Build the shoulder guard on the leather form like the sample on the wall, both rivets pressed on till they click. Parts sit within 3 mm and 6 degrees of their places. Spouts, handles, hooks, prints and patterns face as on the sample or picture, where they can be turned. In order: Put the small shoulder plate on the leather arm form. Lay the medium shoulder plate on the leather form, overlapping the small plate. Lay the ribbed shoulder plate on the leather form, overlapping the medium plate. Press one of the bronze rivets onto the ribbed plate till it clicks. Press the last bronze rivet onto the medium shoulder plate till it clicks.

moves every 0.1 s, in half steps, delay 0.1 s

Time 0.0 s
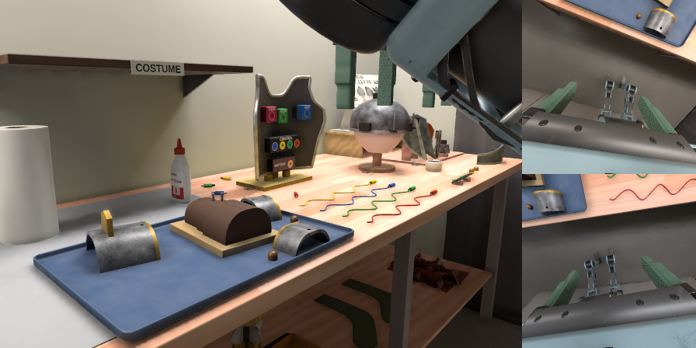C512 R588511456500600500563500578110e650483492 L534508386500600501563499578110e515481317

hold
B504499500
B515495500
B528490500
B541485499
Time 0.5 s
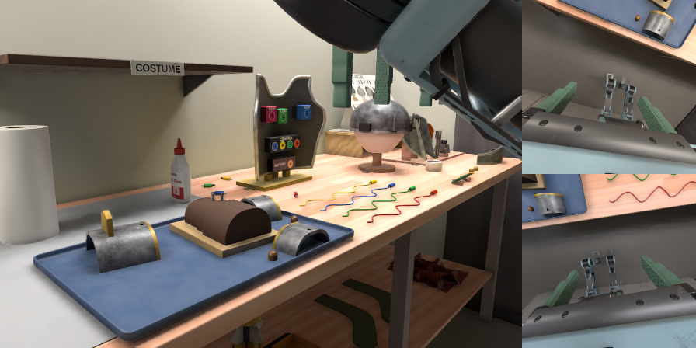C512 R585510460499600501563500578110e646483497 L531507390500600502563499578110e511481322

B551482499
B555481499
B555481499
B551482499
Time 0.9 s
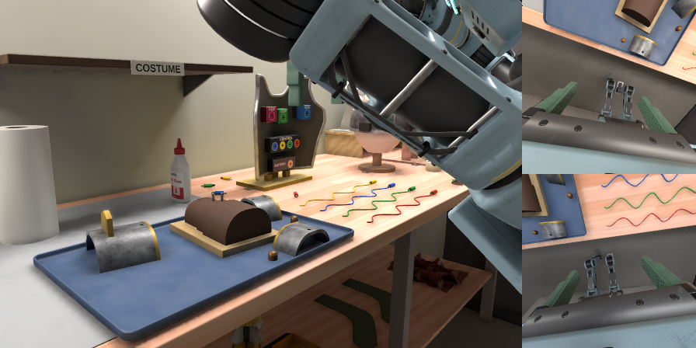C512 R572511482500600500563500577110e634483518 L517508412500600501563499578110e498481343

B543485499
B532489500
B519494500
hold
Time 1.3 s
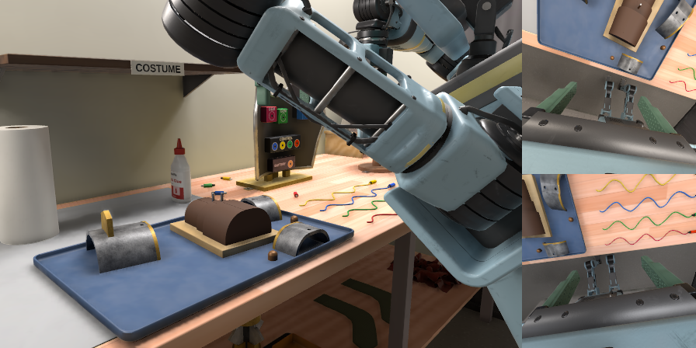C512 R563511497500600500563500577110e625483532 L509508427501600501563499578110e490481357

hold
hold
hold
hold
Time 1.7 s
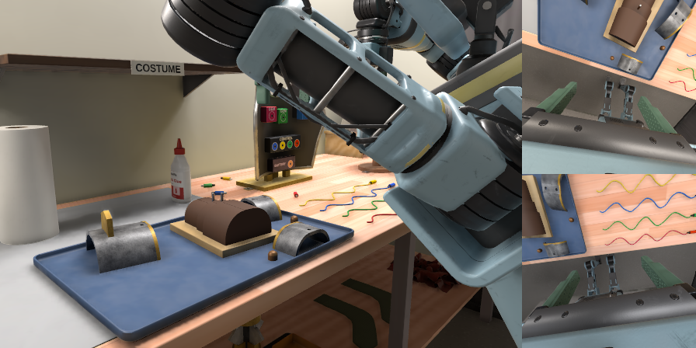C512 R564511495500600500563500577110e626483531 L510508425500600501563499578110e490481356

hold
hold
R504500502 L502504502500496500500
R508500510 L502512506500490500496
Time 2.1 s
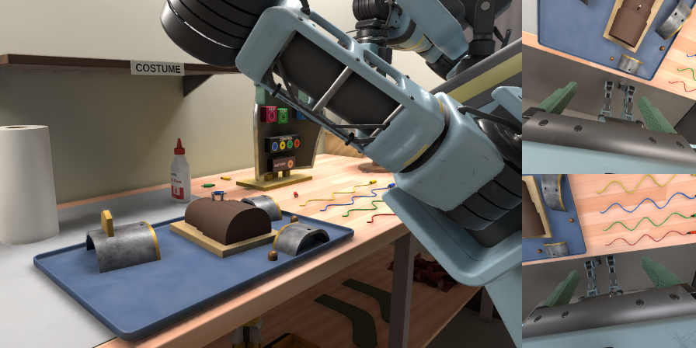C512 R564511496500600500563500577110e626483532 L510508426500600501562499578110e490481357

R520500526 L506528514500474500500
R533500542 L512546522500458500491e488516520
R545500557 L519566534500440502500
R551500565 L523580542500428502492e491514534
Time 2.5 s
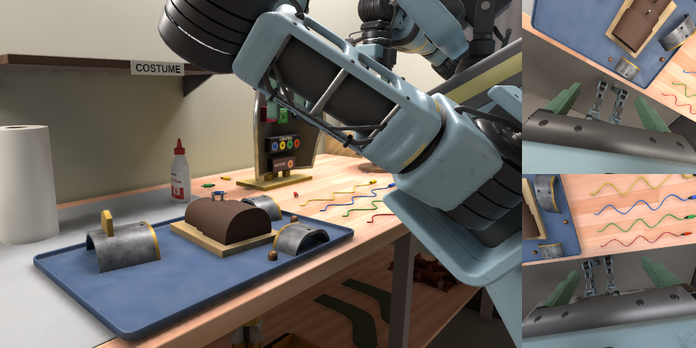C512 R570511504500600500563500577110e634487535 L512518431500600501536499593097e488484360

R547500559 L525586542500422500500e493514538
R537500547 L523586542500420500495e487526546
R522498530 L521586542500418500500e489526550
R512500516 L523586542500420500492
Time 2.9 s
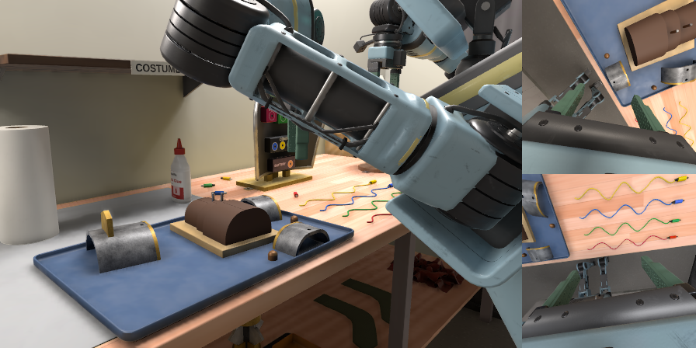C512 R579511515500600500563500577110e643492537 L517539441500600499469500595077e486488370

L521584538500430500500
L518582532502440500500
L512570520502458500500
L506556512500476500500
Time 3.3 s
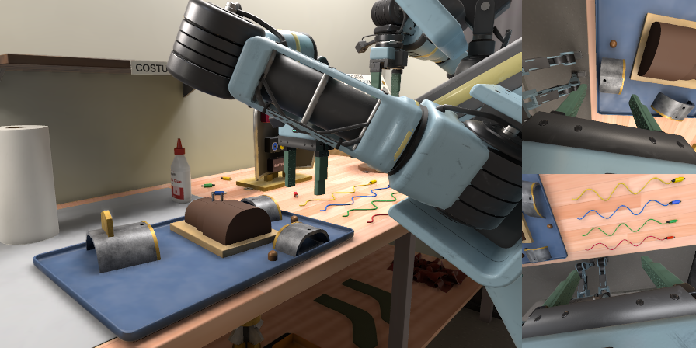C512 R579511515500600500563500577110e643492537 L521554447500600499437500578076e486492379

L502534506500490500500
L502516502
hold
hold
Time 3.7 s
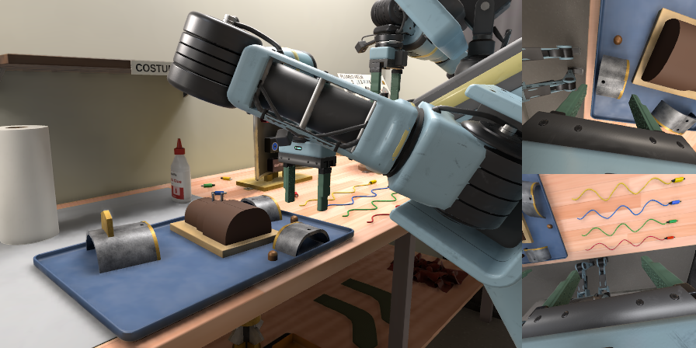C512 R579511515500600500563500577110e643492537 L521559448500600499434500575076e485494381

hold
L498500500
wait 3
L496504502500496500500e500498498
L492510504502494500500e500498498
L494522504
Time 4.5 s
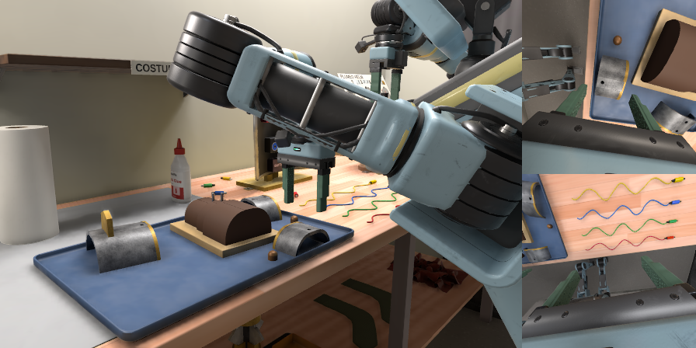C512 R579511515500600500563500577110e643492537 L520560448500600500432500573076e485494381

L498536502
L500544500
L500540500500498500493
L500528500
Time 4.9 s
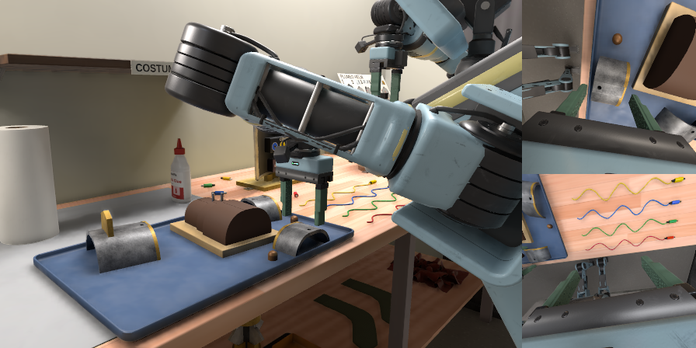C512 R579511515500600500563500577110e643492537 L520569448500600500431500572069e484498382

L500514500
L500506500
hold
hold
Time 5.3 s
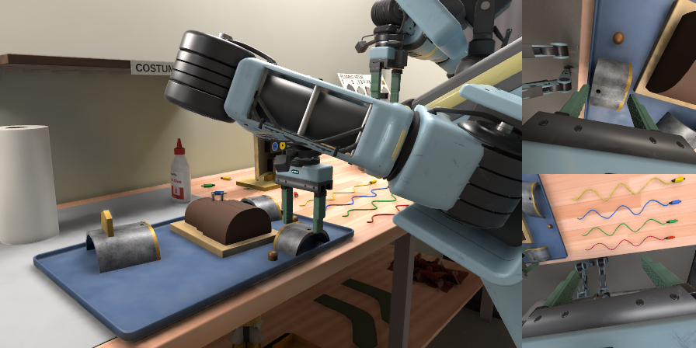C512 R579511515500600500563500577110e643492537 L520570448500600500431500572069e484499383

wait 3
L500500500500500500497
hold
L500500500500500500497
hold
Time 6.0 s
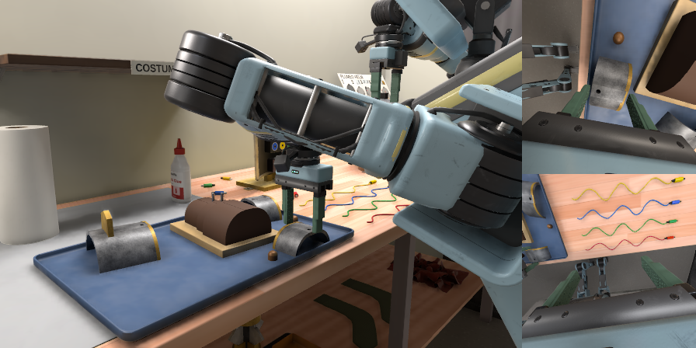C512 R579511515500600500563500577110e643492537 L520570448500600500431500572063e484499383

L500500500500500500497
hold
hold
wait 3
L500496500
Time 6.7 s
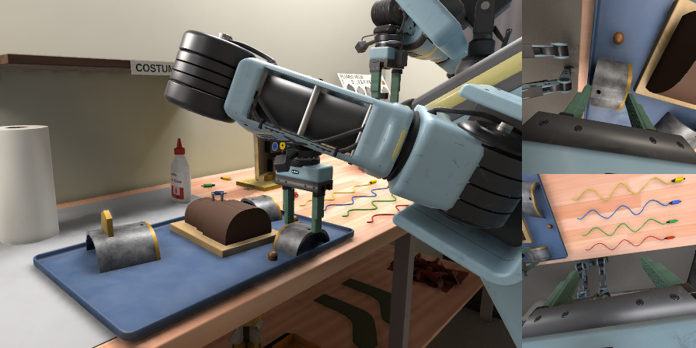C512 R579511515500600500563500577110e643492537 L520570448500600500431500572061e484499383

L500488500
L500470500
L498452500
L494434504e510468488
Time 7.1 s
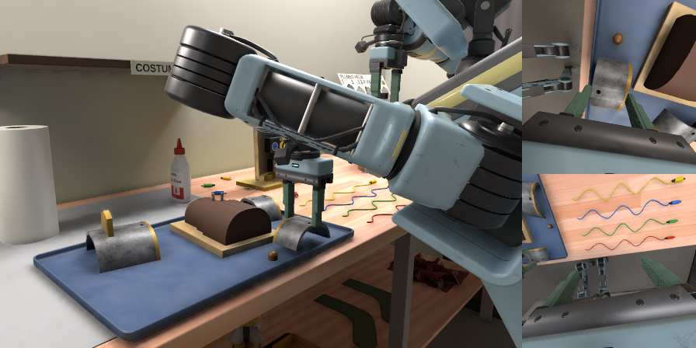C512 R579511515500600500563500577110e643492537 L520564448500600500431500572061e484496381

L486424508e512464486
L466422521500502500500e512472494
L446428533e508482500
L429442543e506492514
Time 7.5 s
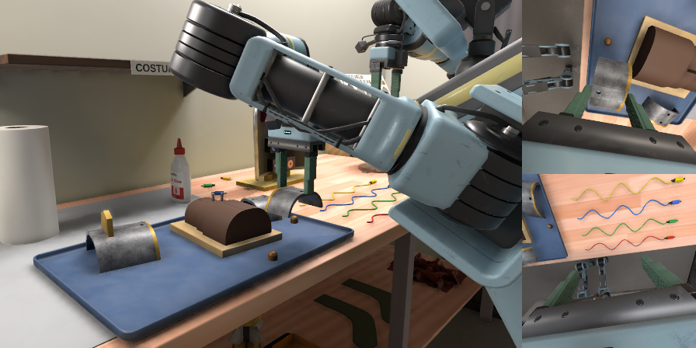C512 R579511515500600500563500577110e643492537 L513548452500600501432500573061e487490380

L415456549500502500500e506500526
L409478553e505510534
L409500553500504500500e505516544
L409520553
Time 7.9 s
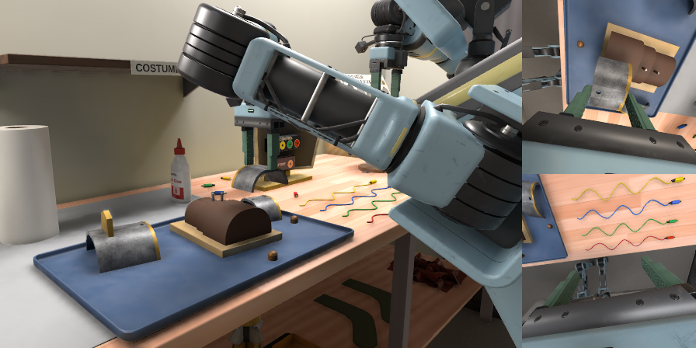C512 R579511515500600500563500577110e643492537 L491542465501600500433500575061e488492387

L407532553500502502500
L409540553500502502500
L413540551
L425534545500502502500
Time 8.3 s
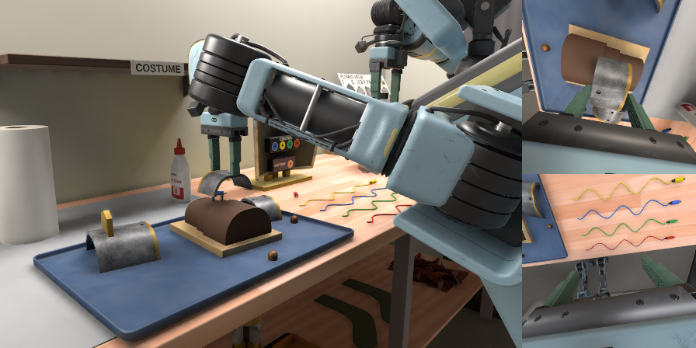C512 R579511515500600500563500577110e643492537 L472550476501600500434501575061e490500400

L441526537
L462518525
L480512510
L492506504
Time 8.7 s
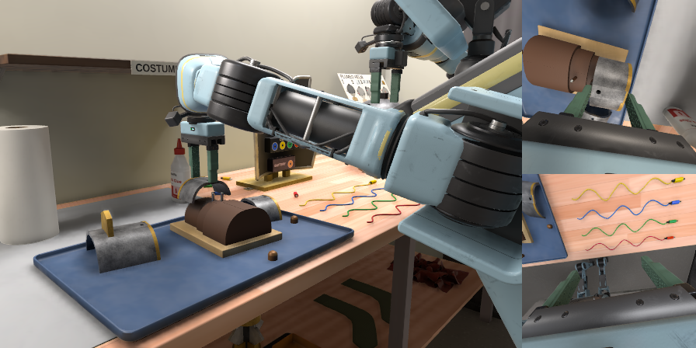C512 R579511515500600500563500577110e643492537 L465553480500600500435500576061e493506409

hold
hold
hold
hold
hold
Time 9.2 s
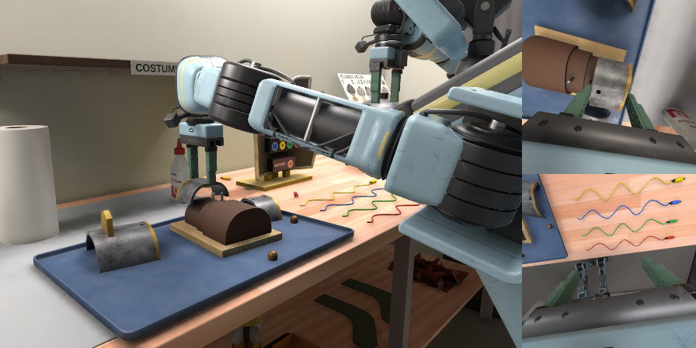C512 R579511515500600500563500577110e643492537 L465553480500600500435500576061e494506410

hold
L504498496502502500500
L508498494
L512500488504502502500e486484468
L518502484506502504500
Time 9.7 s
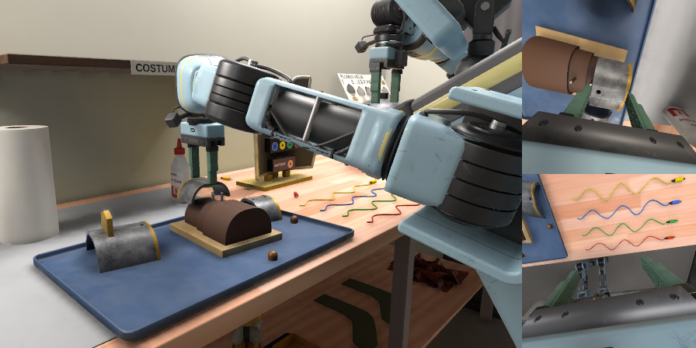C512 R579511515500600500563500577110e643492537 L466553479499600502436498577061e492504406

L516504484
L510508490502502502500
L504512496
L500514500
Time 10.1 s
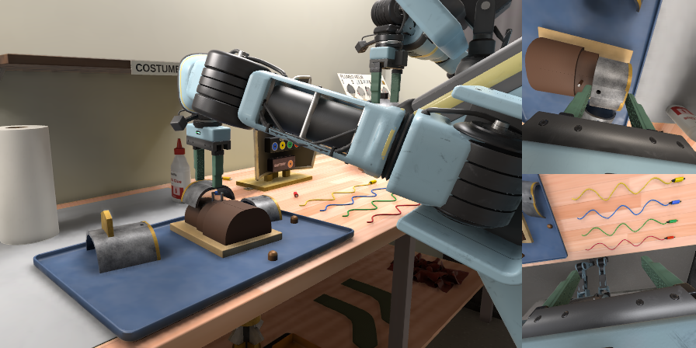C512 R579511515500600500563500577110e643492537 L469555477497600504437495577061e489503400

L500514500
L500514500
L500512500
L500512500498500498500
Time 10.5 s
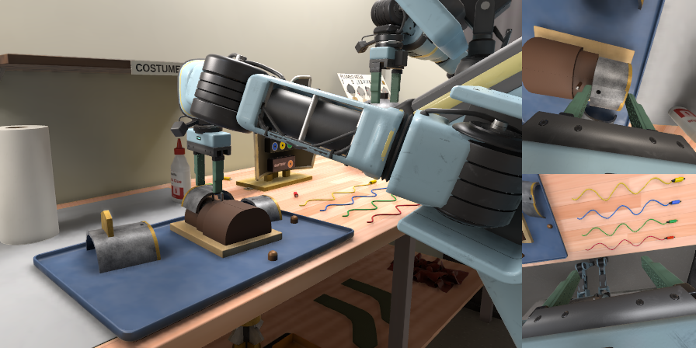C512 R579511515500600500563500577110e643492537 L469558477497600504437495577061e488504400

L500514500496500496500
L500516500
L500516500498500498500
L500512500498500498500
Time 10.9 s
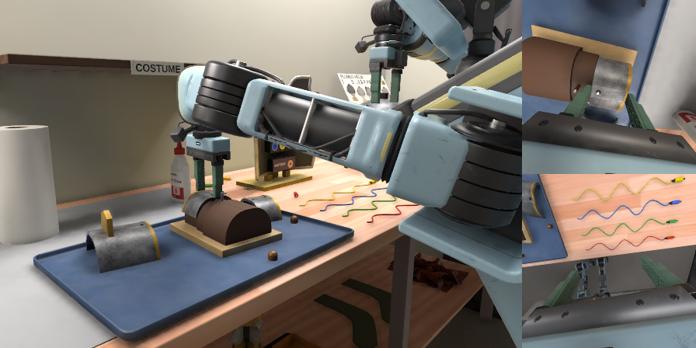C512 R579511515500600500563500577110e643492537 L469561477500600502437499577060e488507401

L500508500498500498497
hold
L500500500500500500497
hold
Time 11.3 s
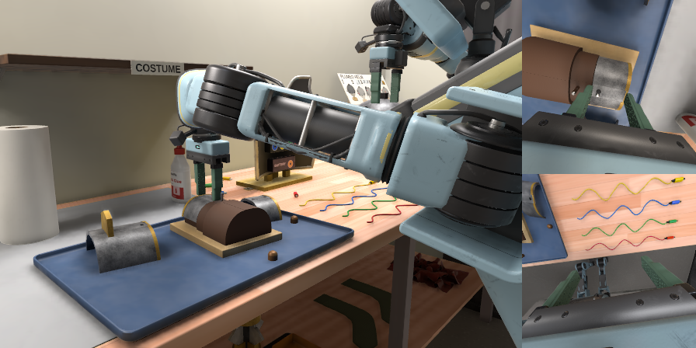C512 R579511515500600500563500577110e643492537 L469562477500600501437499577054e489507402

L500500500500498500497
hold
L500500500500500500497
hold
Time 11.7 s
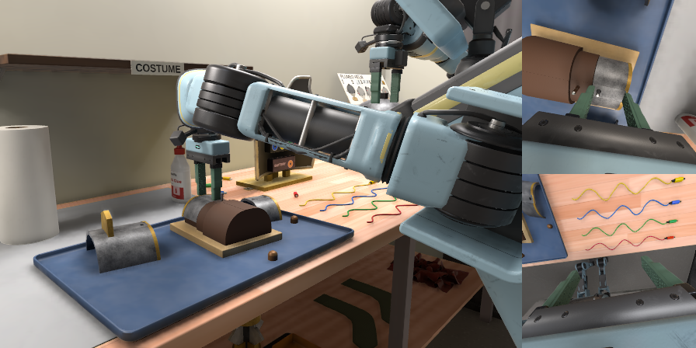C512 R579511515500600500563500577110e643492537 L469562477500600501436499577048e489507402

L500500500500500500497
hold
L500500500500500500497
hold
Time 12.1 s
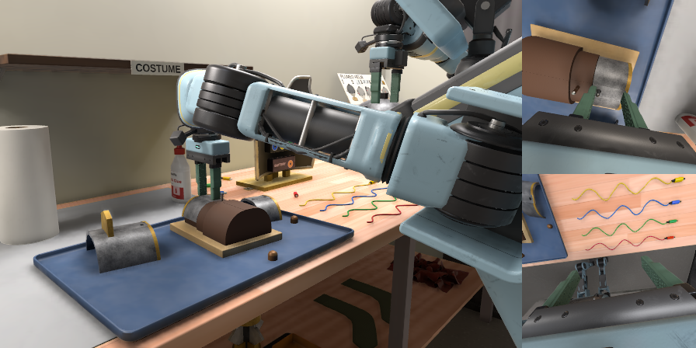C512 R579511515500600500563500577110e643492537 L469562477500600501436500577042e489507402

L500500500500500500497
hold
L498500502500500500497
hold
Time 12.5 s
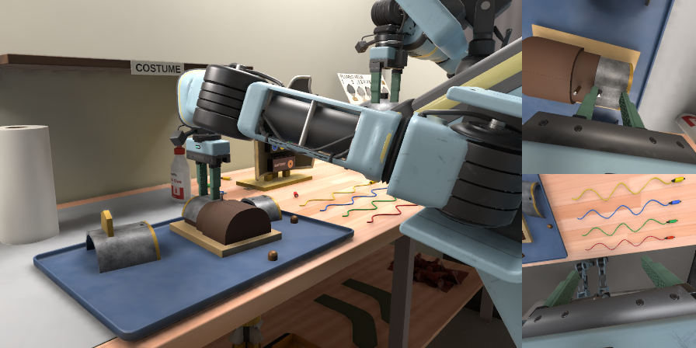C512 R579511515500600500563500577110e643492537 L469562477501600501436500577036e489507402

L498500500500500500497
hold
L500500502500500500497
hold
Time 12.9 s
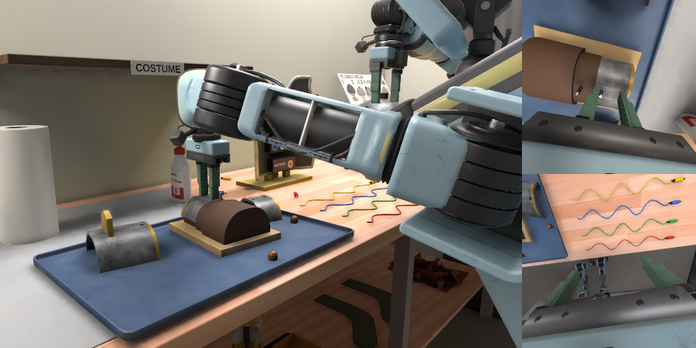C512 R579511515500600500563500577110e643492537 L469562477501600501436500577031e489507402

L500500502500500500497
hold
L498500500500500500497
hold
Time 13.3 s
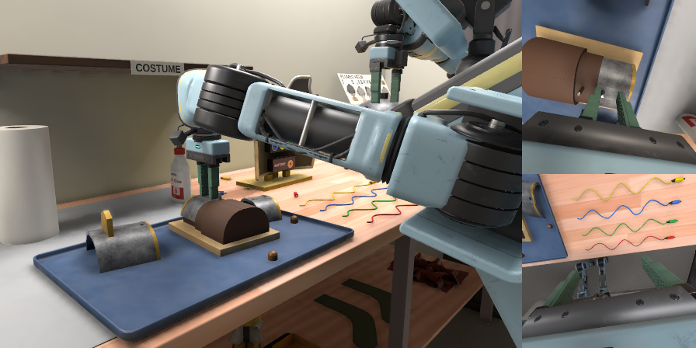C512 R579511515500600500563500577110e643492537 L469562477501600501436500577025e489507402

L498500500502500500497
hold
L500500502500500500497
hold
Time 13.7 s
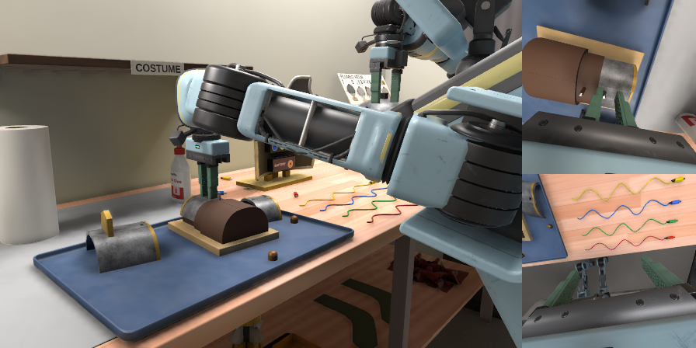C512 R579511515500600500563500577110e643492537 L469561477501600501436500577020e488507402

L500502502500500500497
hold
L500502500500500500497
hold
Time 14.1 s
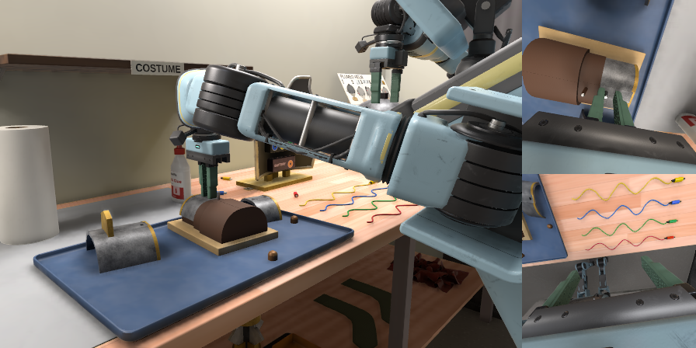C512 R579511515500600500563500577110e643492537 L469562477501600501436500577014e489507402

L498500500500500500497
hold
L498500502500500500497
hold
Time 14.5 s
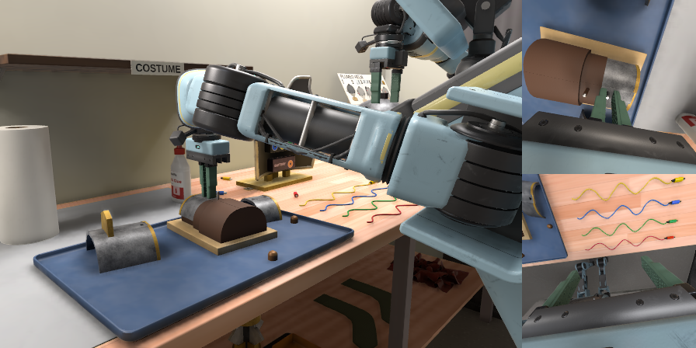C512 R579511515500600500563500577110e643492537 L469562477501600501436500577007e489507402

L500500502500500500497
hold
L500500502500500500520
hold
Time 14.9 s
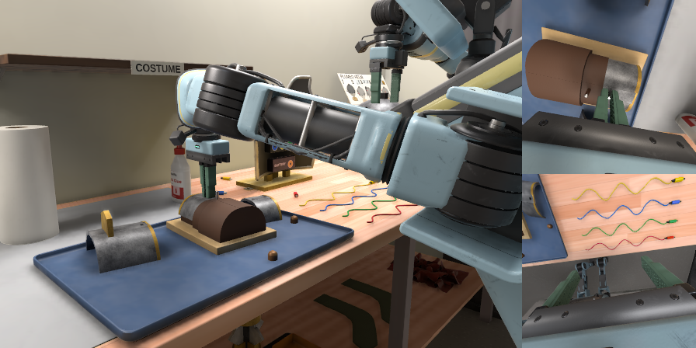C512 R579511515500600500563500577110e643492537 L469562477501600501436500577007e489507402

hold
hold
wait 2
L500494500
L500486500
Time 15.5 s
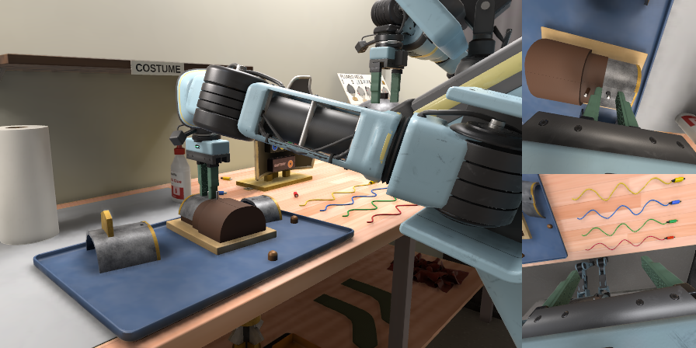C512 R579511515500600500563500577110e643492537 L469561477501600501436500577026e489507402

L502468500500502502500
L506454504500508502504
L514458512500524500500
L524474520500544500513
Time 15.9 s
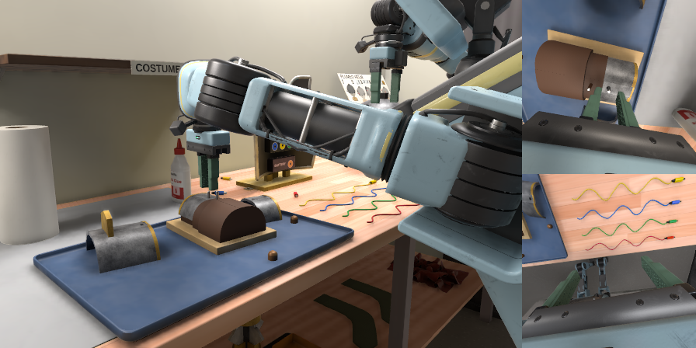C512 R579511515500600500563500577110e643492537 L470554477500600501440499580030e490504404

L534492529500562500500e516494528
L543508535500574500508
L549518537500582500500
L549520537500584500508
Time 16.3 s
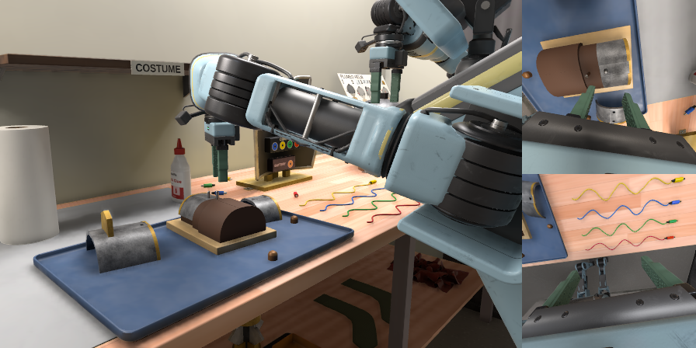C512 R579511515500600500563500577110e643492537 L478553484500600501485499599051e494505410

L549520539500584500500
L549518539500584500508e525510536
L547518537500582500500e524510532
L547518537502582500508e525510534
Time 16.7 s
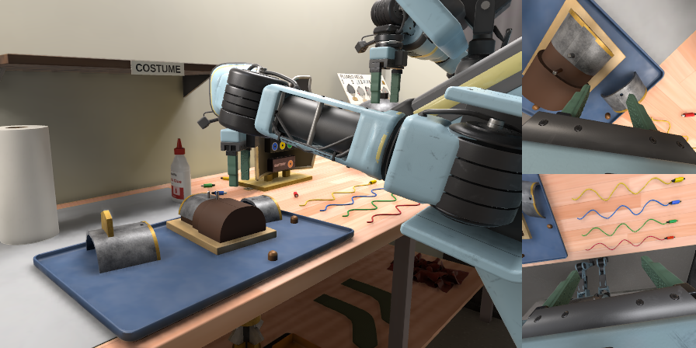C512 R579511515500600500563500577110e643492537 L488557492500600500546500589067e499508417

L541516533502570500500
L532512526500556500500
L520506516500536500500
L510506508500518500500
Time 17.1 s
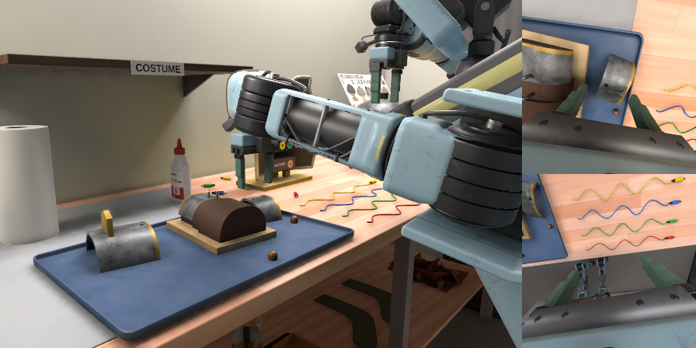C512 R579511515500600500563500577110e643492537 L496560499500600501582499557075e503510422

hold
hold
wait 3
L500502502
L500508502500502500500
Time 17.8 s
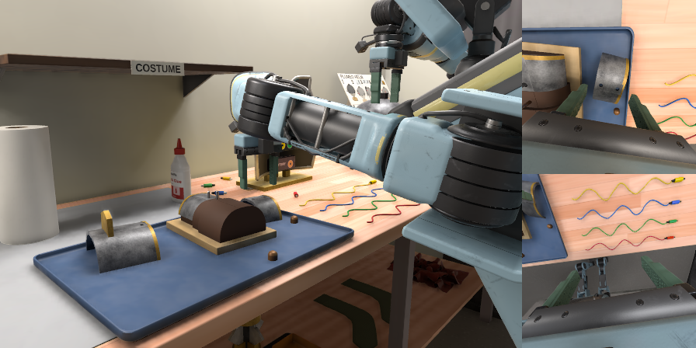C512 R579511515500600500563500577110e643492537 L497561499500600501585499553075e503511423

L502518500
L502528500
L500532500
L500530500500500500494
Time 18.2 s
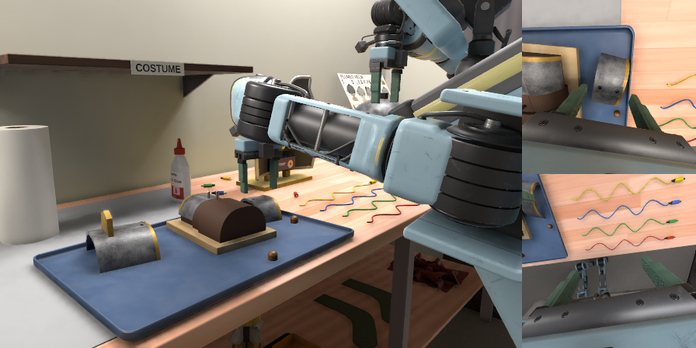C512 R579511515500600500563500577110e643492537 L497566500500600501585499552075e503514423

L500522500
L500512500
hold
hold
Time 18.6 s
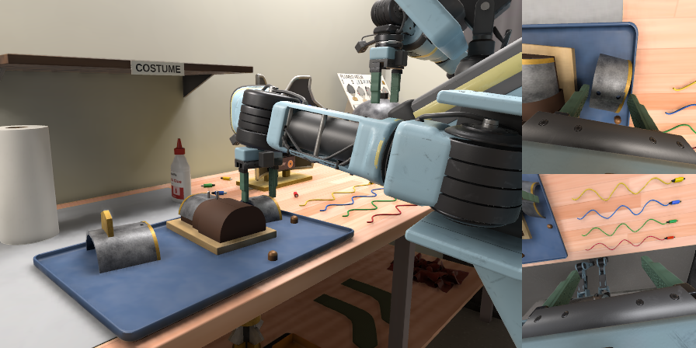C512 R579511515500600500563500577110e643492537 L497569500500600501585500552069e502515423

hold
L500502500
L500504500
hold
hold
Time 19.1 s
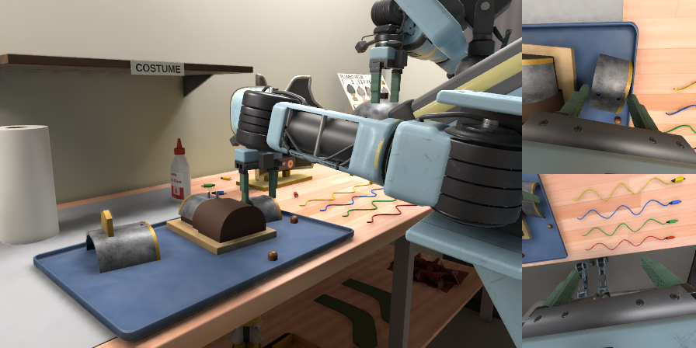C512 R579511515500600500563500577110e643492537 L497570500500600501585500552069e502515423

L500500500500500500497
L500500500500500500496
hold
L500500500500500500497
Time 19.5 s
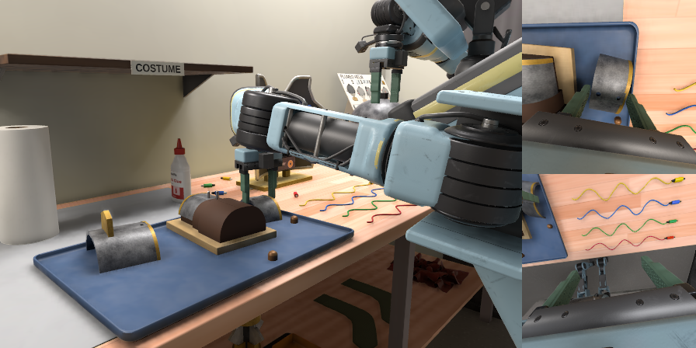C512 R579511515500600500563500577110e643492537 L497570500500600501585500552062e502515423

hold
L500500500500500500497
hold
L500500500500500500497
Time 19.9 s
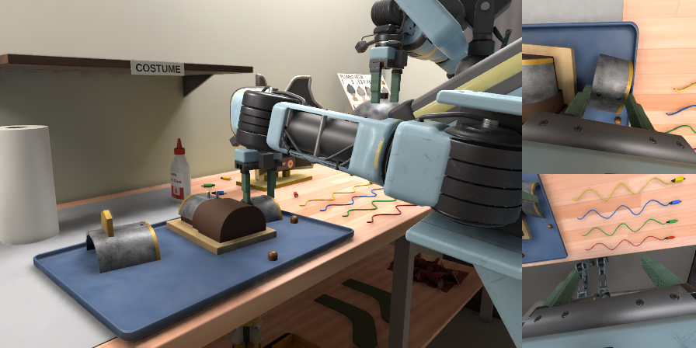C512 R579511515500600500563500577110e643492537 L497570500500600501585500552059e502515423

hold
hold
L500500500500500500496
L500500500500500500509
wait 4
L500494500
L500488498500498500500
L498470496500494500500
Re498500500 L494452492500488500500e500468492
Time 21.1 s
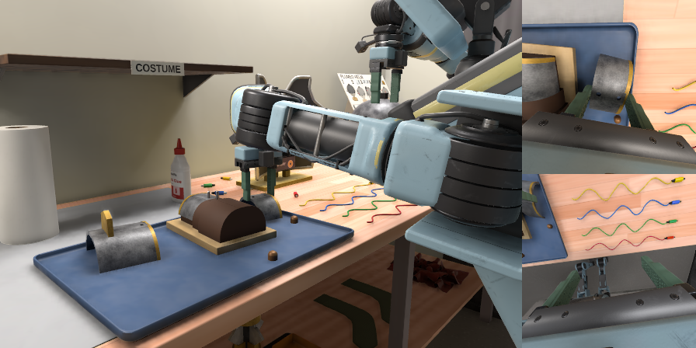C512 R579511515500600500563500577110e643492537 L497565499500600501584499555059e502514422

L486430482500472500500
L478418470500452500500
L471418458500436500500
L467424450498426500500
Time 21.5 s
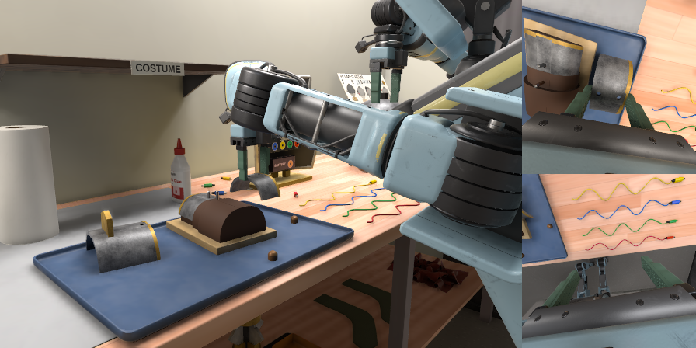C512 R579511515500600500563500577110e643492537 L492548492500600501556499583059e499504417

L465440449498420500500e481458456
L463460449498418500500e479468452
L463484449500416500500e473480450
L463504447500416500500e469492446
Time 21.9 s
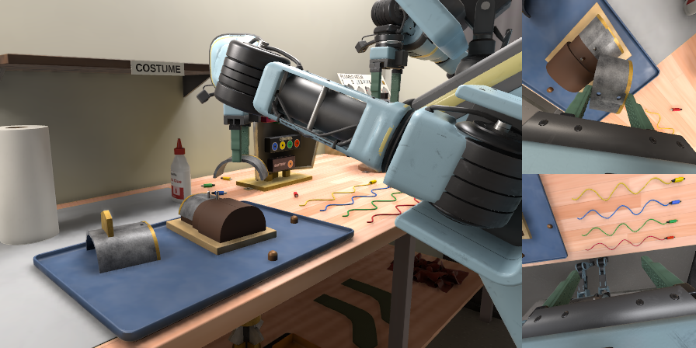C512 R579511515500600500563500577110e643492537 L485541482500600500505500600059e494498406

L463520449500418500500e469502446
L465532451500422500500e471506450
L469536456500432500500e475508456
L475532466500444500500e483504464
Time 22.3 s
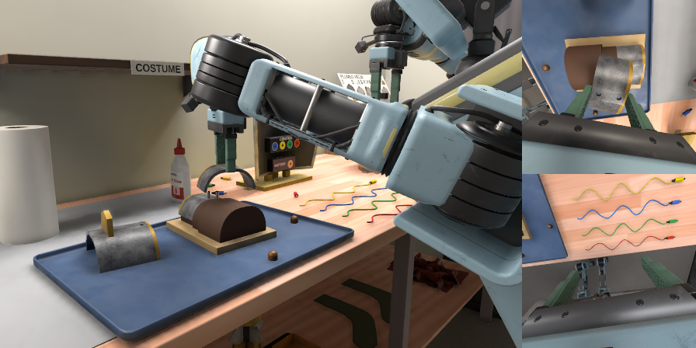C512 R579511515500600500563500577110e643492537 L477548470500600500446499584059e488498395

L486524478500464500500e490504476
L494512490500484500500
L498504496500494500500
hold
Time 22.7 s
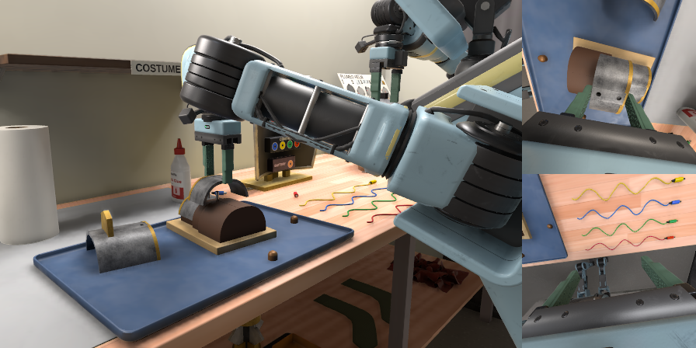C512 R579511515500600500563500577110e643492537 L475550468500600501436499576059e487499392

hold
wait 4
L498502502
L496502504
L492504510502500502500
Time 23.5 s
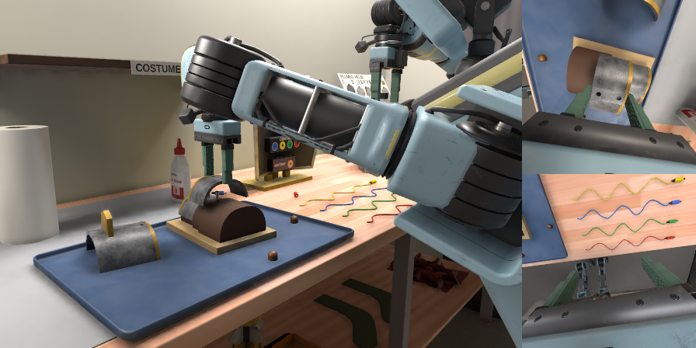C512 R579511515500600500563500577110e643492537 L475550469500600501436499577059e487499393

L488506516
L486508518502500502500
L486510518504500504500
L490512512
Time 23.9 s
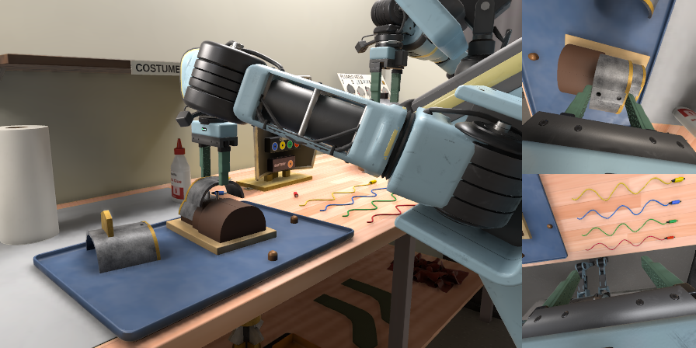C512 R579511515500600500563500577110e643492537 L472552472498600503436497576059e487501396

L494514506
L498514502
L500514502
L500514500
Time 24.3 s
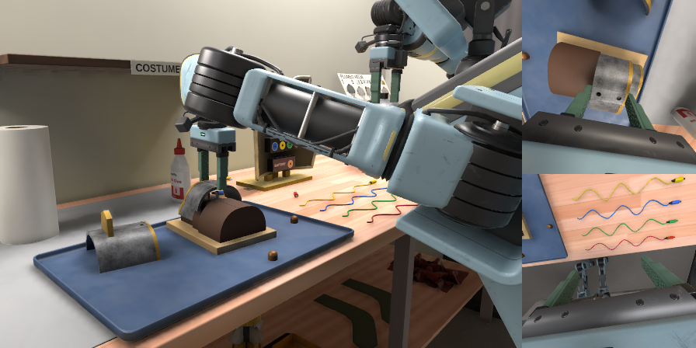C512 R579511515500600500563500577110e643492537 L472556473497600503436496576059e487502396

L500512500
L498512498
L500512500498500498500
L500512500
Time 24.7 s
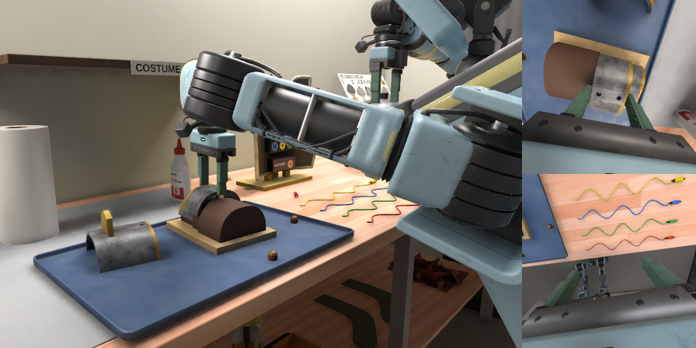C512 R579511515500600500563500577110e643492537 L471558473498600502436497576059e487504396

L500512500498500498500
L500510500496500498500
L500508500
L500504500498500498500
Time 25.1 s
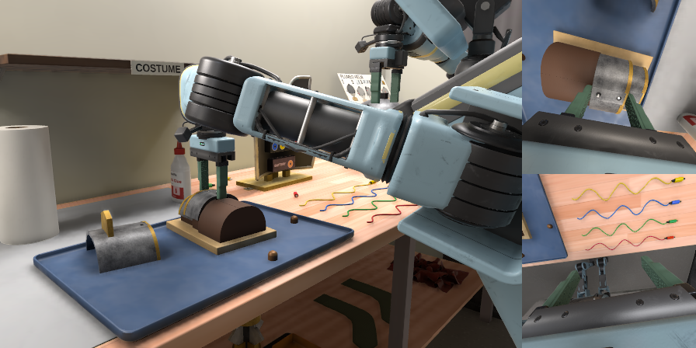C512 R579511515500600500563500577110e643492537 L471560473499600500436499577059e487505398

hold
hold
L500500500500500500510
L500500500500500500508
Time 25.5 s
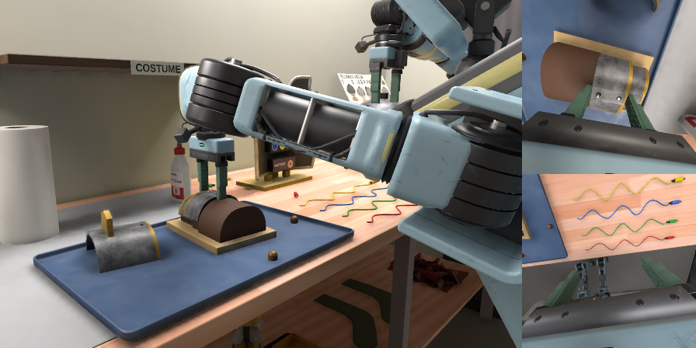C512 R579511515500600500563500577110e643492537 L471560473500600500436500576066e487505398

hold
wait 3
L500494500
L500486500500502500500
L494472494500508500500
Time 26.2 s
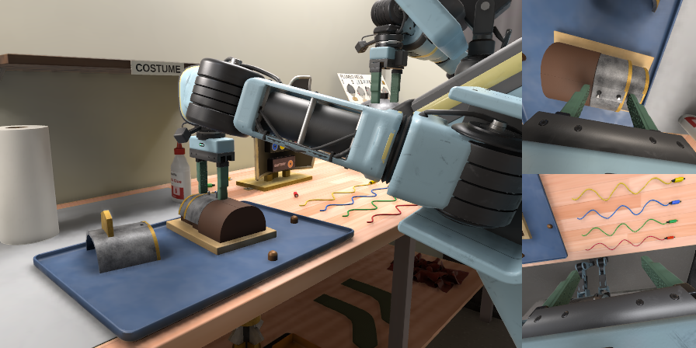C512 R579511515500600500563500577110e643492537 L471559473500600500436500577067e487505398

L484462484500518500496
L464466471500536500500e496484478
L447478457500554500489
L435490445500568500500
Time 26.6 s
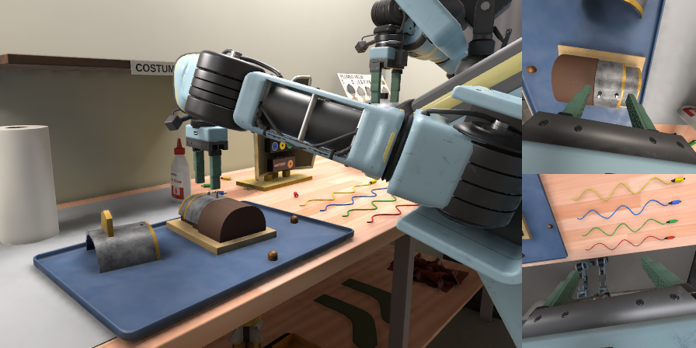C512 R579511515500600500563500577110e643492537 L466553468500600500453500588056e486502394

L429498439500576500496
L425502435500580500500
L427502437500580500491e487506462
L427500437500580500500
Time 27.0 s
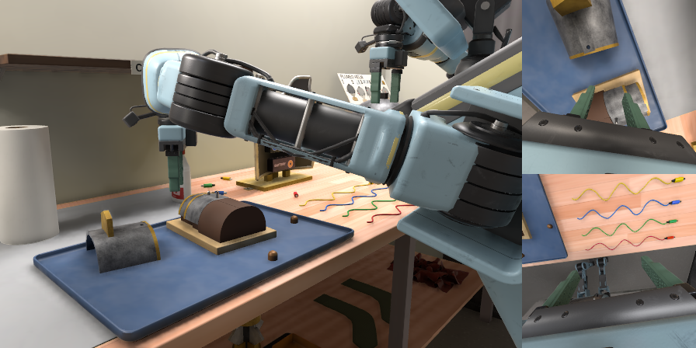C512 R579511515500600500563500577110e643492537 L450552455500600501507499600043e482505385

L427498437500580500496
L427502437498580500500
L431500441500576500495
L441500449500566500500
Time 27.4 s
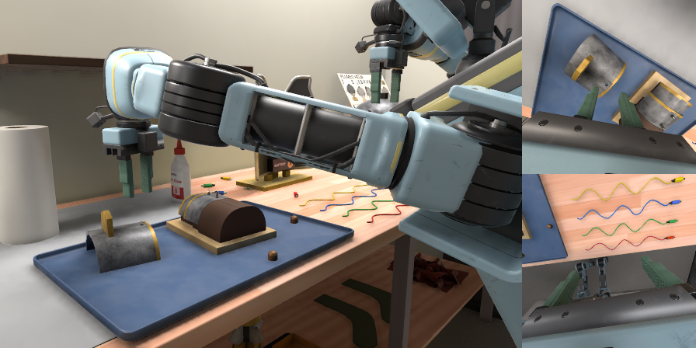C512 R579511515500600500563500577110e643492537 L434552441500600501562500578032e480508380

L453500461500552500500
L470500476500534500500
L486500488500516500500
L496500496498506502500
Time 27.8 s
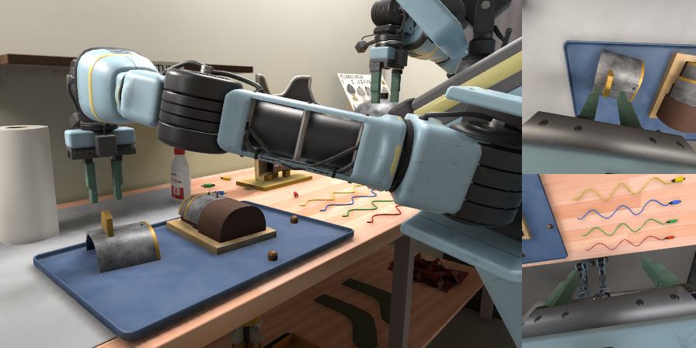C512 R579511515500600500563500577110e643492537 L426552434500600501585499553032e480509381

hold
hold
hold
hold
L502504502
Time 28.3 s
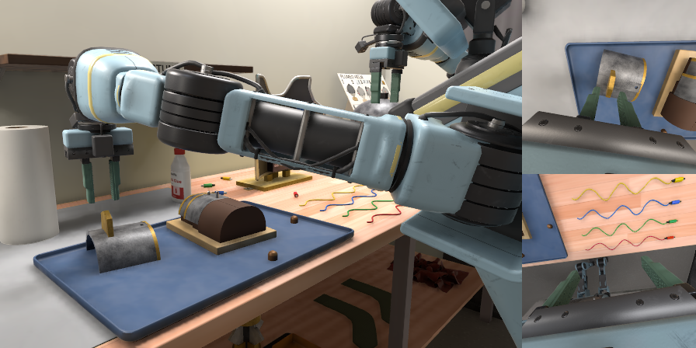C512 R579511515500600500563500577110e643492537 L425552434500600500585500553032e480509381

L502510502500498500500
L502526502
L500538502e498510492
L500544500
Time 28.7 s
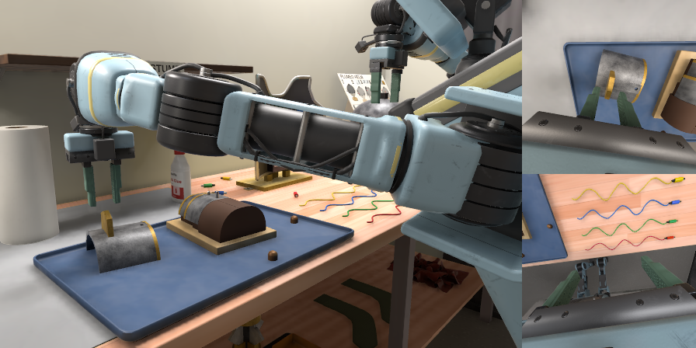C512 R579511515500600500563500577110e643492537 L426557434500600500585500553032e480511380

L500542500500500500485
L500532500
L500516500
hold
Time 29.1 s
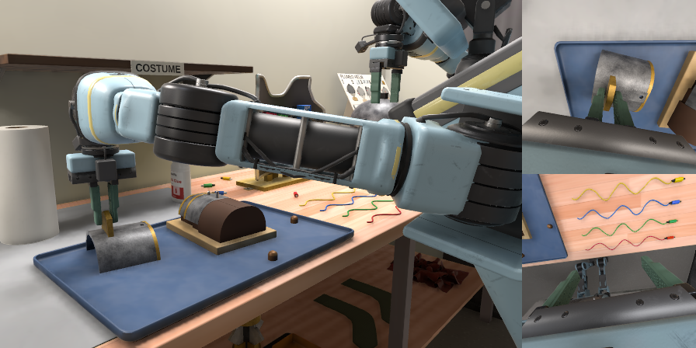C512 R579511515500600500563500577110e643492537 L426564434500600500584500553017e479514379

hold
hold
L500500500500500500497
hold
L500500500500500500497
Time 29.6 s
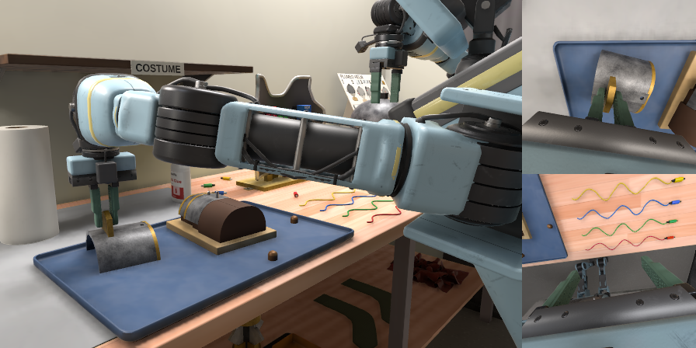C512 R579511515500600500563500577110e643492537 L426564434500600500585500553014e479514379

hold
L500500500500500500497
hold
hold
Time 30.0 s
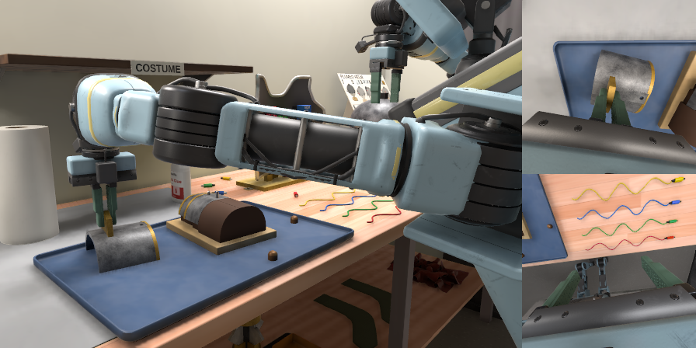C512 R579511515500600500563500577110e643492537 L426564434499600500584500553009e479514379

hold
hold
L500500500500500500496
hold
hold
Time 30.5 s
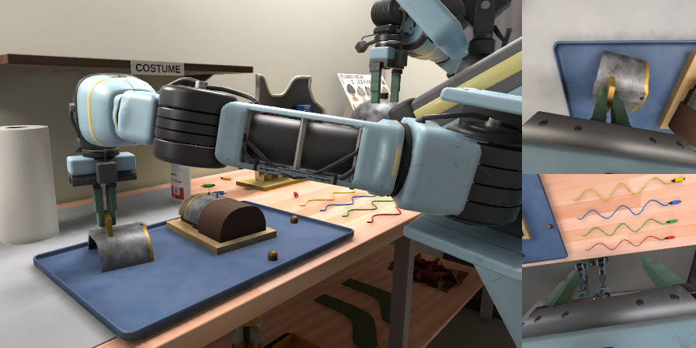C512 R579511515500600500563500577110e643492537 L426564434499600500584500553007e479514379

hold
L500500500500500500505
hold
hold
hold
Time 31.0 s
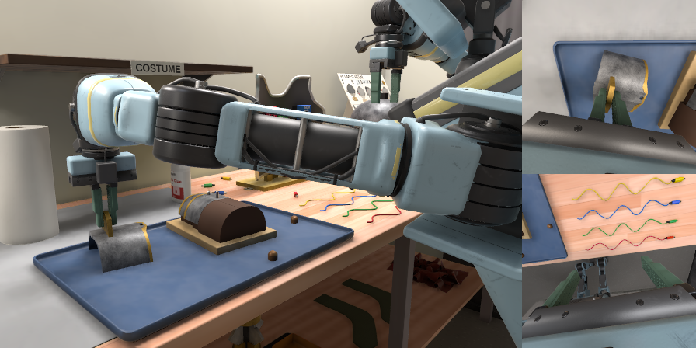C512 R579511515500600500563500577110e643492537 L426564434499600500584500553012e479514379

hold
L500500500500500500497
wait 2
L500496500
L502490500500498500500
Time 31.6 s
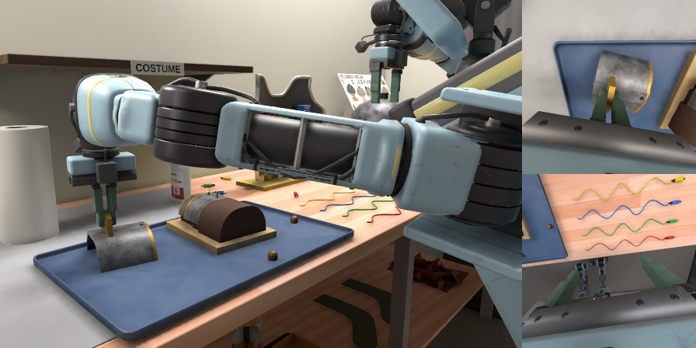C512 R579511515500600500563500577110e643492537 L426564434500600500584500553009e479514379

L512472504500490500500
L526452506500480500500
L550430513500462500500
L572420519500446500500e508452476
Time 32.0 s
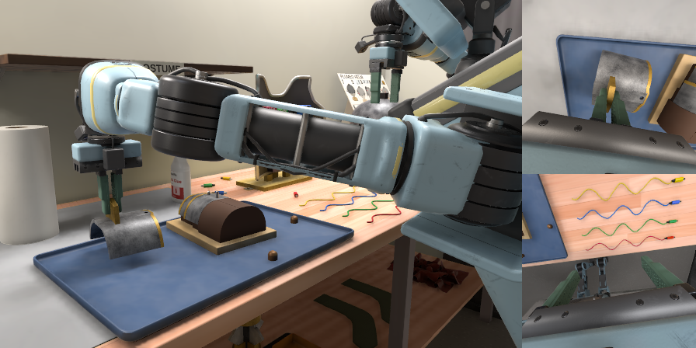C512 R579511515500600500563500577110e643492537 L432554436500600500575500567009e479509376

L586422523500434500500e510450476
L594434523500428500500e510456480
L598452524500424500500e510466484
L602472526500422498500e508474492
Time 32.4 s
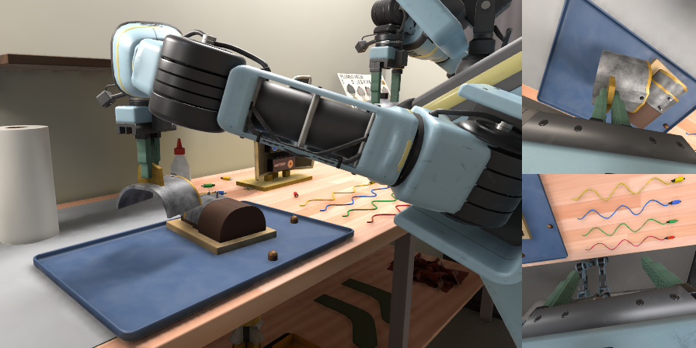C512 R579511515500600500563500577110e643492537 L452540441499600500531500595009e481499371

L602486526500422498500e508478494
L602496526500422500500e508478502
L602508526500422500500e508482504
L600514526502424498500e508482510
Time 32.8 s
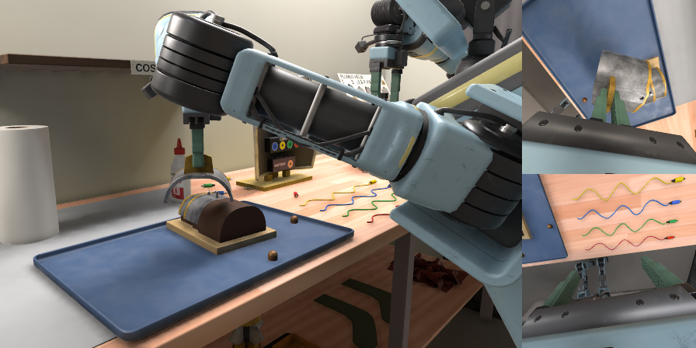C512 R579511515500600500563500577110e643492537 L474539446499600500474500596009e483494371

L584524521502434498500e506488512
L568532517500446498500e504494512
L544530511500466500500e502498510
L522518506500482500500e502496504
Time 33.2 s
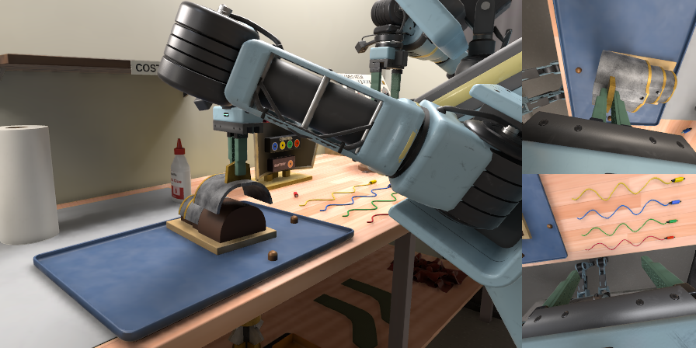C512 R579511515500600500563500577110e643492537 L490545450499600500437500578009e484492374

L506508502
L502502500
hold
hold
hold
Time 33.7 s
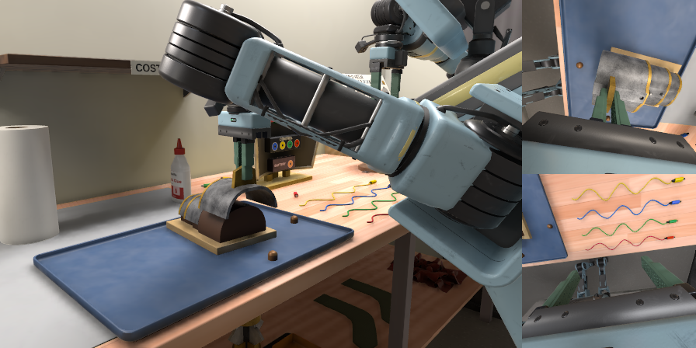C512 R579511515500600500563500577110e643492537 L490545450500600500436500577009e485492374

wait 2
L498500504
L494502506
L488506514
L482508522502500500500
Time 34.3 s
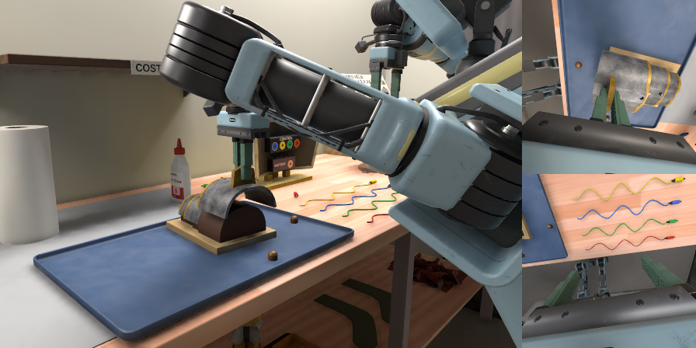C512 R579511515500600500563500577110e643492537 L489546452500600500436500577009e484493375

L480510526
L480510524
L486512516
L494514508
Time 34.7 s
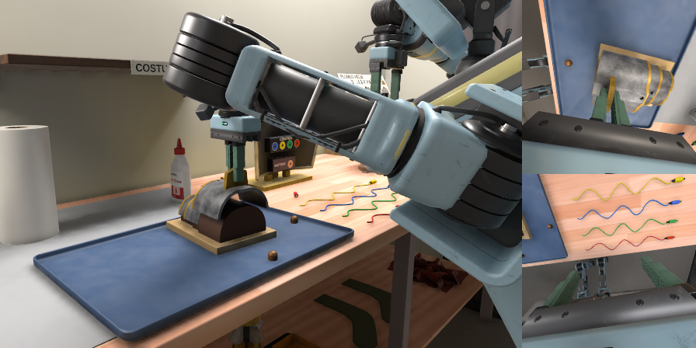C512 R579511515500600500563500577110e643492537 L485549457500600501436499577009e484495380

L498512504
L500512502
L500512500
L500512498
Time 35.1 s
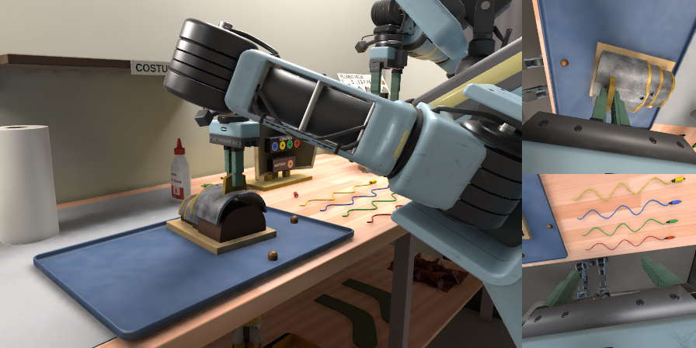C512 R579511515500600500563500577110e643492537 L485551457500600501436499577009e484496380

L500512498
L500512500
L500512500
L500510500
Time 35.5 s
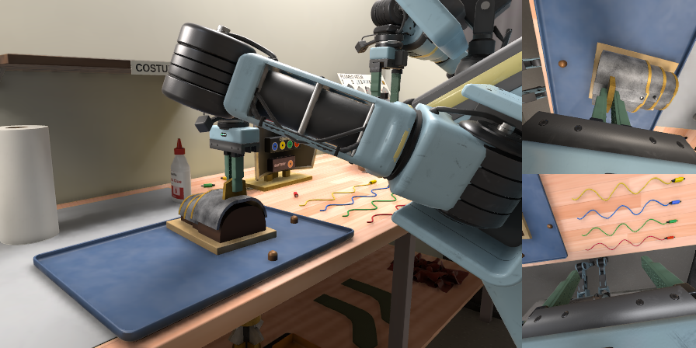C512 R579511515500600500563500577110e643492537 L485554457500600501436499577009e483497380

L500510500
L500508500
hold
hold
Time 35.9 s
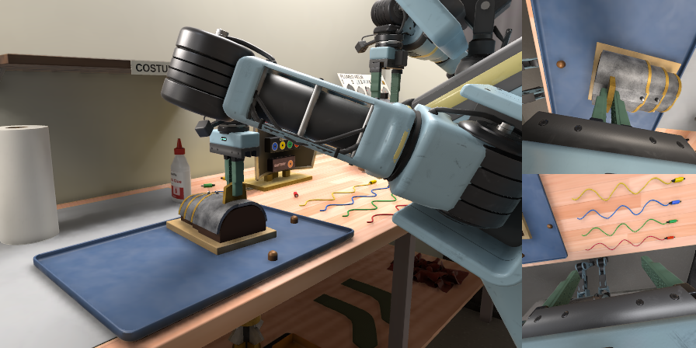C512 R579511515500600500563500577110e643492537 L485555457500600501436499577009e483498380

hold
L500500500500500500518
hold
hold
hold
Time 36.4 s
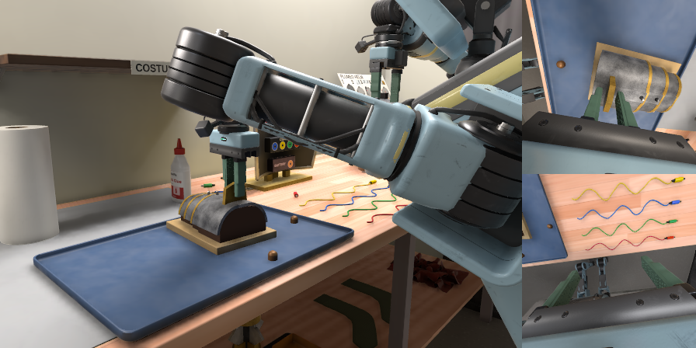C512 R579511515500600500563500577110e643492537 L485555457500600501436499577027e483498380

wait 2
L500494500
L500484500
L500466502
L500452500e510474502
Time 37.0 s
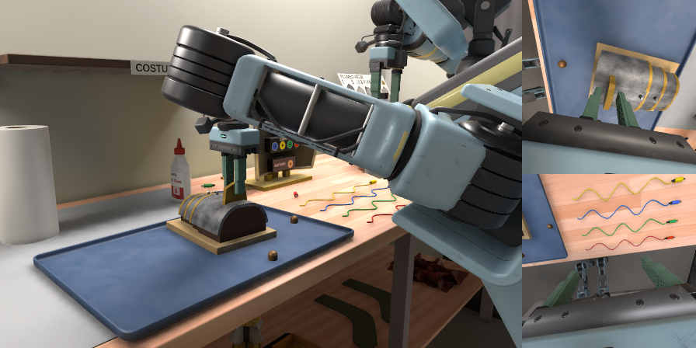C512 R579511515500600500563500577110e643492537 L485550457500600501436499577027e484497380

L504452494500502500500
L512462486500504500500
L525482466500510500500
L539502445500516500507
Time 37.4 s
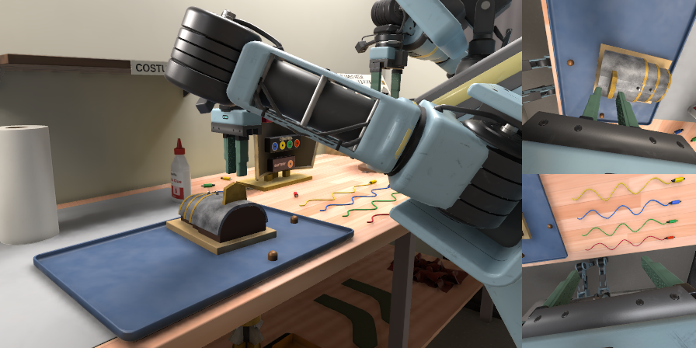C512 R579511515500600500563500577110e643492537 L489544452500600501441499580027e485493376

L553526429500522500500
L561548419498524500500e489516432
L557570423498522498500e491520440
L547582437500518498500e489532454
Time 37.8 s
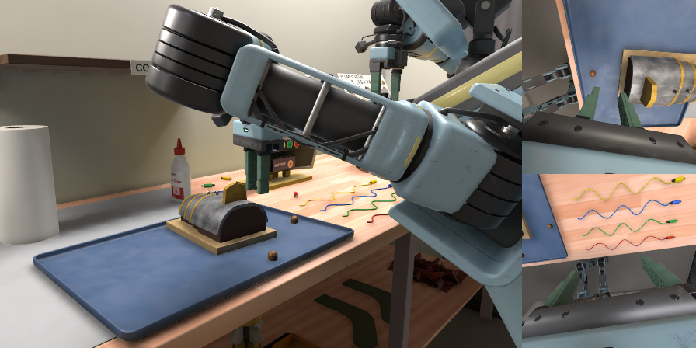C512 R579511515500600500563500577110e643492537 L500553437500600501453499588034e482496362

L529578460500512498500e490534474
L516564480
L506540492
L502520498
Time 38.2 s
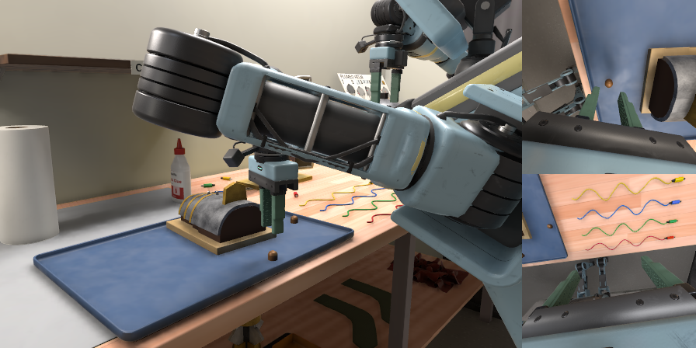C512 R579511515500600500563500577110e643492537 L504567432500600501458499591034e480502359

L500508500
hold
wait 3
L500504502
L500510504
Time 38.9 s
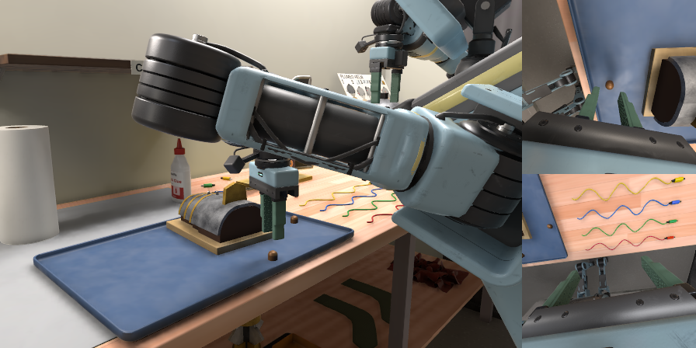C512 R579511515500600500563500577110e643492537 L504569432501600501458499591034e480503359

L500524502
L500538500
L500544500
L500542500500502502492
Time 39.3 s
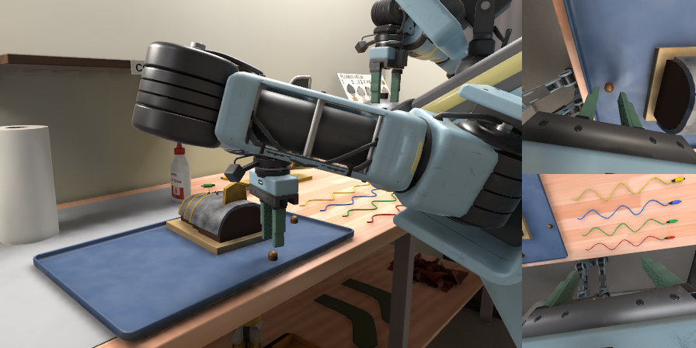C512 R579511515500600500563500577110e643492537 L504575432501600501458500591034e479506361

L500530500
L500516500500500500500
hold
hold
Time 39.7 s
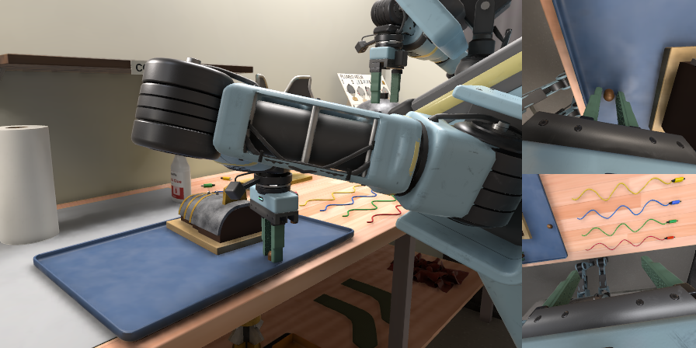C512 R579511515500600500563500577110e643492537 L504580432500600500458500591026e479508362

hold
hold
hold
L500500500500500500474
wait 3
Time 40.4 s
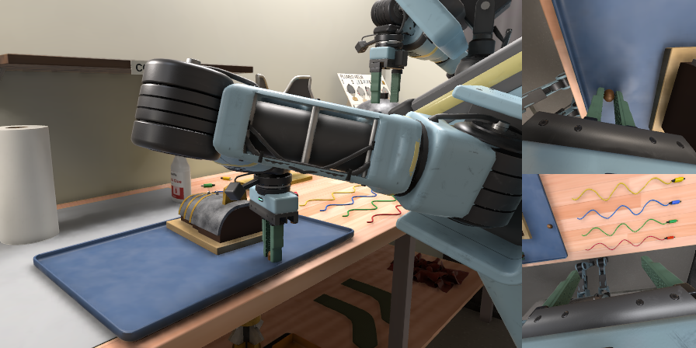C512 R579511515500600500563500577110e643492537 L504580432500600501458499591017e479508361

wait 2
L500496500
L500490500
L500472500
L500454500e506474492
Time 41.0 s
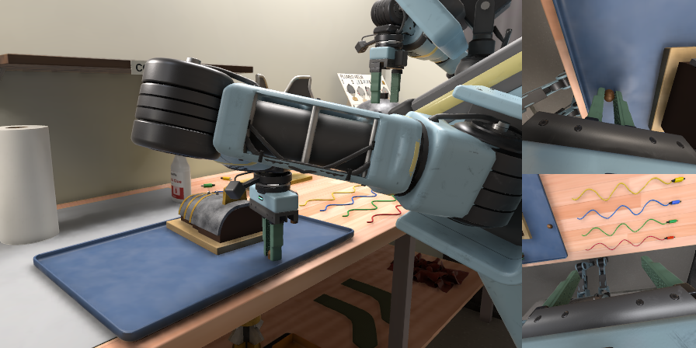C512 R579511515500600500563500577110e643492537 L504577432500600501458499591017e479507361

L498436502e510464494
L492424508
L480418524
L469418540
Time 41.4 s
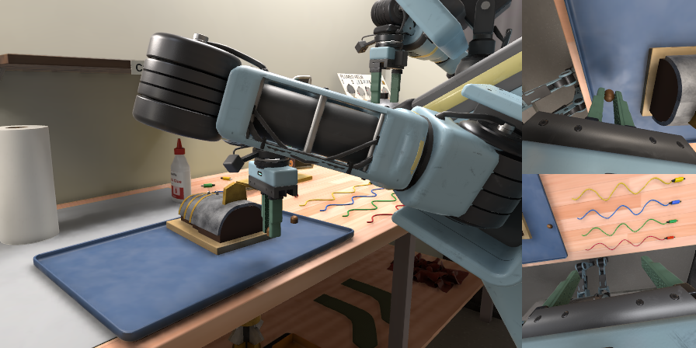C512 R579511515500600500563500577110e643492537 L503564433500600501458499591017e481500361

L455422561
L443432573500498500500e513470560
L439450579
L437470581
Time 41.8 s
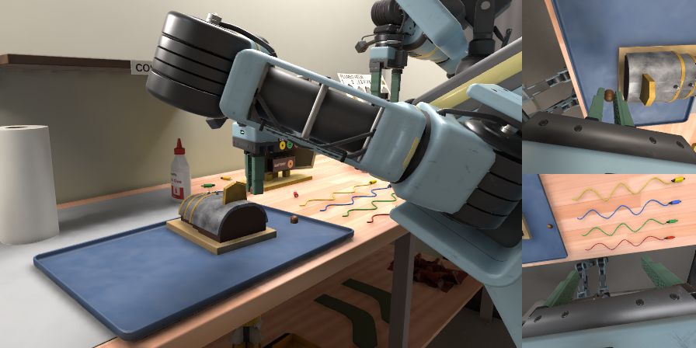C512 R579511515500600500563500577110e643492537 L491546449501600501458500591017e484494373

L435492579
L437508577
L447514567e515512570
L459514553
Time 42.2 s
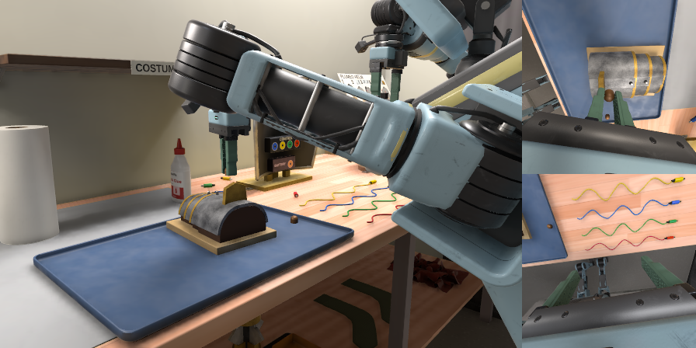C512 R579511515500600500563500577110e643492537 L479546464501600500458500591017e486497389

L474510532
L486508514
L494502504
hold
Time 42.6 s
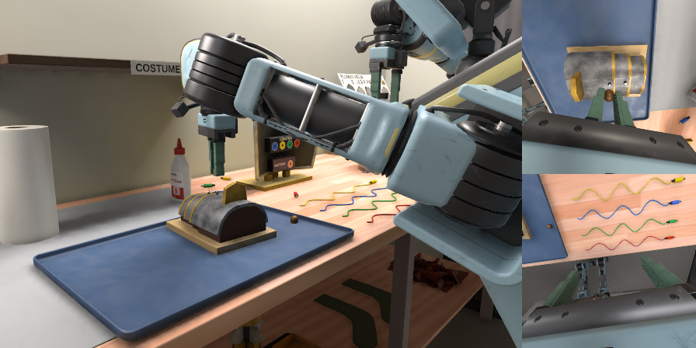C512 R579511515500600500563500577110e643492537 L474547470500600501458499591017e488498394

hold
hold
L500502500
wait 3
L500504500
L500508500
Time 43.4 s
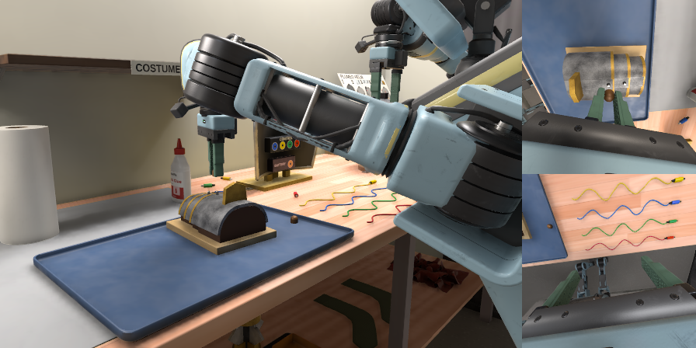C512 R579511515500600500563500577110e643492537 L474548470500600501458499591017e488498394

L500514500
L500518500
L500522500
L500522500
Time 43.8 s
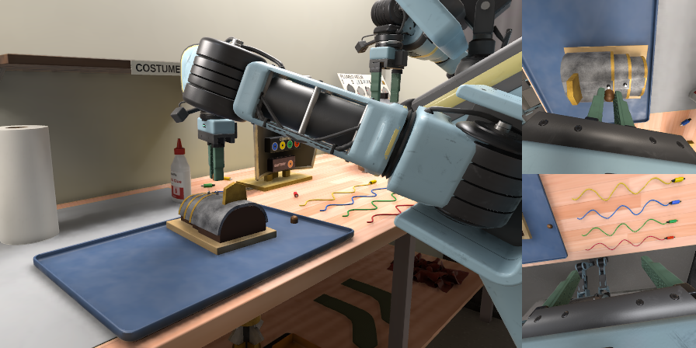C512 R579511515500600500563500577110e643492537 L474551470500600501458499591017e487500394

L502518500
L502516500
L500514500
L498512500
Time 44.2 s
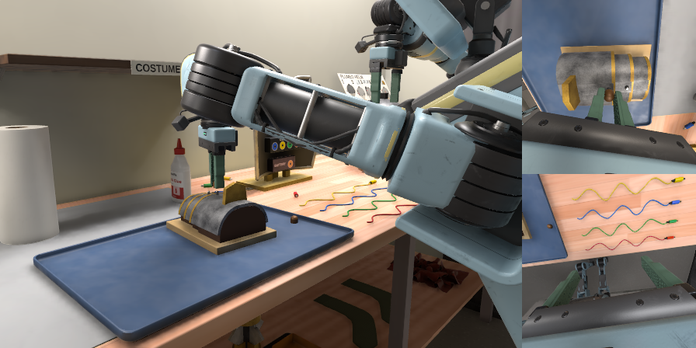C512 R579511515500600500563500577110e643492537 L475555470500600501458499591017e486502394

L500508500
L500508500
L500508500
L500510500
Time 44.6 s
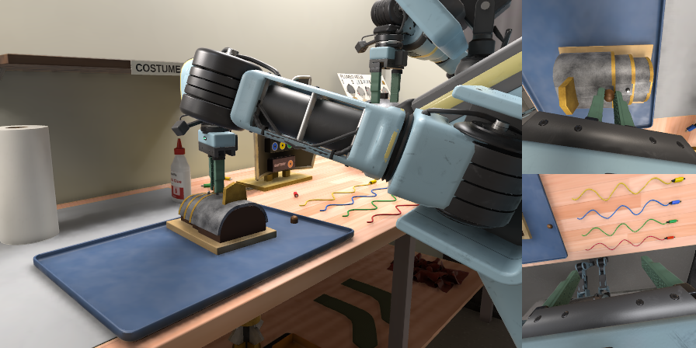C512 R579511515500600500563500577110e643492537 L474557470500600501458499591017e486503394

L500510500
L500508500
L500508500
hold
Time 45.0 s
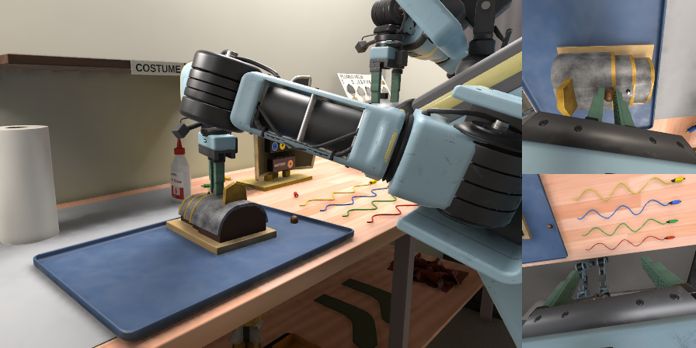C512 R579511515500600500563500577110e643492537 L474558470500600501458499591017e486503394

hold
L500504500
L500502500
L500500500
hold
hold
L500498502
L500496502
hold
hold
L500500500500500500500
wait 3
L500500500500500500510
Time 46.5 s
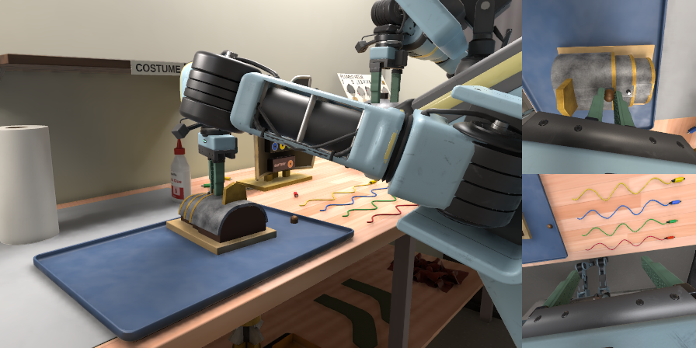C512 R579511515500600500563500577110e643492537 L474558470500600501458500591017e486503394

L500500500500500500508
hold
hold
L500498500
L500490500
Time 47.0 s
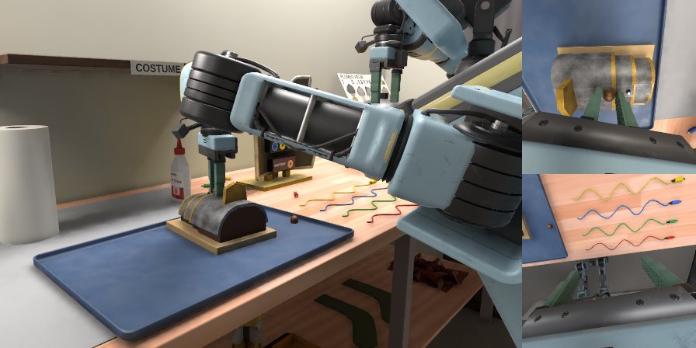C512 R579511515500600500563500577110e643492537 L474558470500600501458500591025e486503394

L502478502
L504468502
L512468506
L530482512
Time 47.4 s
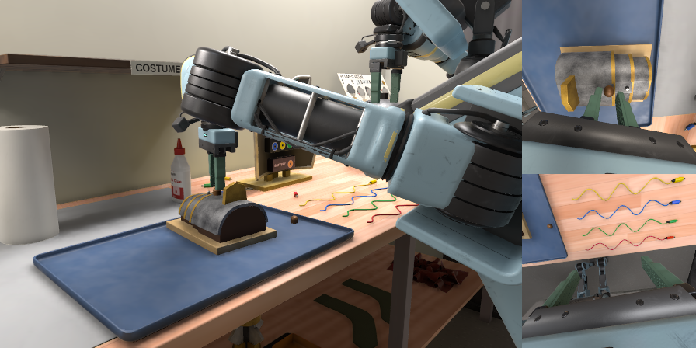C512 R579511515500600500563500577110e643492537 L475553470500600501458499591025e487501394

L550498517500500500505
L572512527
L587524533e516494532
L595538535
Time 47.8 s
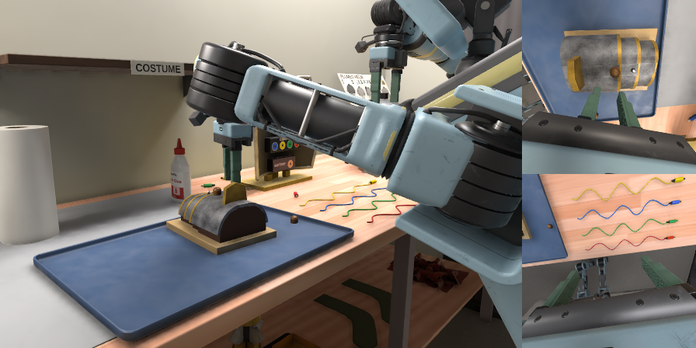C512 R579511515500600500563500577110e643492537 L488553475500600501458499591030e489500399

L597544535500500500504
L595548535
L589544533
L574536529e523510538
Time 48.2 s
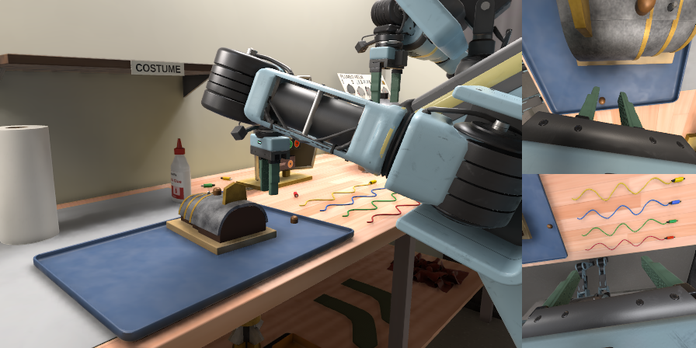C512 R579511515500600500563500577110e643492537 L508563482500600500458500591034e494503409

L554528521e520506532
L530516512
L514508504
hold
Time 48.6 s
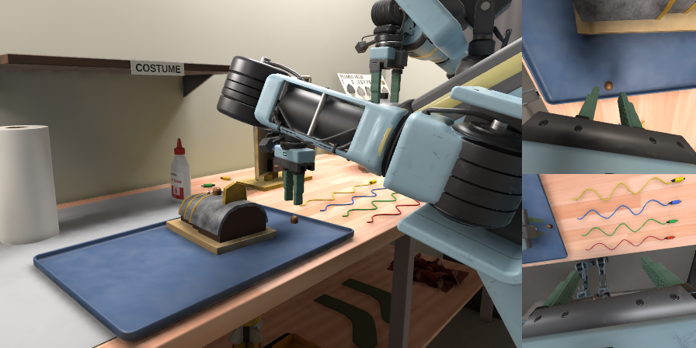C512 R579511515500600500563500577110e643492537 L518568486500600500457500591034e497504413

hold
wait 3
L498504502
L498510502
L500524502
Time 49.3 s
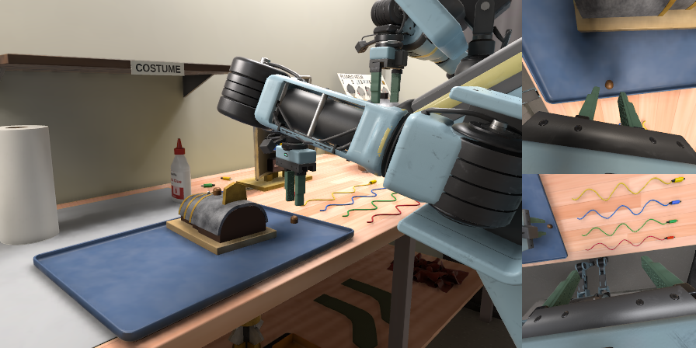C512 R579511515500600500563500577110e643492537 L518569487500600500458500591034e497505413

L500538500500502500500
L500544500
L500542500500500500492
L502530500
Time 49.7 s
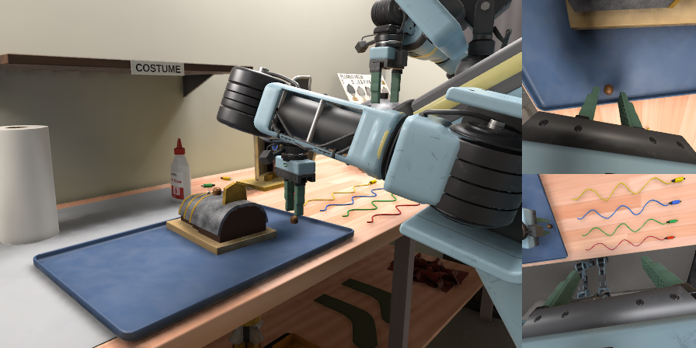C512 R579511515500600500563500577110e643492537 L518578487500600500458500591026e496509414

L502516498
L500506500
hold
L500500500
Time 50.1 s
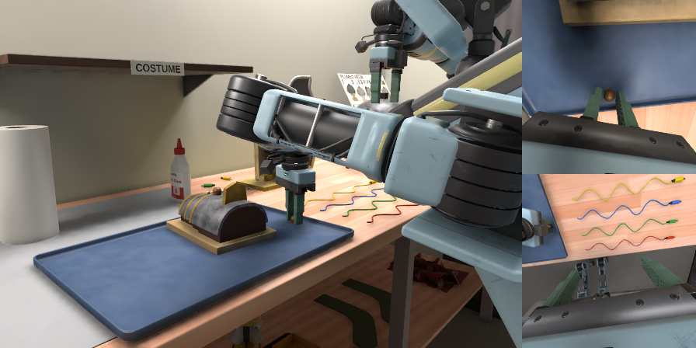C512 R579511515500600500563500577110e643492537 L518580487500600500458500591026e496511415

hold
L500500500500500500474
hold
hold
hold
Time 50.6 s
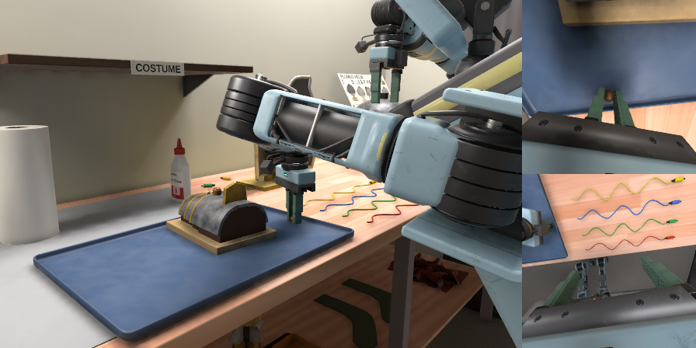C512 R579511515500600500563500577110e643492537 L518580487500600500458500591017e496511415

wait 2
L500496500
L500488500
L496470500500502500500e502478494
L488450498500506500500
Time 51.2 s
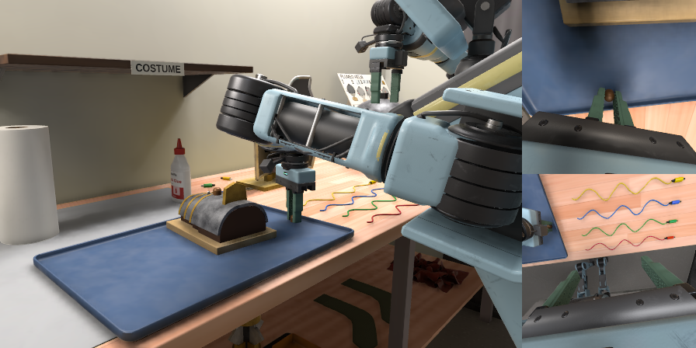C512 R579511515500600500563500577110e643492537 L518578487500600500458500591016e496509414

L468432492500518500500
L448420489500532500500
L422416485500546500500
L406420481498556500500e488476468
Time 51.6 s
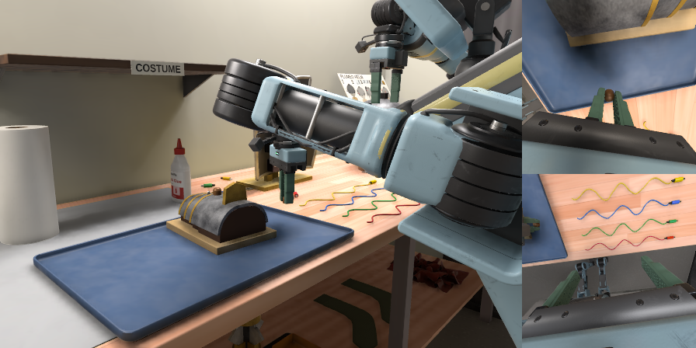C512 R579511515500600500563500577110e643492537 L507560484500600501480499598016e494503409

L398436480498560500500e488486472
L398454480500562500500e488496478
L396476480500564500500e488508482
L400490482500562500500e492510490
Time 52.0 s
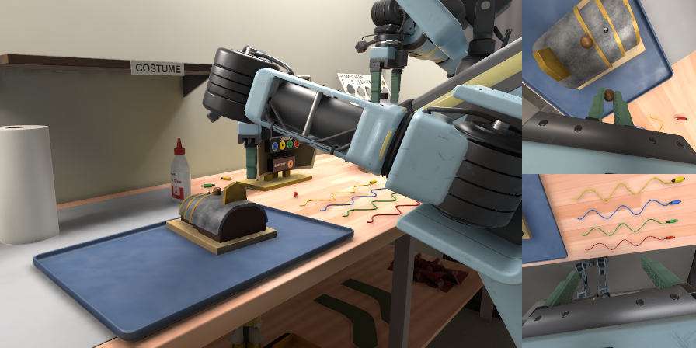C512 R579511515500600500563500577110e643492537 L488550480501600501520499598016e491502404

L414498483500552500500e494512498
L432502487500542502500
L458502491500528502500
L480500496500514500500
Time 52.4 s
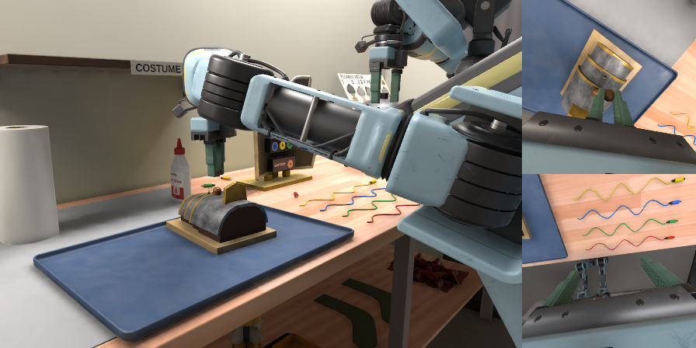C512 R579511515500600500563500577110e643492537 L470549477500600500554499584016e490504403

hold
hold
L500500500
hold
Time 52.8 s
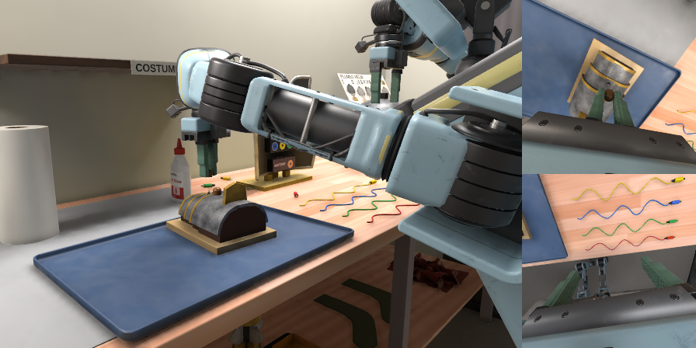C512 R579511515500600500563500577110e643492537 L469549477501600500557499582016e490504403

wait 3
L500504500
L500508500
L500514500
L500518500
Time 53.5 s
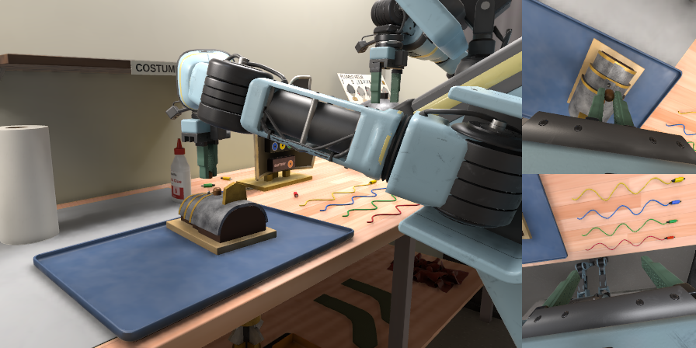C512 R579511515500600500563500577110e643492537 L469551477501600500557499582016e490505403

L500522500
L500522500
L500520500
L500516500
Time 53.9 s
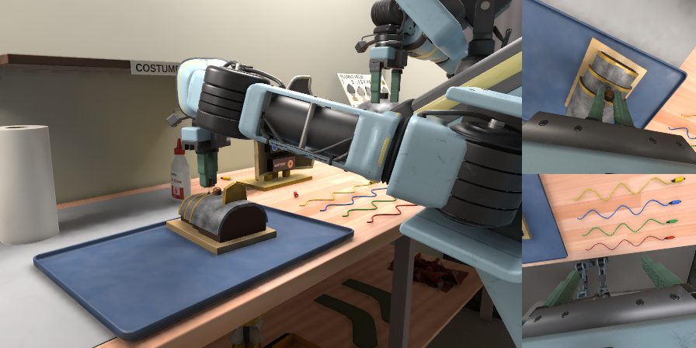C512 R579511515500600500563500577110e643492537 L469556477501600500557499582016e489508403

L500512500
L500510500
L500510500
L500510498
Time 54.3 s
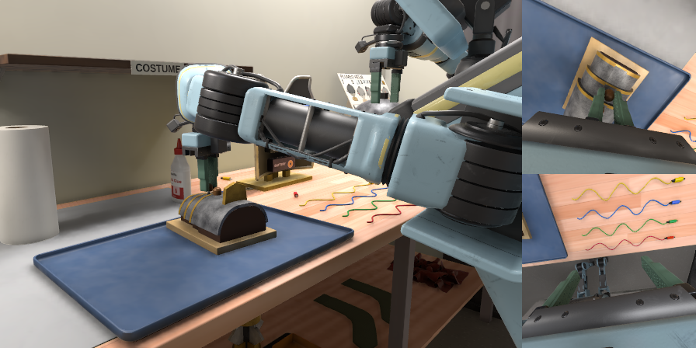C512 R579511515500600500563500577110e643492537 L469558477501600500557499582016e488509403

L500510498
L500510500
L500508500
L500508500
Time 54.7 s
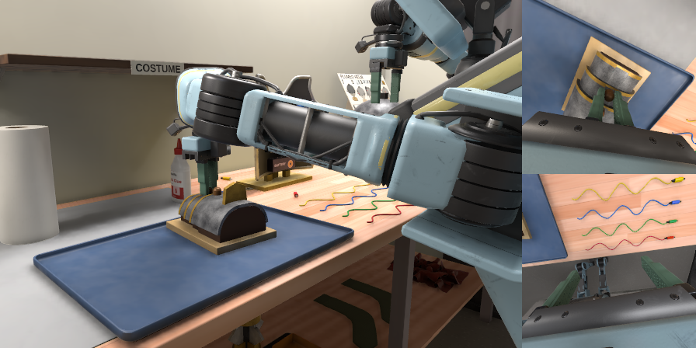C512 R579511515500600500563500577110e643492537 L469559476500600500557499582016e488510402

hold
hold
L500514500
L500518500
L500522500
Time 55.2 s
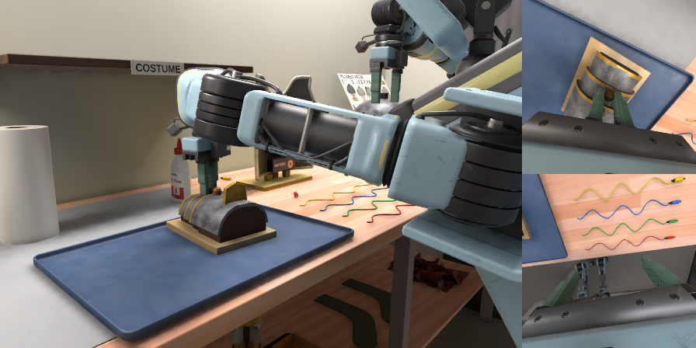C512 R580511515500600500563500577110e643492537 L469560477500600501556499583016e488510402

L500528500
L500530500
L500532500
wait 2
L500522500
L500512500
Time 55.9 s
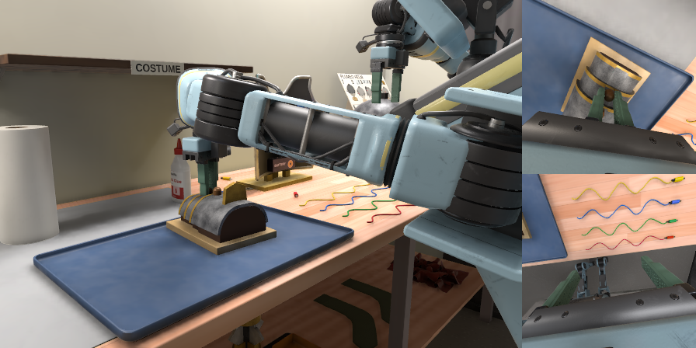C512 R580511515500600500563500577110e643492537 L469560477500600501556499583017e488510402

L500504500e502496498
L500500500e502494498
L500498500e502494498
hold
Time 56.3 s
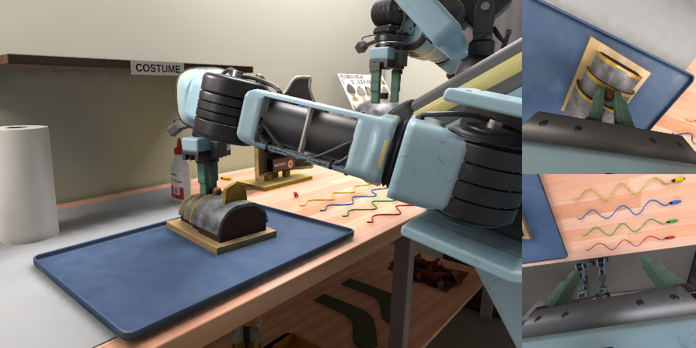C512 R579511515500600500563500577110e643492537 L469560477500600500557500582016e488509402

hold
hold
hold
L500498500500500500510
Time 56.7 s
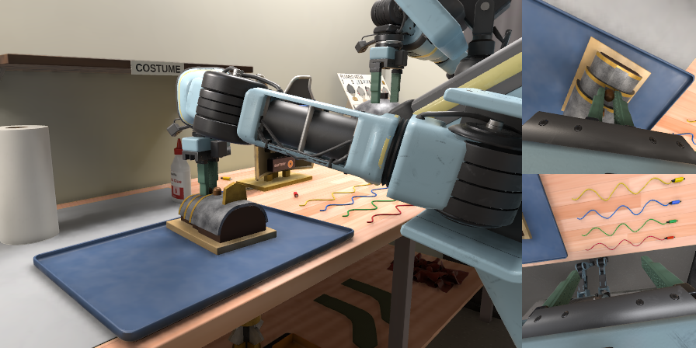C512 R579511515500600500563500577110e643492537 L469560477500600500557500582016e488509402

L500498500500500500509
hold
hold
hold
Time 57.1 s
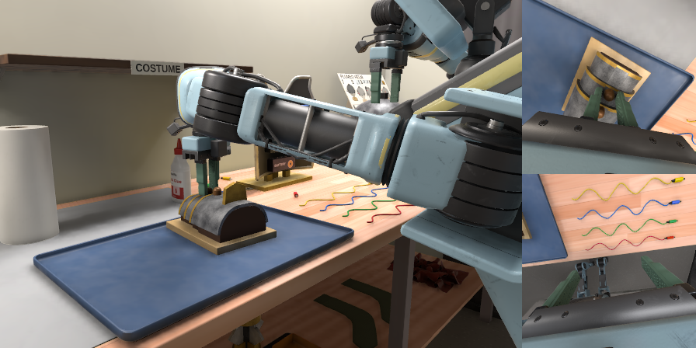C512 R579511515500600500563500577110e643492537 L469559476500600500557500582025e488509402

L500498500
L500490500
L500470500
L502452500500500500508
L506434496
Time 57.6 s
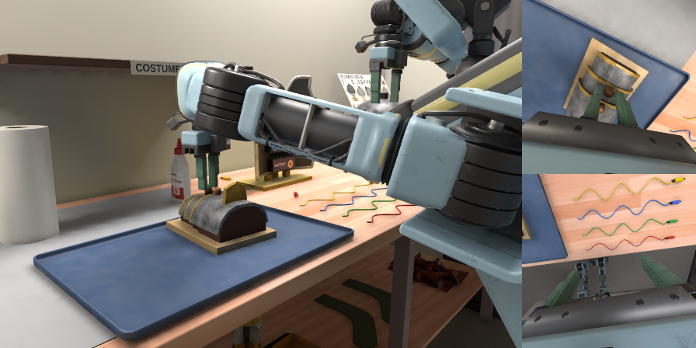C512 R579511515500600500563500577110e643492537 L469552476500600500557500582033e489506403

L510422492500500500530
L524416482
L536418471500500500522e502452474
L530428474e504458474
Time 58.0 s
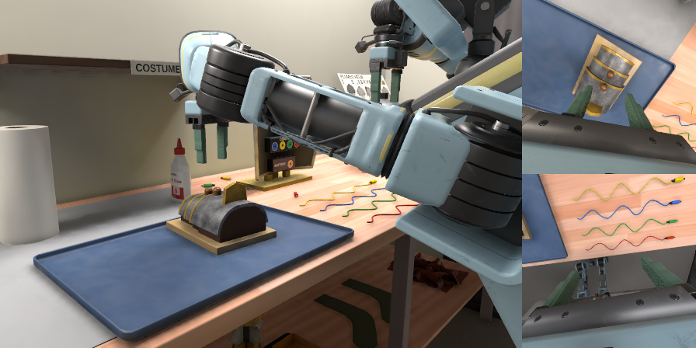C512 R579511515500600500563500577110e643492537 L475533472500600501557499582070e490497399

L520444482e508466484
L510468492e506482496
L504484498
hold
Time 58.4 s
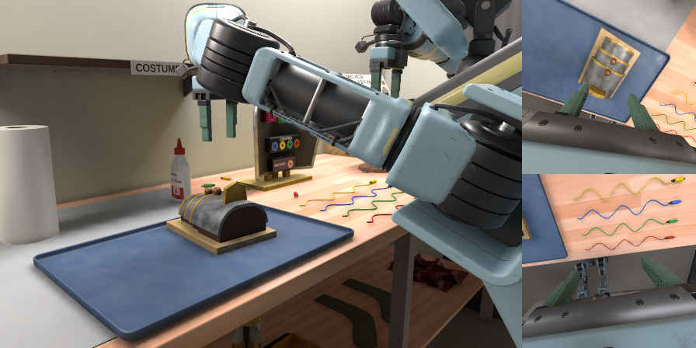C512 R579511515500600500563500577110e643492537 L477527470500600501557499582070e491493397

L500498500
hold
hold
hold
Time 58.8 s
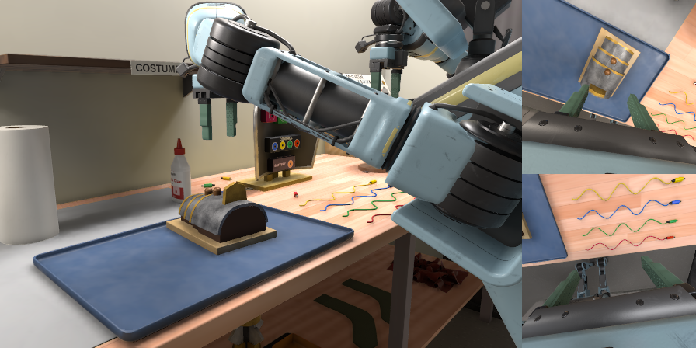C512 R579511515500600500563500577110e643492537 L477527470500600501557499582070e492493397

hold
hold
hold
hold
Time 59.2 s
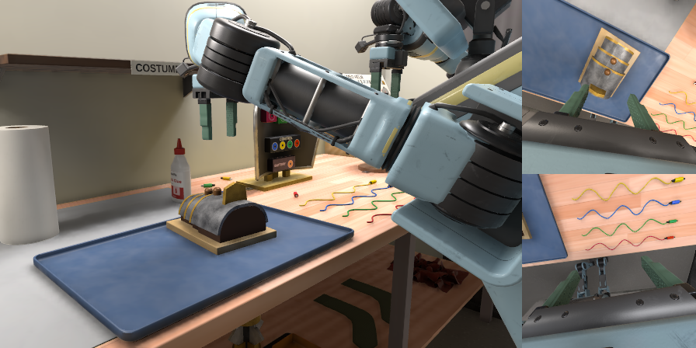C512 R579511515500600500563500577110e643492537 L477527470500600501557499582070e492493397

done
